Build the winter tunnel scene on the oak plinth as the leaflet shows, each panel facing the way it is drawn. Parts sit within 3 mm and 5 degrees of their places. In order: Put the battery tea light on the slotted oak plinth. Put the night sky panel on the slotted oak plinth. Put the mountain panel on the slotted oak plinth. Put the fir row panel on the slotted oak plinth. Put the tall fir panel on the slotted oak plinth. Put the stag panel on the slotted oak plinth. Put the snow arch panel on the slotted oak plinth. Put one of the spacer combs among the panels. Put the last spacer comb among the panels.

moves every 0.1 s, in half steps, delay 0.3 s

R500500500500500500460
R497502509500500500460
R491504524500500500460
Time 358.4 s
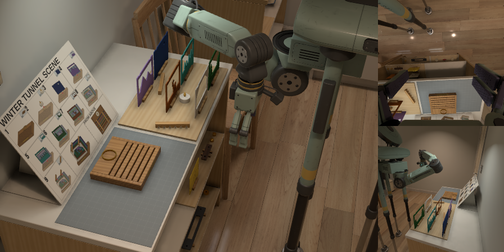C540 R540736530500600500466500406120e498698607

R480510549500500500460
R471516577500498500460
R465518596500498500460e506548606
R462518601500498500462e534524628
R460520602e559508640
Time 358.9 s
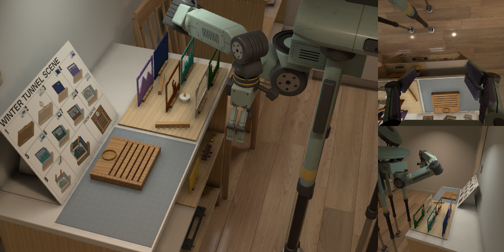C540 R537738538500600500466500406092e497701613

R459520604e573512638
R460520606502498499500e592508632
R461520606e611500623
R461520604e620498608
R459520604e628496592
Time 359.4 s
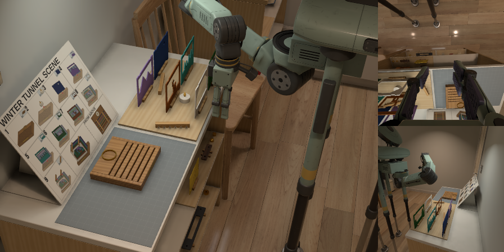C540 R526743566500600499468499405049e508709648

R461520604502498499500e618508575
R461520606e616506558
R461518604503498501500e611498543
R459518604e605492530
R459520604e588504523
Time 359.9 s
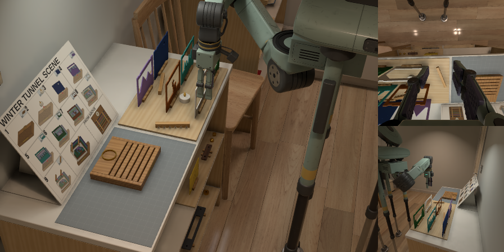C540 R516749595501600499469499405049e541711677

R460520602501498502500e571504512
R462518595e559500508
R466514583e538508506
R473512566e521514506
R482508542
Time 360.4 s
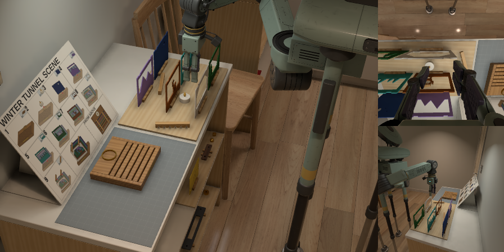C540 R505755623501600499470499404049e567712685

R490504520
hold
hold
hold
hold
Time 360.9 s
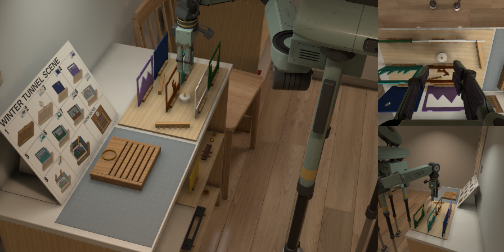C540 R500757636500600499471499404049e573715686

hold
R497500499
hold
hold
hold
R495510497
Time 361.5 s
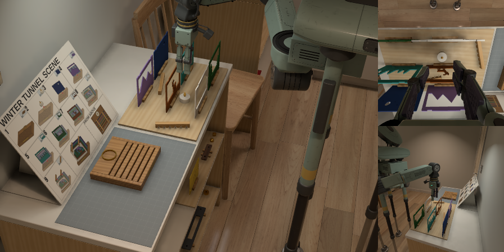C540 R500757636500600500471500404049e573714686

R490524495
R492540494
R499554498
R500562500
R500564500
R500564500
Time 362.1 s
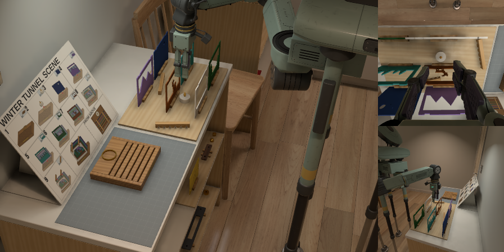C540 R499762635500600500470500404049e571717687

R502562499
R500558500
R500554500
R500540500
R500524500
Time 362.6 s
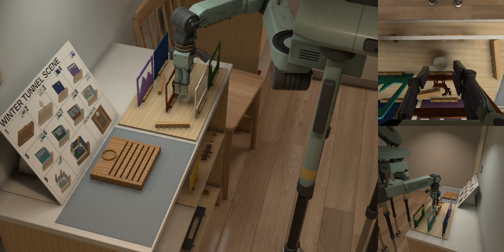C540 R499779635500600500471500404049e571725688

R500512500
hold
hold
hold
hold
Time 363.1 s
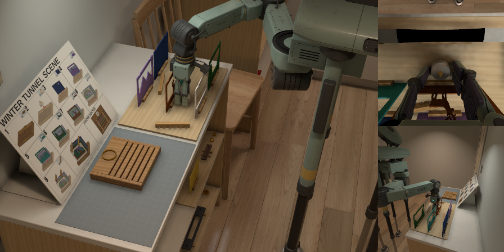C540 R499789635500600500471500404049e571730689

hold
R501500502
hold
hold
hold
R500500500500500500481
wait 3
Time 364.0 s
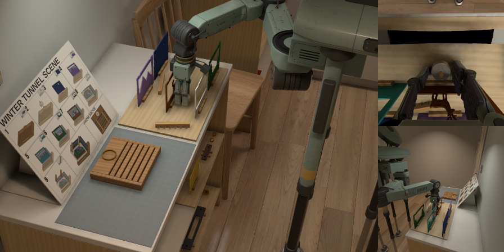C540 R499789635500600500471500404049e572730689

hold
hold
R500500500500500500492
hold
R500492500
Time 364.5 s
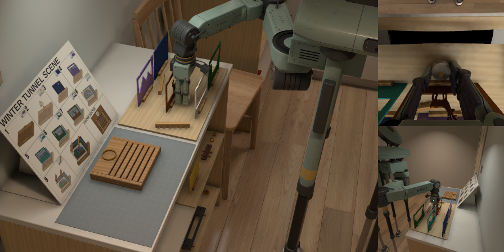C540 R499789635500600500471500404036e572730689

R500478500
R499458496
R497436491
R492436469
R482450439
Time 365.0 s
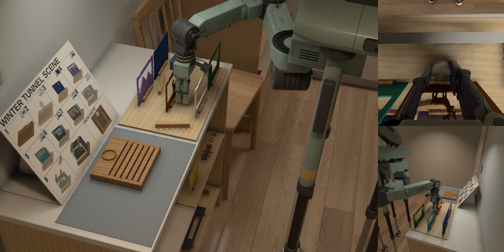C540 R499787635500600500471500404036e572729689

R474472416
R470488403
R466498399500504500500
R461500403500512500500
R453500410498526501500
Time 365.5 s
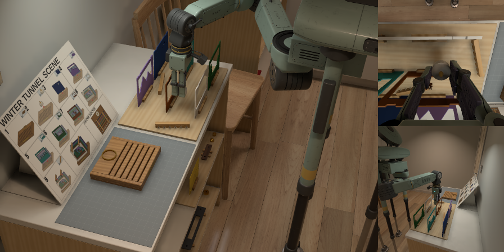C540 R495773623500600500471500404036e560720686

R445500417498542501500
R441500429498550501500
R440500440499554503500
R442500448499556503500
R443500449499558503500
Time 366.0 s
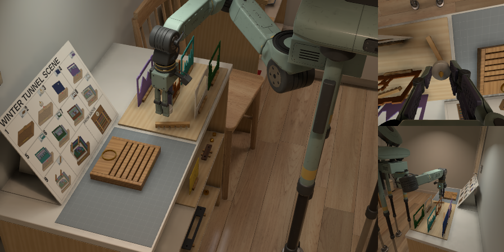C540 R483773598501600501453501412036e532713673

R443500449501556502500
R441500448501556502500e446510446
R441500448499556503500e449520449
R441502450499556503500
R443500449500554500500
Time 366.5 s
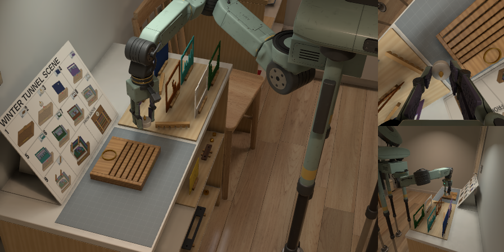C540 R467773582501600500415501448036e516708657

R443500449500554500500
R444502451501554502500
R447506454499552503500
R461514465499538503500
R477526480501522502500
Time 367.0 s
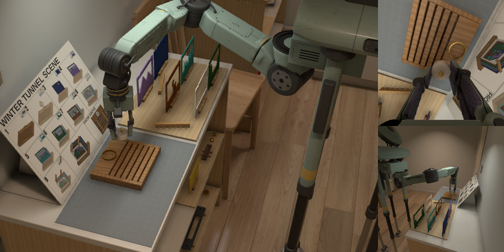C540 R451773568501600500400501497036e503710641

R489534493501510502500
R497530499
R501520502
hold
hold
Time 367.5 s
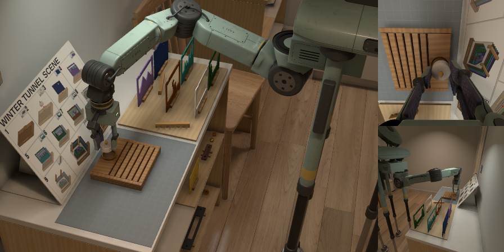C540 R442778560500600500404500528036e498712631

R500500500
hold
R503504501
R505508503
R506512504
R505514503
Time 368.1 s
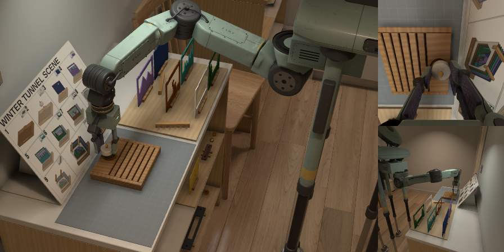C540 R442781560500600500404500528036e498713631

R503514501
R501514502
R500510500
R500504500
hold
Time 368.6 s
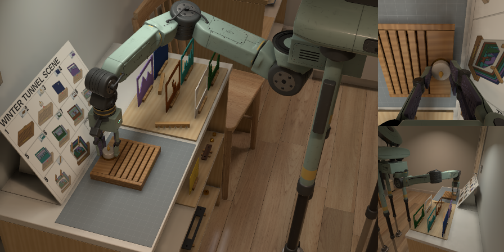C540 R443784560500600500404500528036e498715632

hold
R500502500500500500514
hold
hold
R500502500
hold
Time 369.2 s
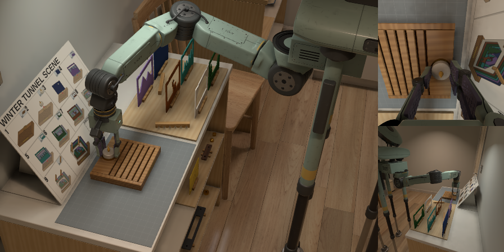C540 R443785561500600500404500528040e498715632

hold
R500492500
R500478500
R500460500
R500444500
R501448508
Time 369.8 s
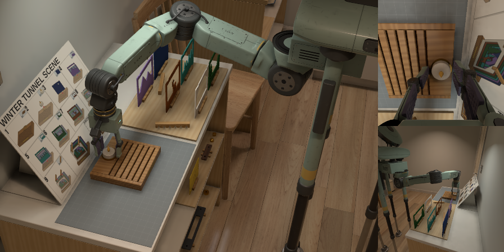C540 R443784560500600500404500528050e498715632

R505472522
R512488542
R518490568
R523486589
R526486597
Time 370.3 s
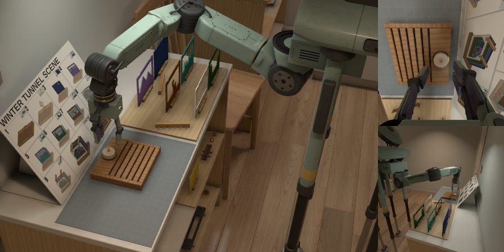C540 R444773564500600500404500528050e500710634

R527486599
R528486598e552518575
R529484600e553524571
R526486603e559512565
R527486601
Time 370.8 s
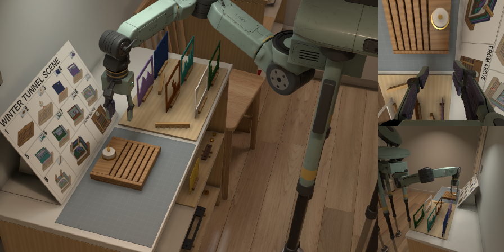C540 R451769589499600500404499528050e512707652

R528486598
R527486601
R527484601
R527484599502502499500
R527484599
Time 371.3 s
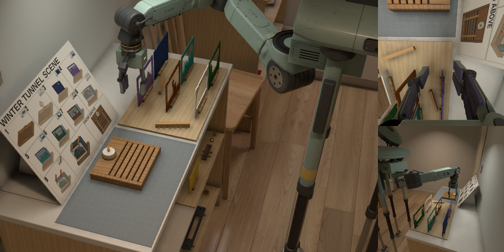C540 R459765616499600500404500528050e529710670

R528484602
R528486602
R527486601e556494517
R527486599e552488512
R527484601
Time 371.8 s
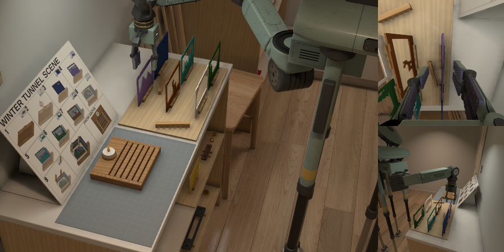C540 R467761644499600500404499529050e548710679

R527486599
R523490589
R520494573
R516498554
R509504535500502500500
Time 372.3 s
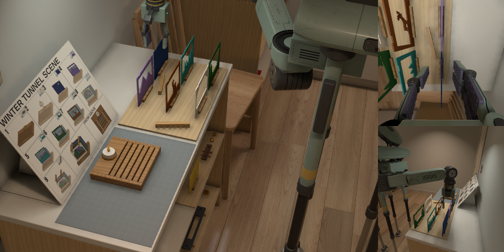C540 R474757671500600500404500529050e562710684

R503506516
hold
hold
hold
R499508498500498500468
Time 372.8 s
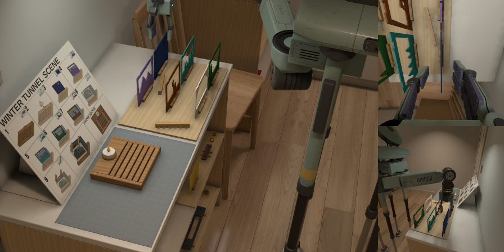C540 R477757682500600500404500529050e566711685

R497516499
R497526499
R500530500
R500524500
R500516500
hold
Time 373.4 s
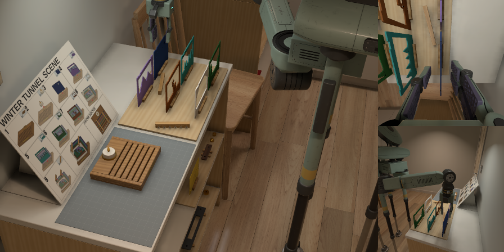C540 R477760682500600500404500528037e566713685

hold
hold
R500500500500500500482
hold
hold
hold
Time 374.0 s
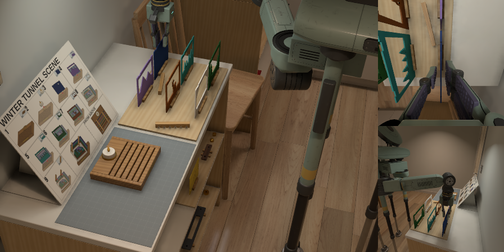C540 R477764682500600500404500529018e567715686

hold
hold
hold
hold
R500492500
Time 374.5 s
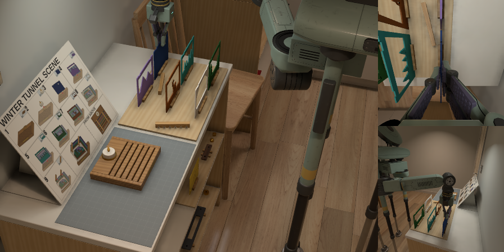C540 R477764682500600500404500529003e567715686

R500478500
R509462497
R524454490
R529458473
R522470446
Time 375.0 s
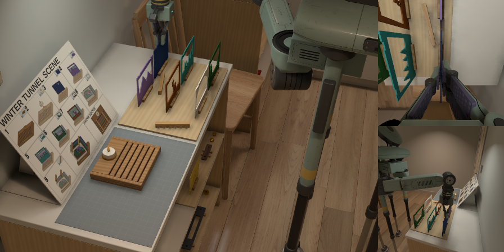C540 R477762682500600500404500529002e566714685

R507484420
R487494403
R473500395
R470500392
R472500391
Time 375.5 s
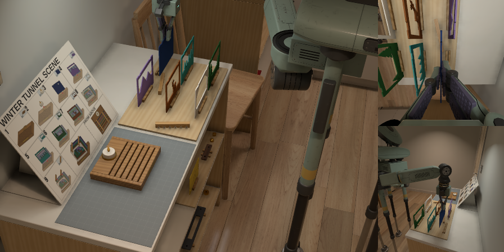C540 R482753671499600500404499529002e570708684

R474500397
R471500394
R472500396
R474500397e425508472
R473498395500498500500e419512466
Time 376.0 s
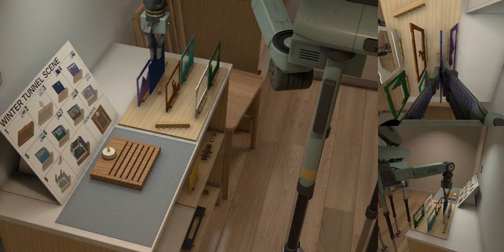C540 R474753641500600500404500529002e555704680

R470500392e420498455
R471500394500500500500e425488447
R472500391
R473498393501500502500e423506439
R473498395503500501500e422520435
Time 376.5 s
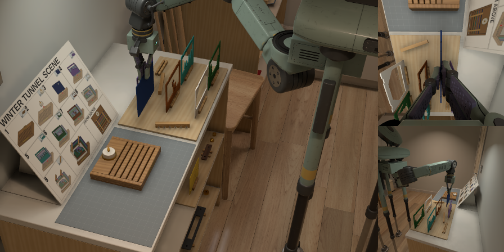C540 R467753612501600501404500528002e535703670

R472500396
R471502394500500500500
R473500395
R475500405501500502500
R477500419
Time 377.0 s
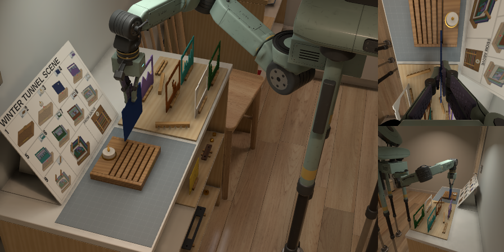C540 R459753583501600502404500528002e514704652

R480506441500500500500
R485512469
R488518489
R491522499
R496518499
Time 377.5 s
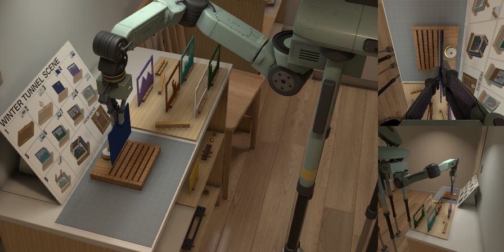C540 R452753559501600503404500528002e501703631

R498508501
hold
hold
R500504500
R500508500
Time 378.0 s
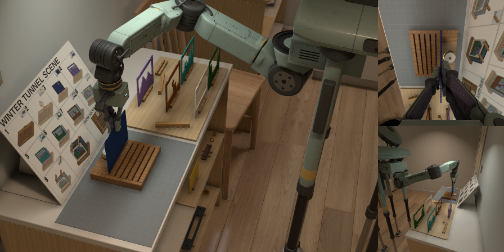C540 R450758557501600503404500528002e500706630

R500512500
R500512500
R499510498
R499508496
R499510498498500501500
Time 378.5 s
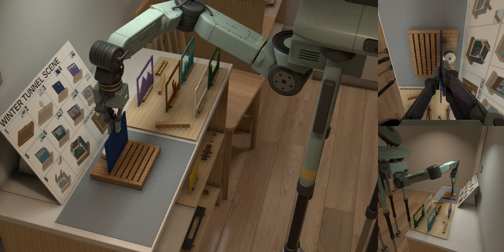C540 R450759558501600503404500528002e500706630

R501512504496500501500
R502514506494500502500
R502512506
R501506504498500501500
hold
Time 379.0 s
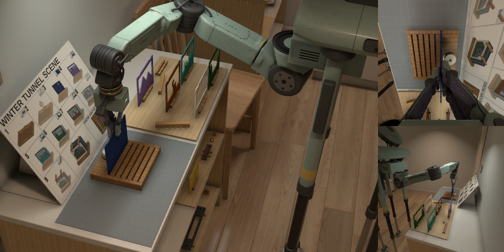C540 R450762557501600502404500528002e500708631

hold
R500500500500500500510
R500500500500500500503
R500494500
R500484500
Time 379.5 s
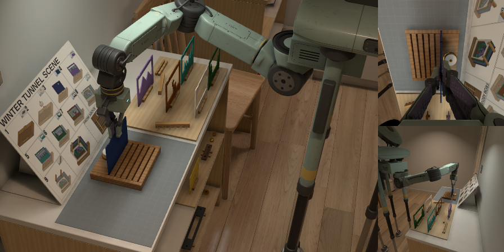C540 R450764558500600500404500528002e500709634

R500472500
R500464500
R500464506
R502476518
R506486544
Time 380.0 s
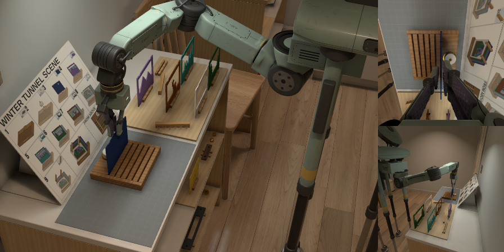C540 R450761558500600500404500528008e501708633

R513494576
R518498599
R519500608
R518500606
R518500610
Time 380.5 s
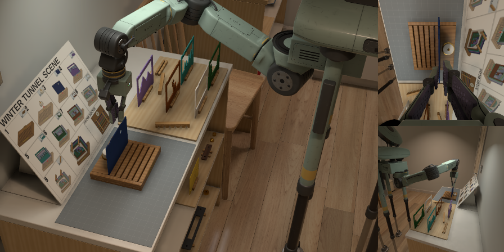C540 R452755568500600500404500528008e505705640

R520502609
R520502609502502499500
R518500610
R518498610
R517500608
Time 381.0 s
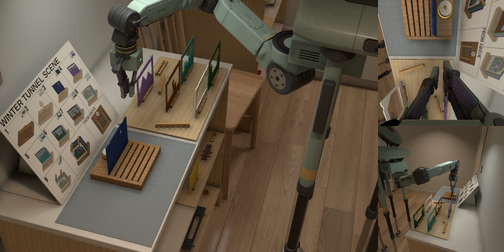C540 R457755598499600499404500528008e521707661

R519502608
R518504597
R514506586
R511508564
R506510538
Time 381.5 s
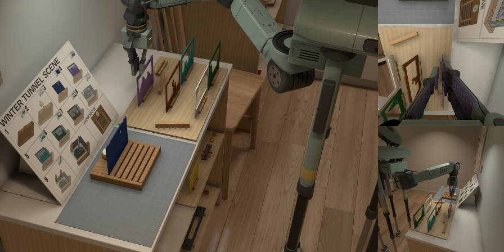C540 R462755627499600500404499529008e538710675

R504508518
hold
hold
hold
R500508500500500500510
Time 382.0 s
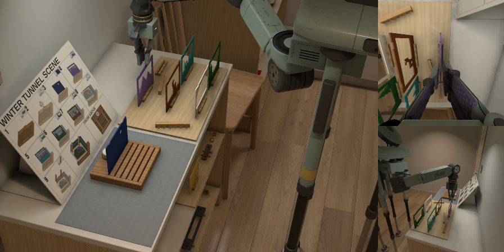C540 R465757642500600500404500529008e546712680

R500518500
R500526500
R499530498
R499524498
R500514500
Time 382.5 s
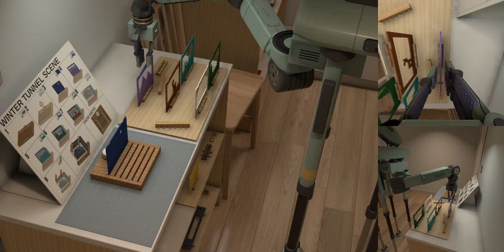C540 R465760643500600500404500529018e546713680

R503508501
hold
R500500500
hold
R500500500500498500482
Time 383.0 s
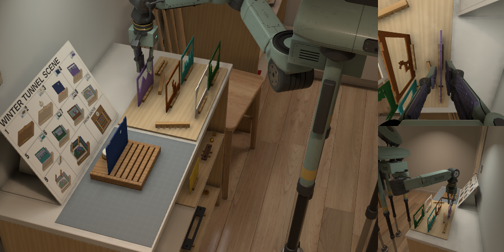C540 R465764642500600500404500529018e546716681

R500500500
hold
hold
hold
hold
hold
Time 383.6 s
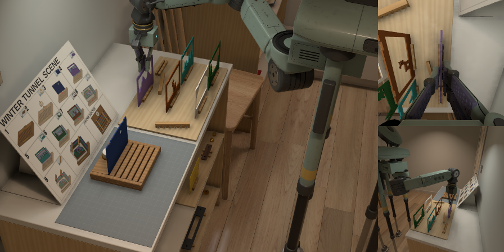C540 R465764642500600500404500528003e546716681

hold
R500496500
R500484500
R499470496
R501456483
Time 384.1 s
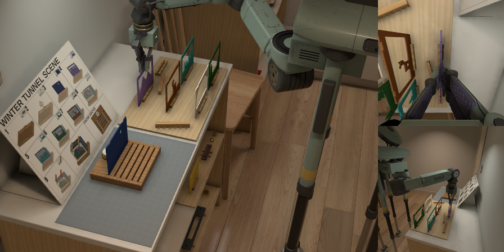C540 R465764642500600500404500528002e546716681

R500452462
R503468432
R504486406
R502496392
R503498387499500498500
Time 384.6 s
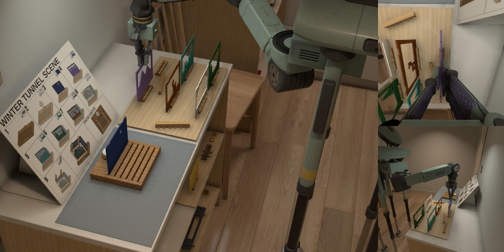C540 R465755636499600500404499528002e545711679

R503498389501500497500
R503498387
R501498390
R497498391
R491498389500500500500
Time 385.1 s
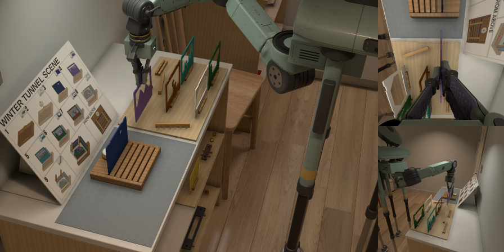C540 R466753606501600502404500528002e531706669

R482500390
R474498391
R467500395501500502500
R468502411
R472502429501500502500
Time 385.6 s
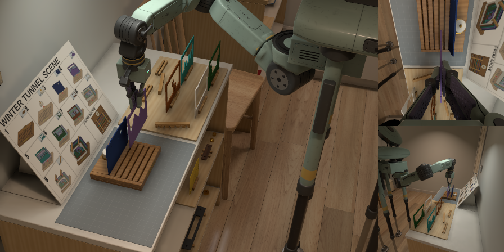C540 R463753576501600502404501528002e515701652

R478508454
R482516478
R488522496
R492522501
R496514501
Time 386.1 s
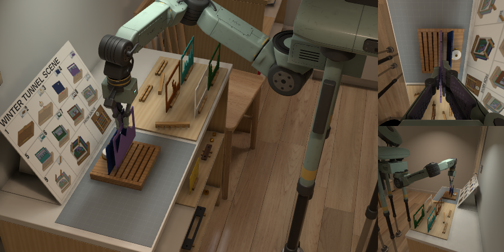C540 R456754556501600504404500528002e503701632

hold
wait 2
R500502500
R500506500
R500512500
R500514500
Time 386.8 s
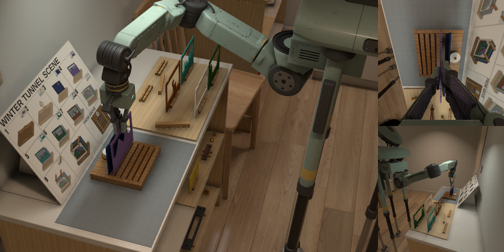C540 R455758556501600503404500528002e501704631

R499510498
R499508496
R499510498498500501500
R501512504496500501500
R504512505494500502500
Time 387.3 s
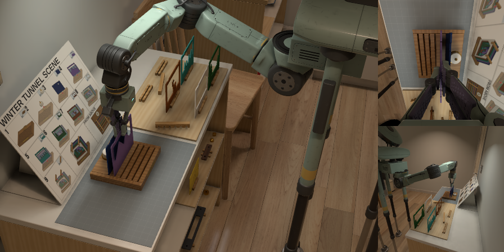C540 R454761556501600503404500528002e501705631

R506510504
R505506503497500499500
hold
hold
R500500500500500500510
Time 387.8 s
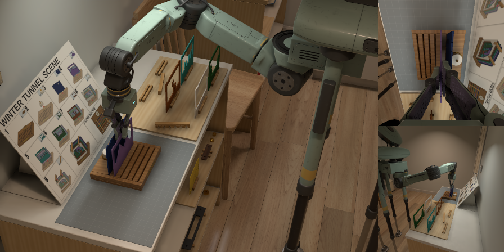C540 R455764557499600500404499528002e501706634

R500500500500500500503
R500498500
R500490500
R500478500
R500466500
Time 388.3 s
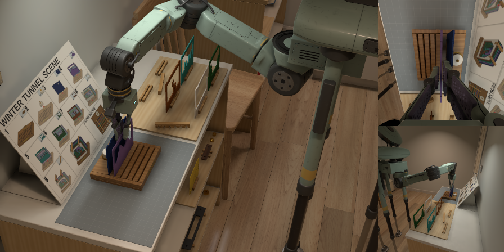C540 R455764557499600500404499528010e502707635

R501462502
R506470511
R511482528
R522492560
R532496589
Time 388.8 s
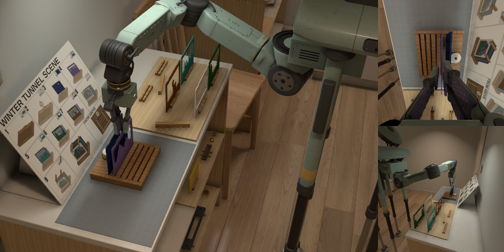C540 R455757557500600500404500528008e503704634

R538498601
R541500604
R541502604501500497500
R539502605
R539500605
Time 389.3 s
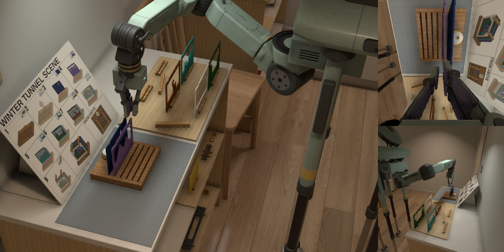C540 R462755575499600500404499528008e513702650

R539500605
R540500609
R542500608
R542502606
R540500607
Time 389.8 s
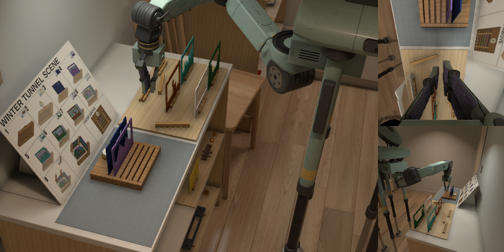C540 R473755604499600500404499528008e534705670

R540500607501502497500
R540500609
R541502604e590500516
R541502604e589490508
R539500605e580502507
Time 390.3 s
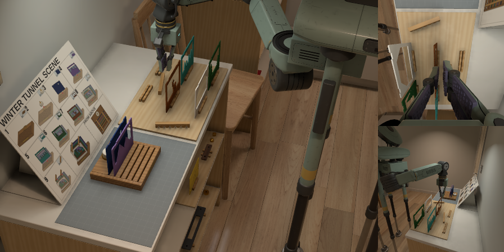C540 R485755633500600500404500529008e558711683

R540500607e571510504
R535502592e564492496
R530504578e554486492
R519508551e532494496
R509512528
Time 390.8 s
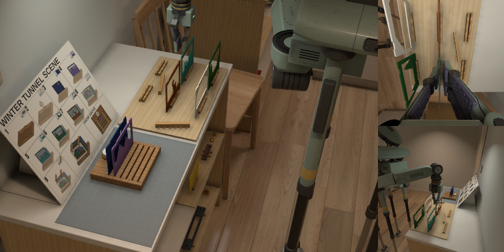C540 R496755662500600500404500529008e581713686

R504510511
hold
hold
hold
R498506501500500500510
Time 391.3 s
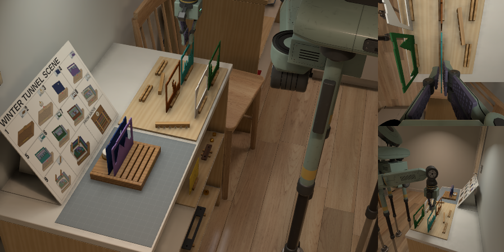C540 R501757674500600500404500529008e589712685

R498516501
R498526501
R498528501
R500524500
R500516500
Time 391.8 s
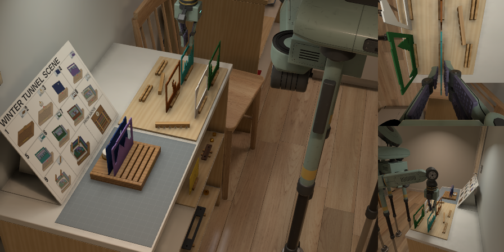C540 R501759675500600500404500529015e589713685

hold
hold
R500500500
R500500500500498500500
hold
hold
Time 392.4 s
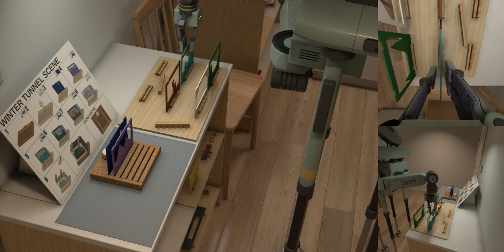C540 R501764675500600500404500529018e589715686

R500500500500500500482
hold
hold
hold
hold
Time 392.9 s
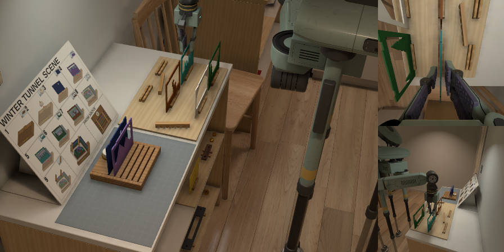C540 R501764675500600500404500528014e589716686

hold
hold
hold
R500498500
R500484500
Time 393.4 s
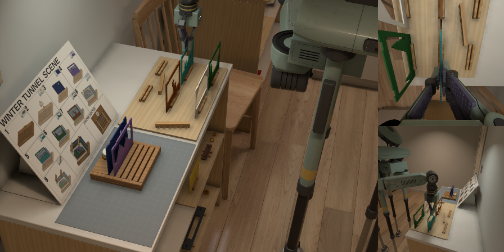C540 R501764675500600500404500528002e589716686

R498468501
R484458503
R469456502
R458466480
R454480450
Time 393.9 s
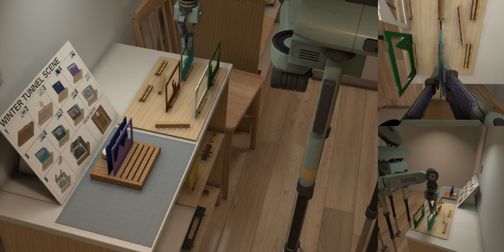C540 R500759675500600500404500528002e589714686

R460490423
R468498405
R474500397
R473500395
R472500396
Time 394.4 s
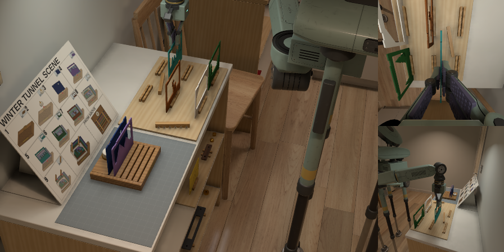C540 R489753662501600500404500528002e576708684

R473500395
R473500393e428494480
R473500395e420510480
R472500398e419502472
R472500396
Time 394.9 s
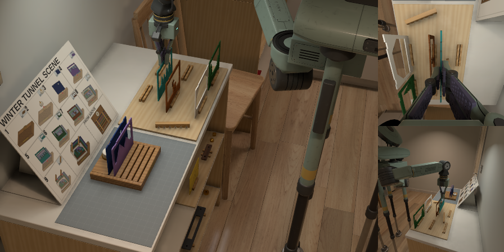C540 R482753633501600501404500528002e560703680

R472500391501500502500e413498453
R472500391503500501500e408514451
R471500394e411506441
R473500393
R473500395
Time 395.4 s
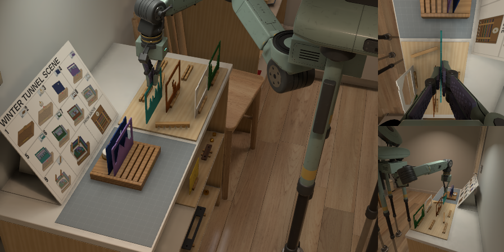C540 R474753604500600501404500528002e537702671

R473500393500500500500
R471500394e426516417
R472498396501500502500e430524416
R475502411501500502500
R480504429
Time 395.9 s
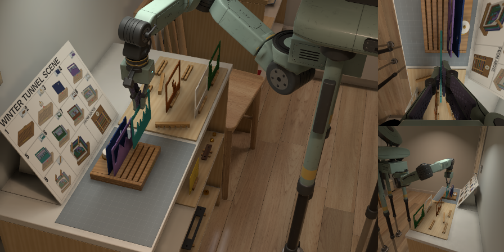C540 R466753575501600503404501528002e515701652

R483508455
R485516480
R490520495500500500500
R494520500
R496514501
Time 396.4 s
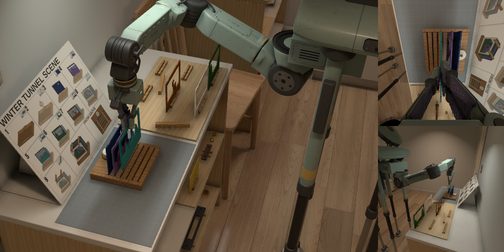C540 R460754555501600503404500528002e502704633

hold
hold
hold
R500504500
R500508500
R500512500
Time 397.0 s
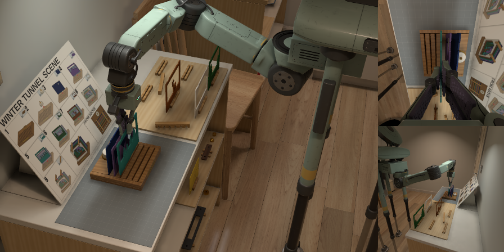C540 R459758555501600504404500528002e500706632

R500512500
R499510496
R499508496
R500510500498500501500
R501512504494500502500
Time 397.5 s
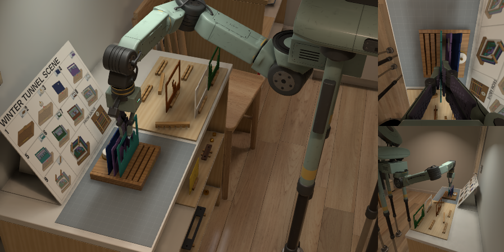C540 R459760555501600503404500528002e500707632

R504512505494500502500
R506512504496500501500
hold
hold
hold
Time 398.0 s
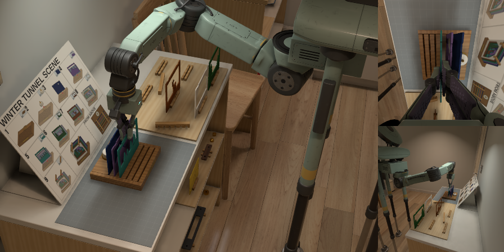C540 R459763555500600501404500528002e501709635

R502500499499500498510
R502500499499500498503
R500494500
R498484501
R500474500
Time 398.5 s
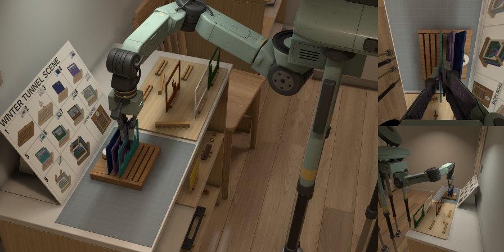C540 R460764555500600500404500528006e501709636

R500464500
R504464505
R509476516
R522490539
R537494566
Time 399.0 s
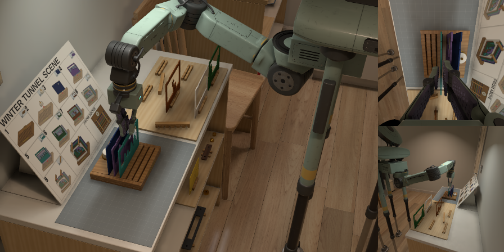C540 R460757556500600500404500528008e501707635

R546496582
R551498589
R554500592
R554502592
R555502595
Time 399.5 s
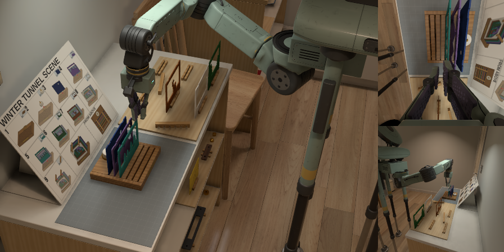C540 R469755571500600500404500528008e510705648

R554500594
R555500595
R552500594
R552500592
R554500594e604512546
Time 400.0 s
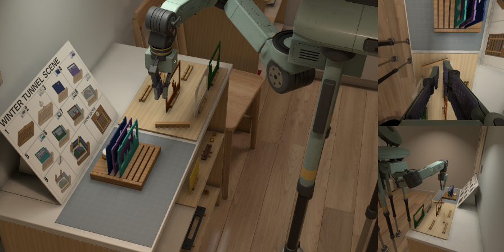C540 R484755596499600500404500528008e530708669

R554500594501502497500e616498537
R555500595e617502528
R554500594e620496517
R552502592e619496509
R552500592e619488496
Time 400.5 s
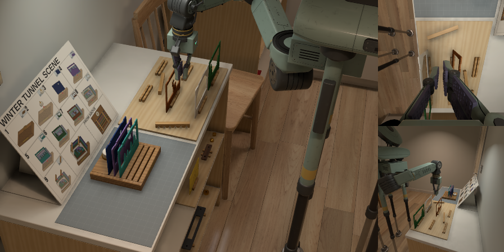C540 R498755622500600500404500529008e558712683

R554500592e611500492
R553500590e602498485
R551500589e599496480
R546502582e574506482
R540506571e560512484
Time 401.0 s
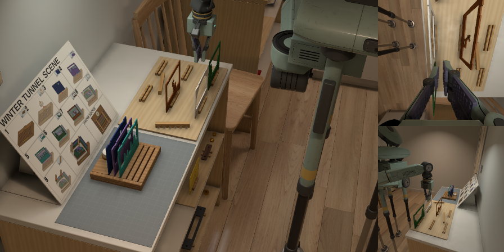C540 R514755648500600499404500529008e591712685

R530508553e547498482
R517510532e531488485
R507508515e516486491
Re507492496
hold
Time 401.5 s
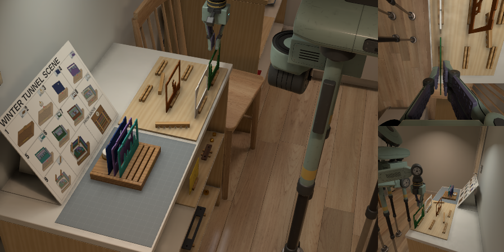C540 R524756666500600500404500529008e611713680

hold
hold
R500516500500500500510
R501530502
R499532503
R500524500
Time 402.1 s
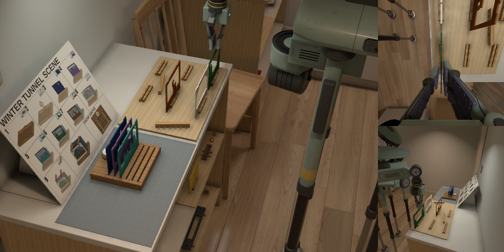C540 R525757667500600500404500529008e613711678

R500514500
hold
R500500500
hold
R500500500500498500482
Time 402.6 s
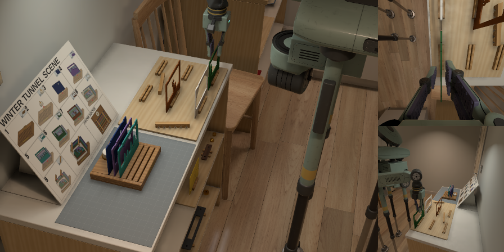C540 R525764667500600500404500529018e613715679

hold
hold
hold
hold
hold
hold
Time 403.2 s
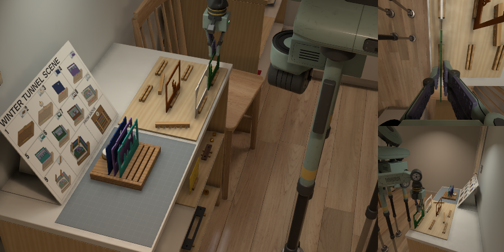C540 R525764668500600500404500528004e613715679

hold
R500498500
R500484500
R498468501
R484458503
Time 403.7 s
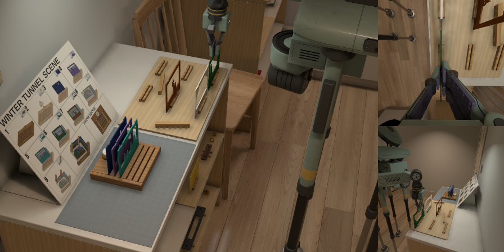C540 R525764668500600500404500528002e613715679

R467456503
R451464480
R444478451
R446492425
R453498408e435464501
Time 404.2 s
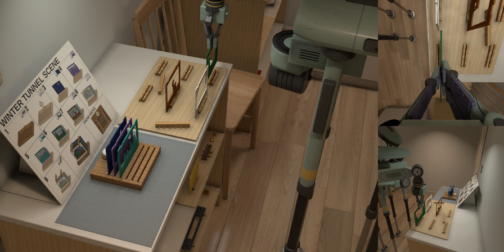C540 R521755668500600500404500528002e609710680

R456500399e429470501
R456500399e415498509
R455500403e406508510
R456502401e394514506
R456500401e397502494
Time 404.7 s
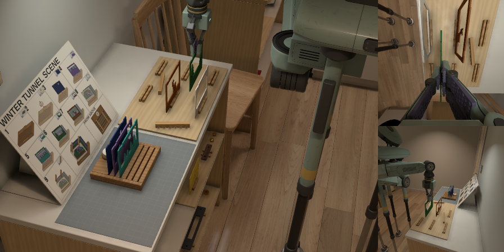C540 R507752647501600501404501528002e590701681

R456500399e391502484
R456500399e386504475
R456500399501500502500e391498465
R454500399e386508456
R454500401e392508448
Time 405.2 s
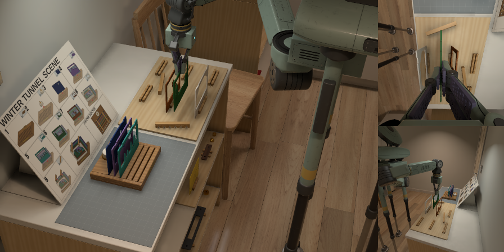C540 R495752620501600500404501528002e560702680

R456500399500500500500
R456500401
R456500401501500502500e408512427
R454500401501500502500e411520422
R454502399e425504413
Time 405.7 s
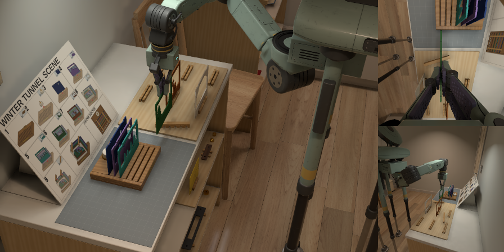C540 R482752592501600502404501528002e530702666

R458500405501500502500e441494412
R461500416501500502500
R467502433501500502500
R473508458
R481514481
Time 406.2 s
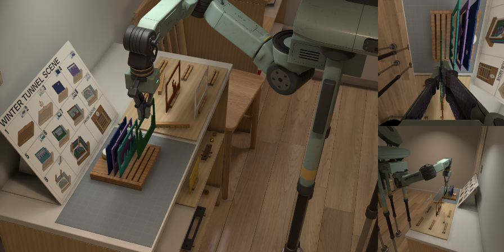C540 R470753564502600503404501528002e508703643

R488520496
R492522501
R496514501
hold
hold
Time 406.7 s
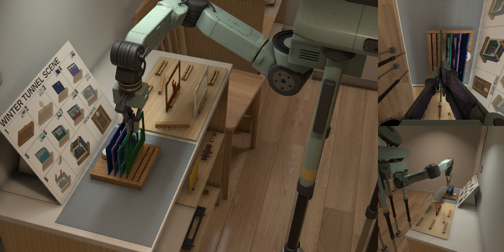C540 R464756554501600503404500528002e502704633

R501502502
R499508503
R498512501
R500512500
R499510496
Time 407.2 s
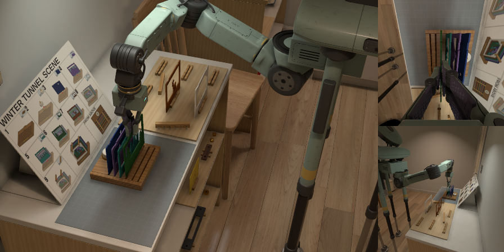C540 R463758554501600503404500528002e502705633

R499508496
R499508498498500501500
R501512504496500501500
R504512505494500502500
R506512504
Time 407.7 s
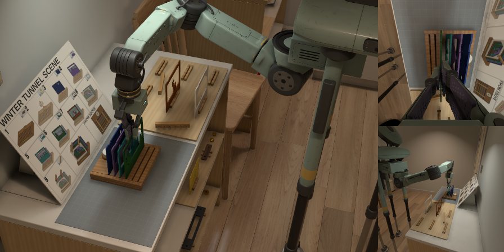C540 R463761553501600503404500528002e501706633

R505508503
R503502501499500498500
hold
hold
R502500499500500500510
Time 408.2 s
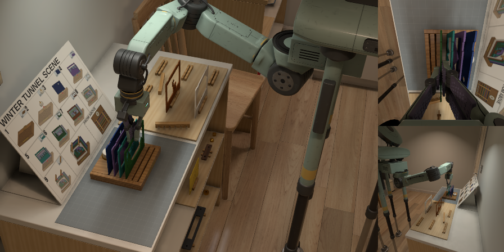C540 R464764554499600500404499528002e502708636

R500500500500500500503
R500494500
R500484500
R500472500
R500462500
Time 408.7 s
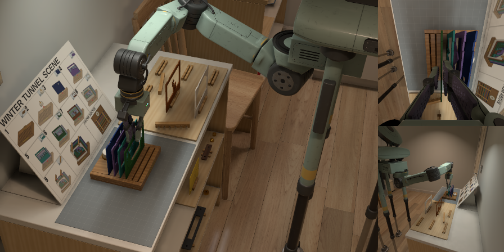C540 R464763554500600500404500528008e502708636

R503466508
R507480521
R513492544
R520496573
R527498594
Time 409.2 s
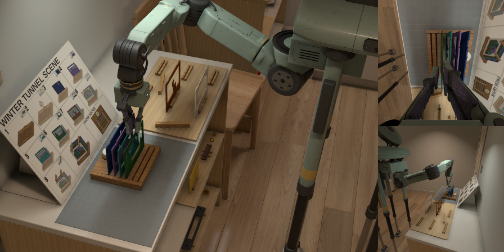C540 R464756555500600500404500528008e503705636

R532498603
R532500603
R533500605
R532500608501502497500
R531500606
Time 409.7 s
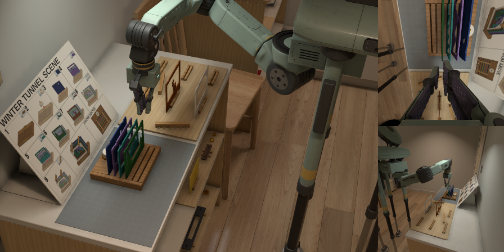C540 R471755578499600500404499528008e514705654

R531502606
R534502607
R532500603
R530500604e589508540
R527502592e587490528
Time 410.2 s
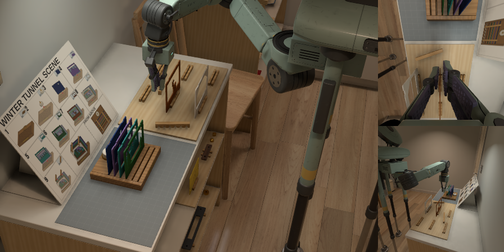C540 R480755607499600500404500529008e535709673

R525506582e575496521
R518508561
R510510537
R504510518
hold
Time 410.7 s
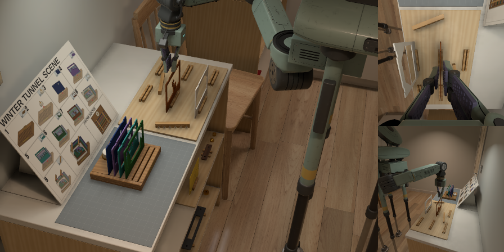C540 R488756632500600500404500529008e559712683

hold
hold
R502506499500500500510
R502516499
R502526499
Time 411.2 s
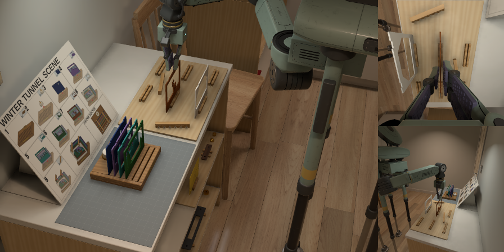C540 R489757635500600500404500529008e563713685

R500528500
R500524500
R499516498
hold
R500502500
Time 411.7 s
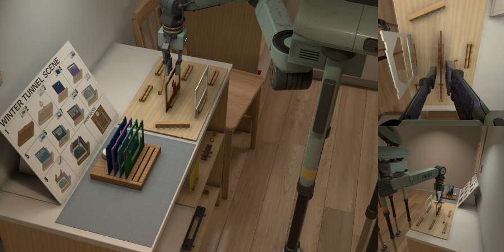C540 R489763635500600500404500529018e563716685

hold
hold
R500500500500500500482
hold
hold
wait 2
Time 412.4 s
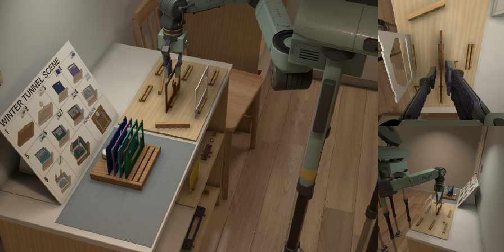C540 R489764635500600500404500529018e563717686

hold
hold
hold
R500496500
R500484500
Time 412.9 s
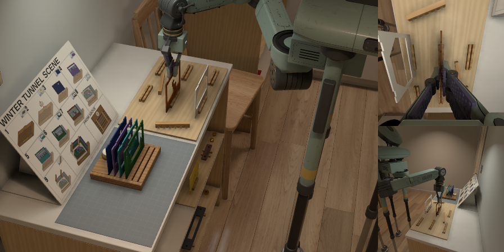C540 R489764635500600500404500529002e563717686

R498472494
R492458475
R486454452
R480468427
R475488407
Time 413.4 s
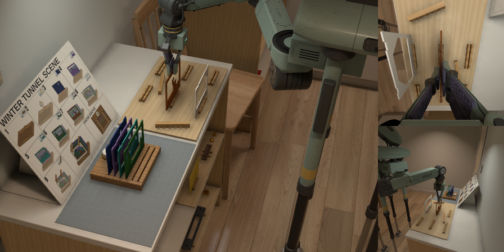C540 R489761635500600500404500529002e562715685

R476496396
R481498392500498500500
R488498394
R488496394
R485496393500500500500e419494441
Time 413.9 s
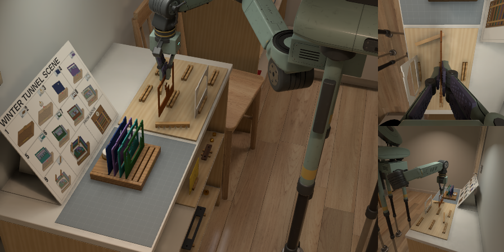C540 R483754614500600501404500529002e546706677

R483496392e411510435
R480498397500500500500e419504428
R474500397
R470500396501500502500
R467500401
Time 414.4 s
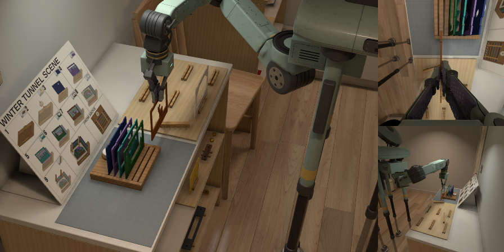C540 R479753585501600502404500528002e523703661

R470500415501500502500
R475504437
R478510461500500500500
R484516482
R488522496
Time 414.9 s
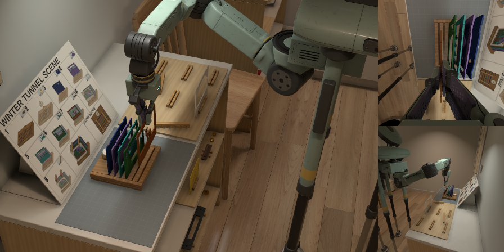C540 R472753558501600503404500528002e506700639

R492520503
R497512503
R500504500
hold
hold
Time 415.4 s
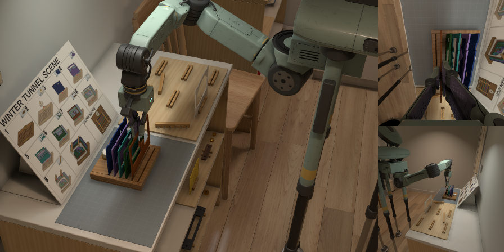C540 R468757552501600503404500528002e502703633

R500504500
R500506500
R500510500
R500512500
R499512498
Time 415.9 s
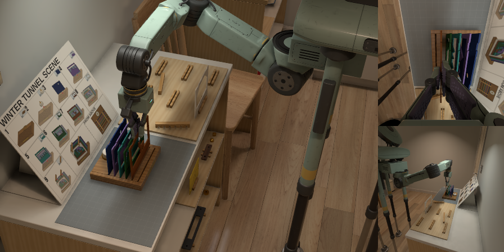C540 R468759552501600503404500528002e502703633

R499508496
R499510498498500501500
R501512504496500501500
R504514505494500502500
R506512504496500501500
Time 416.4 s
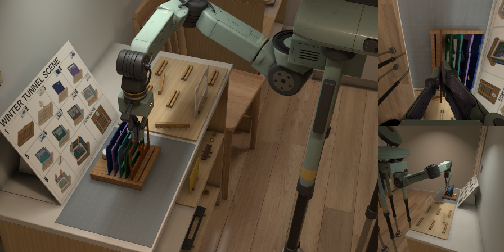C540 R467761552501600503404500528002e502704633

hold
hold
hold
R500500500499500498510
R500500500499500498503
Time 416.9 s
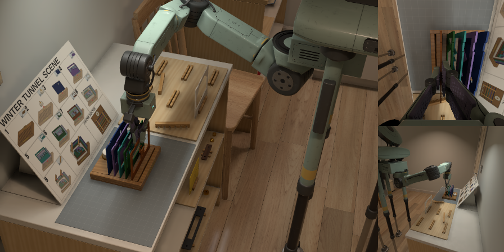C540 R468764553499600500404499528002e503706636

R500494500
R500484500500500500500
R500472500
R500464500
R504464507
R510476518
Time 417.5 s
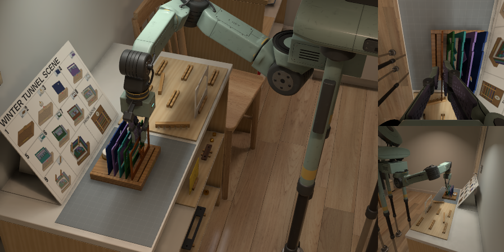C540 R468762553500600500404500528008e503705636

R524486540
R540496569
R550500587
R557500595
R558500597
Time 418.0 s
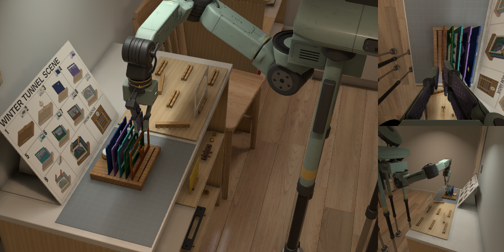C540 R471755557500600500404500528008e506702640

R558500599
R558502599
R559502601501502497500
R558500599
R558500599
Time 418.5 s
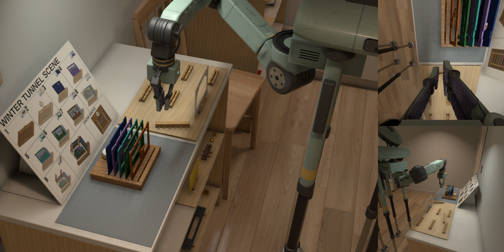C540 R486755582499600500404499528008e525704664

R558502597
R557502595e623512539
R552502588e623504528
R547504577e613498515
R535508560e590494506
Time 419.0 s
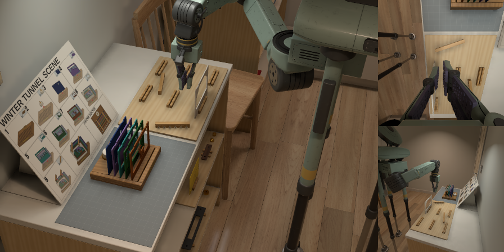C540 R502755609499600500404499529008e553712682

R521510537e553498501
R508510516
R502506506
hold
hold
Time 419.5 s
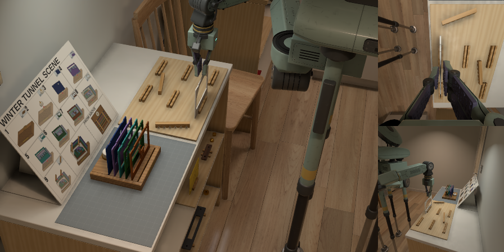C540 R513756627500600500404500529008e580712686

R500506500500500500510
R501516502
R501524502
R502530499
R500524500
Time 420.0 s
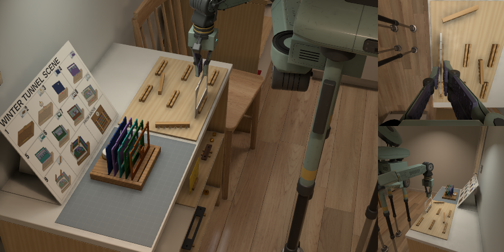C540 R513758628500600500404500529008e580713686

R500514500
R500508500
hold
hold
hold
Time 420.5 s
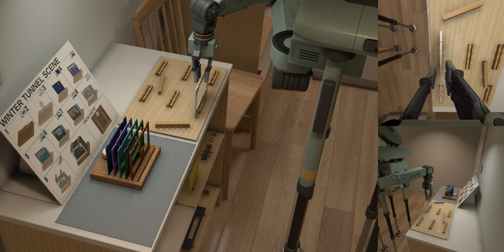C540 R513764628500600500404500529018e581716687

R500498500500500500482
hold
R500500500
hold
hold
hold
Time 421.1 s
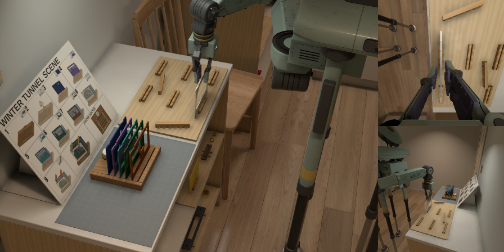C540 R513764628500600500404500529012e581716687

hold
hold
R500492500
R500478500
R497462492
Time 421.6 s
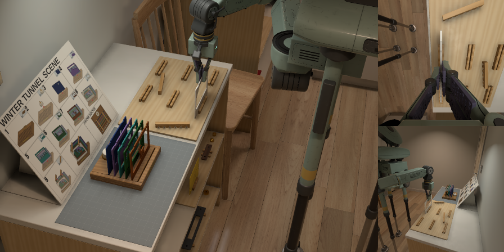C540 R513764628500600500404500529002e581716687

R491454478
R477460455
R461480427
R453494408
R451498403e385470465
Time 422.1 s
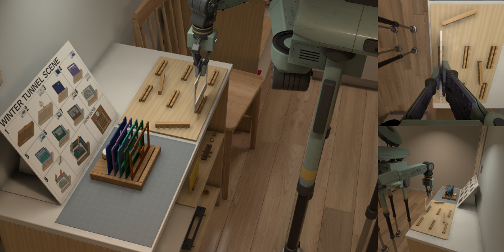C540 R512755625500600500404500529002e578712686

R450498401501500502500e374488458
R450498401e372506452
R451500403e380512443
R449500399500498500500
R450500401e401498423
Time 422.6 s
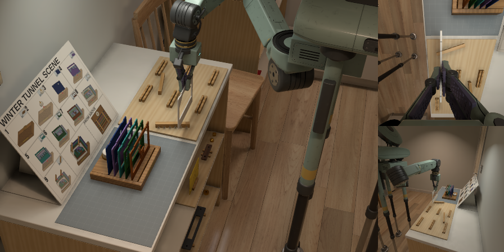C540 R499753600501600502404500529002e549702677

R449498399501500502500e401512417
R451500403501500502500e415508415
R448500401
R453500410501500502500
R460500425
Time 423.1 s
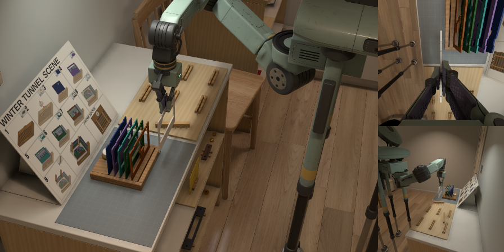C540 R485753572501600502404500528002e518703657

R467506446
R475512470
R484518489500500500500
R491522499
R496520501
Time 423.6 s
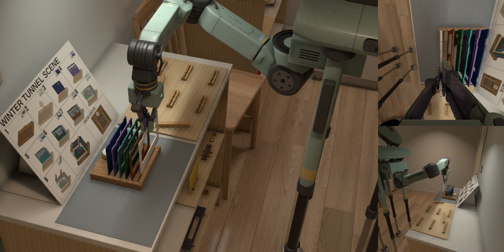C540 R474754552501600503404500528002e504702635

hold
hold
hold
R498502501
R496508501
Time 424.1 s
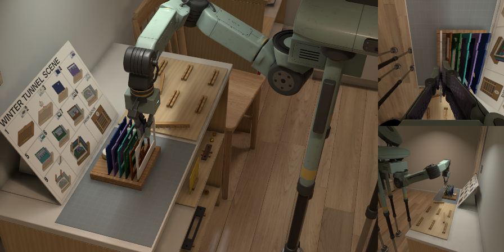C540 R472758551501600504404500528002e502704634

R498512501
R499512498
R499510496
R499508496
R500510500496500501500
R501512504494500502500
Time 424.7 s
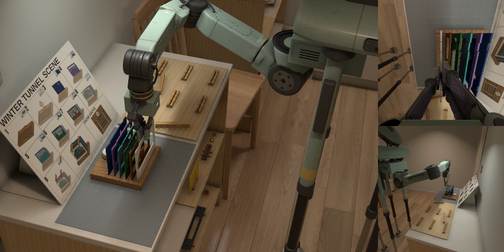C540 R472760551501600504404500528002e502705634

R504512505494500502500
R507512502
hold
R503502501
hold
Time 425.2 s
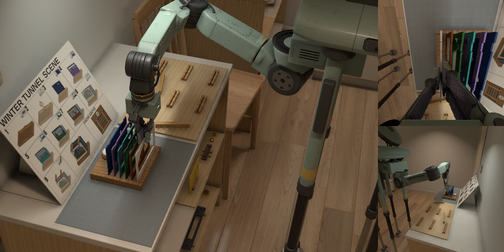C540 R472763552500600500404500528002e502707636

hold
R502500499499500498510
R502500499500500500503
R500498500500500500500
R498490501
R500480500
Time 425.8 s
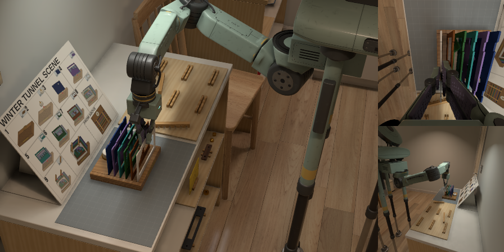C540 R473764552500600500404500528006e502707637

R500468500
R501462502500502500500
R504472511500510500500
R508484525500524500500
R515492539500540500500e518504536
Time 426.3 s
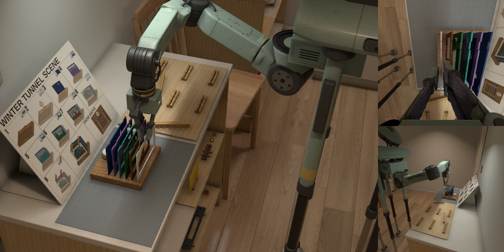C540 R473758552500600500404500528008e503705637

R520496552500552500500e521518550
R522498558499556498500e530506553
R522500560499558498500e540490552
R522500558500558500500
R522502560502558499500e539502548
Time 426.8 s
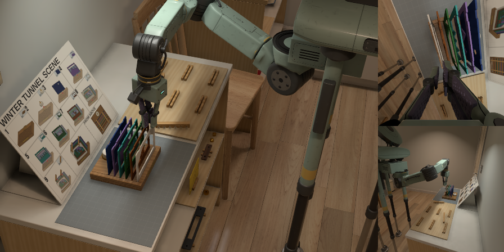C540 R476755561499600500418500558008e507705644

R525508561501556497500e536522551
R523518564499556498500e545518552
R525530570500554500500e556510555
R528542571502550499500
R525554563502538499500
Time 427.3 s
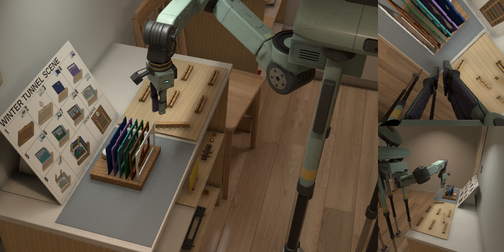C540 R483756578500600500461500592008e519705658

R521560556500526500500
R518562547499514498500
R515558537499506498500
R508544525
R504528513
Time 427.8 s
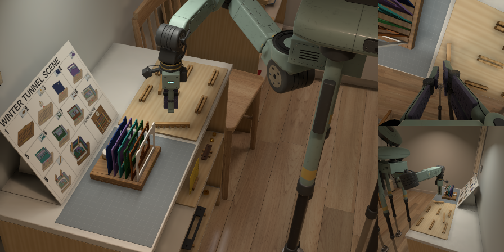C540 R489770596500600500497500600008e534709673

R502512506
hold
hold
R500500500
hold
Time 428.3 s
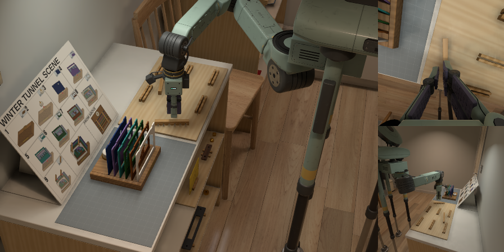C540 R491778600500600499498501600008e539714677

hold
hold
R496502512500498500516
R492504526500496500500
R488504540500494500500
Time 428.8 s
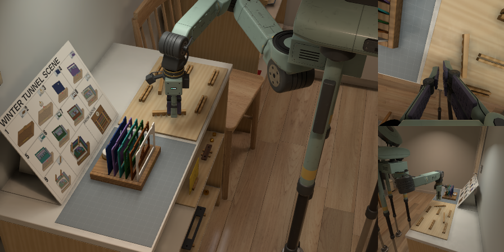C540 R491778600500600500498500600008e539714677

R485506549501494502500
R484506552501494502500
R484510547502494499500
R491522528502496499500
R496532512500498500500
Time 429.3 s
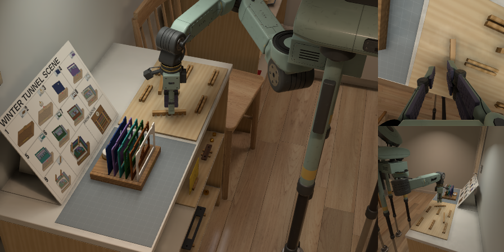C540 R488780610500600500494500600024e544717680

R499530504
R500522500
R500512500
hold
hold
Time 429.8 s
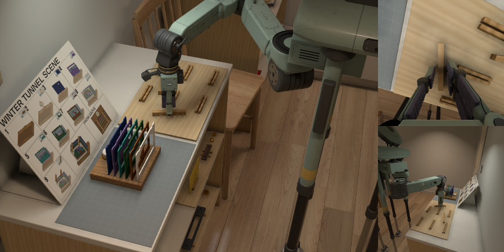C540 R486786615500600500491500600024e547720682

hold
R500500500500500500483
hold
hold
hold
hold
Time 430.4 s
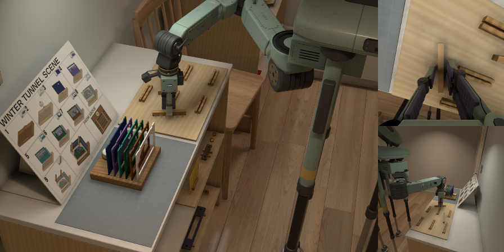C540 R486787615500600500491500600021e547721682

hold
hold
hold
R499492498
R499478498
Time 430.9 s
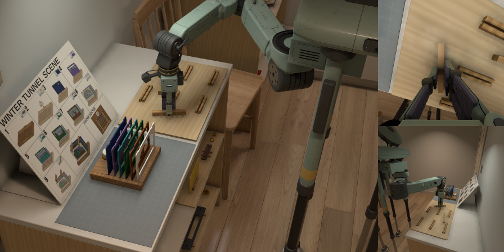C540 R486787615500600500491500600011e547721682

R496458489500502500500
R486438471500508500500
R477432451500512500500
R470436434500516500500e435466456
R463442422500518500500e428464448
R461446416500520500500
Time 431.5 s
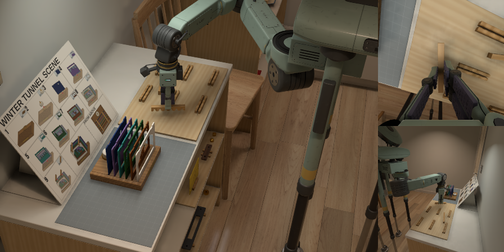C540 R485778612500600500494500600011e545716680

R461448416500522500500
R460446417498522501500e430482435
R461450416498520501500e430500435
R462454411500518500500e435490427
R463462409501514502500
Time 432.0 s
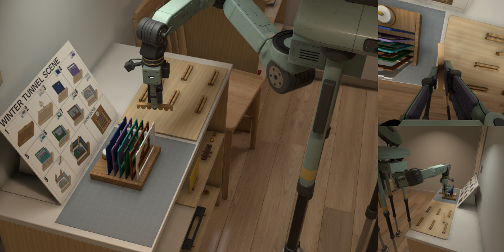C540 R475762591500600501512499599011e526705665

R465474406501510502500
R467484401499506503500
R469494401
R474500410
R479504425
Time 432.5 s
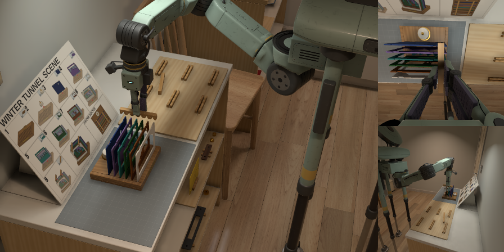C540 R465750567501600501527499596011e509701644

R484508446
R490514470
R494520487
R499522496
R500518500
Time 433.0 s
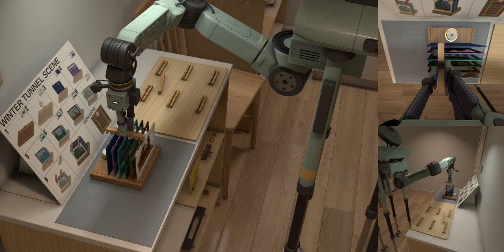C540 R458750545500600500527500596011e500701624

hold
hold
hold
R500504500
R500510500
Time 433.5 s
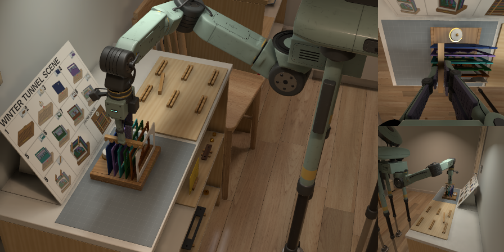C540 R458755543500600500527500596011e499703623

R500514500
R500514500
R500514500
R500514500
R500512500
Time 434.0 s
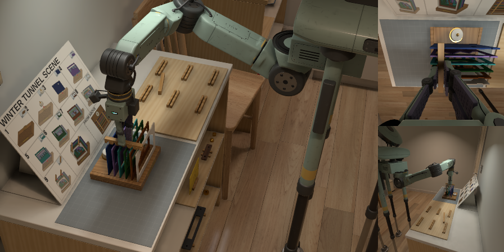C540 R458757543500600500527500596011e499703623

R500508500
R500504500
hold
hold
R500502500500502500513
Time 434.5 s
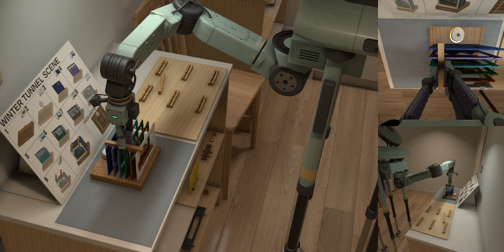C540 R458760543500600500527500596011e498705624

hold
hold
hold
hold
hold
R501492502
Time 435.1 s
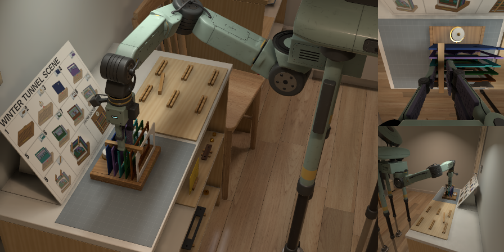C540 R458760543500600500528500596024e498705624

R501476502
R502466506
R503470514500504500500
R504480539500516500500
R513488570500526500500e518508561
R516492594500534500500e523524583
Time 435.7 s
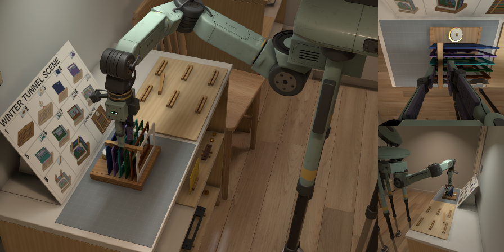C540 R458756544500600500528500596025e499703624

R518498604499540498500e537514587
R519500608501542497500e551498584
R519500608502540499500
R516500606500540500500
R517500608499540498500
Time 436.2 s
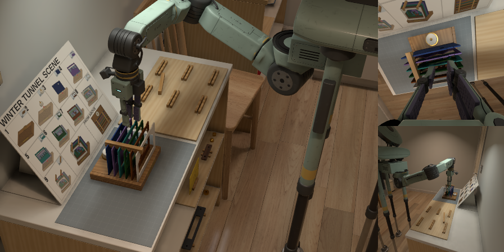C540 R461752563500600499552501585025e506704641

R520500609501540497500
R519500608501540497500
R519500608502542499500e571502556
R518500610502542499500
R518502606499538498500
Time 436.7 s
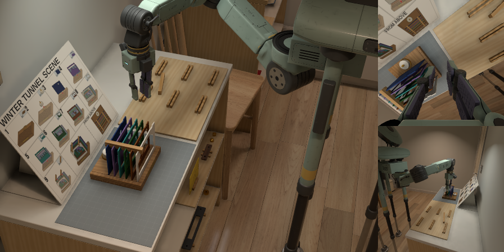C540 R466752593500600499580501560024e524702662

R518502606499538498500
R518508604502538499500
R517518602502536499500
R516532592502528499500
R513544582502522499500e544528525
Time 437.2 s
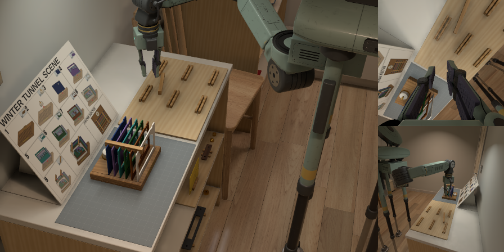C540 R472752622500600499597500525024e545703675

R511556570502518499500
R509564560500512500500
R510566549500506500500
R506564538
R505554528
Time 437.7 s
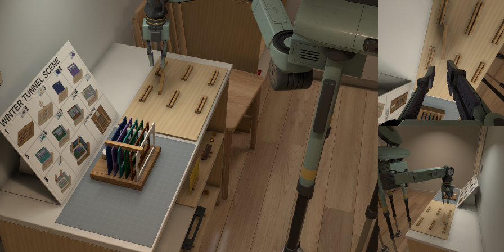C540 R476762646500600500600500500025e558709682

R504536518
R501518510
hold
R500502500
hold
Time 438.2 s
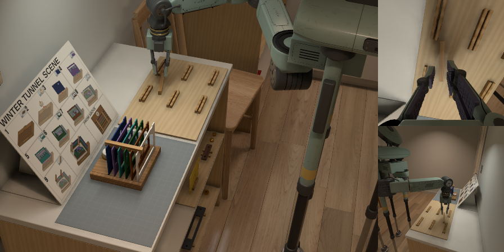C540 R478777656500600499600500497024e563716686

hold
R502510499500504500500
R502520499500506500500
R502530499
R499532498500502500500
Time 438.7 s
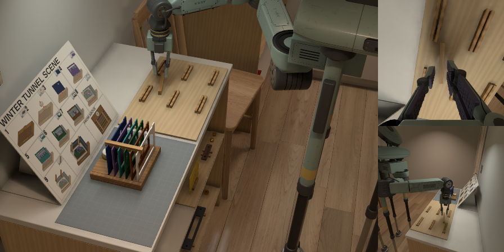C540 R478779657500600500600500497025e563717686

R499528498
R500518500
R500510500
hold
hold
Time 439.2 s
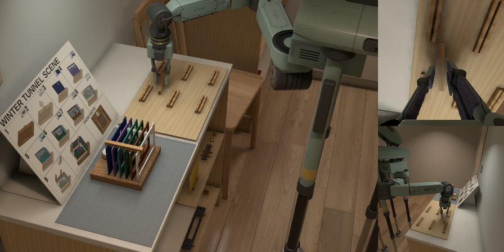C540 R478786656500600500600500494024e563720686

hold
R500500500500500500483
hold
hold
hold
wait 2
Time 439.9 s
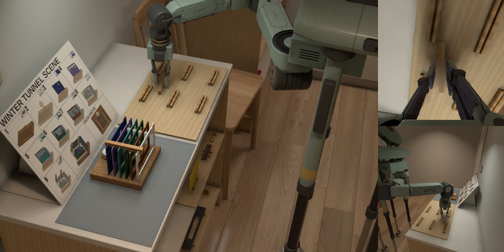C540 R478787656500600500600500494020e563720686

hold
hold
R500492500
R502478499
R499460485500494500500
R494446464500484500500
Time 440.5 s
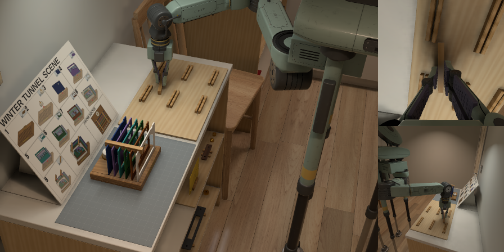C540 R478787656500600500600500494011e563720686

R491444440500474500500
R488452420500464500500e457484485
R486462408500460500500e446490482
R486468401500458500500
R485470398500456500500
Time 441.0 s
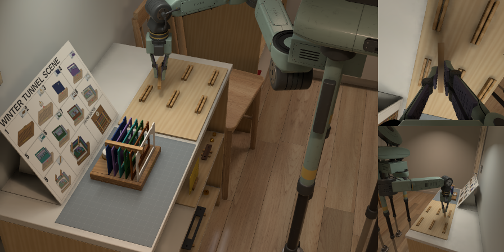C540 R477776649500600500600500505011e560715685

R485470399500456500500
R486470401499456498500
R486470401498456501500
R485470399498458501500
R486470401498458501500
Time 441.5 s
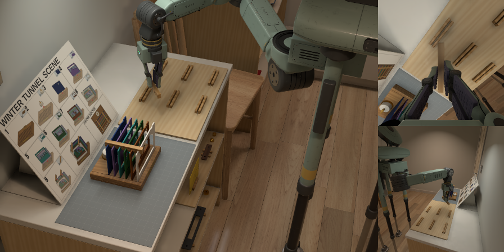C540 R473766622500600501590500544011e543711678

R484470402500458500500e432496447
R486472401500458500500
R486472401500456500500
R485470406498458501500
R487474418498464501500
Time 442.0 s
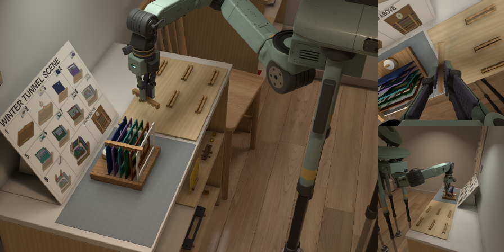C540 R469758595500600500565500576011e524707665

R491482434498472501500
R492494452500480500500
R496506474500488500500
R498514488
R501520497
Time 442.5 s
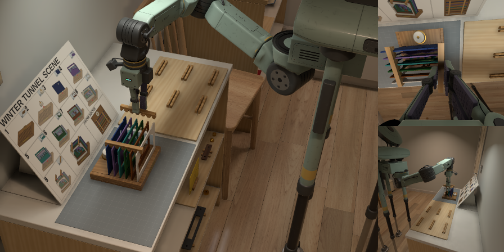C540 R465751571500600500533500594011e510705648

R500518500
hold
R500502500
hold
hold
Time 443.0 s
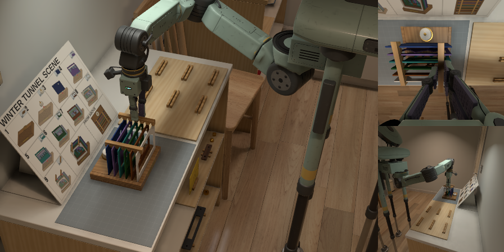C540 R465754567500600500528500596011e507707645

R500504500
R500508500
R500512500
R500514500
R500514500
R500514500
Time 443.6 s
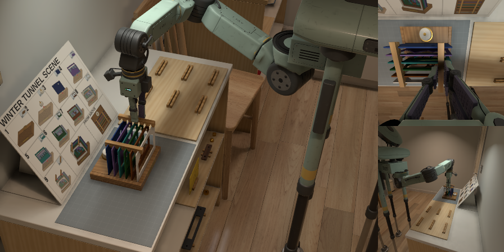C540 R465756567500600500528500596011e507707645

R500512500
R500508500
R500504500
hold
hold
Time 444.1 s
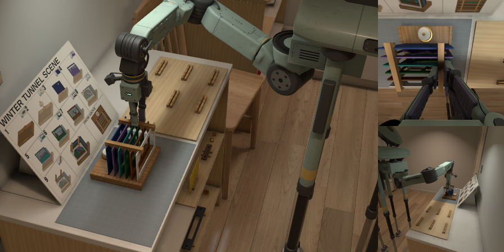C540 R465759567500600500528500596011e507709646

R500502500500498500534
hold
R500500500500500500500
hold
R500500500
hold
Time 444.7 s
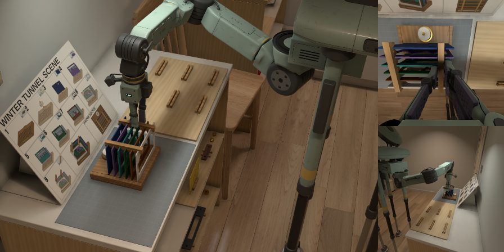C540 R465760567500600500527500596017e507709646

hold
hold
R500492500
R500478500
R500468500
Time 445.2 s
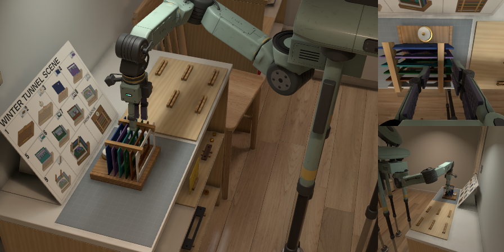C540 R465760567500600500528500596046e507709646

R500464500
R508452504e506484500
R522434508
R535428511
R549436513
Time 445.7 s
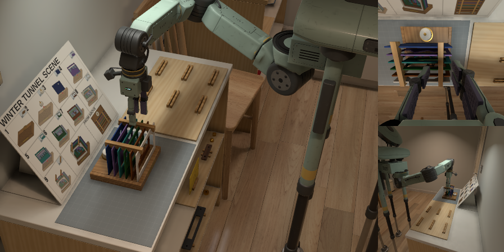C540 R465754567500600500528500596046e508706645

R546454512500500500500
R532472508
R516484505
hold
hold
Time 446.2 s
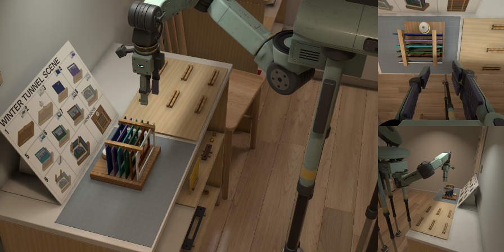C540 R474737570499600500528500596046e514698648

hold
hold
R502500499
hold
R500500500
hold
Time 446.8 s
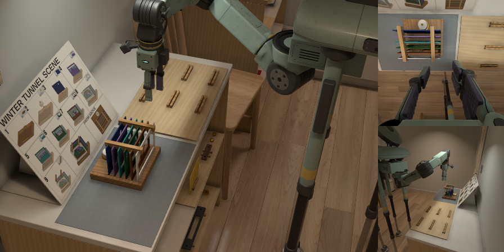C540 R477735570500600500528500596046e515697649

hold
hold
hold
hold
hold
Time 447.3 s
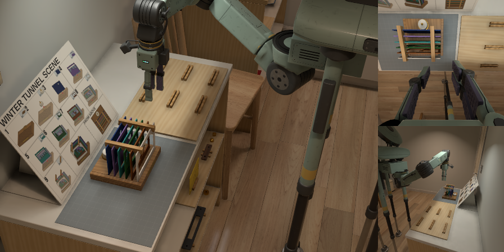C540 R477735570500600500528500596046e515697649

hold
hold
hold
hold
hold
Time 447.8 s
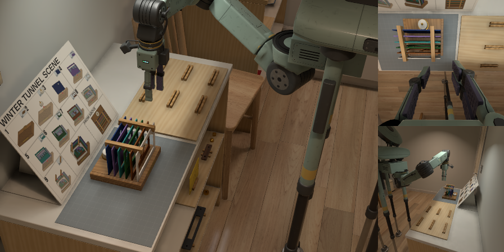C540 R477735570500600500528500596046e515697649

done
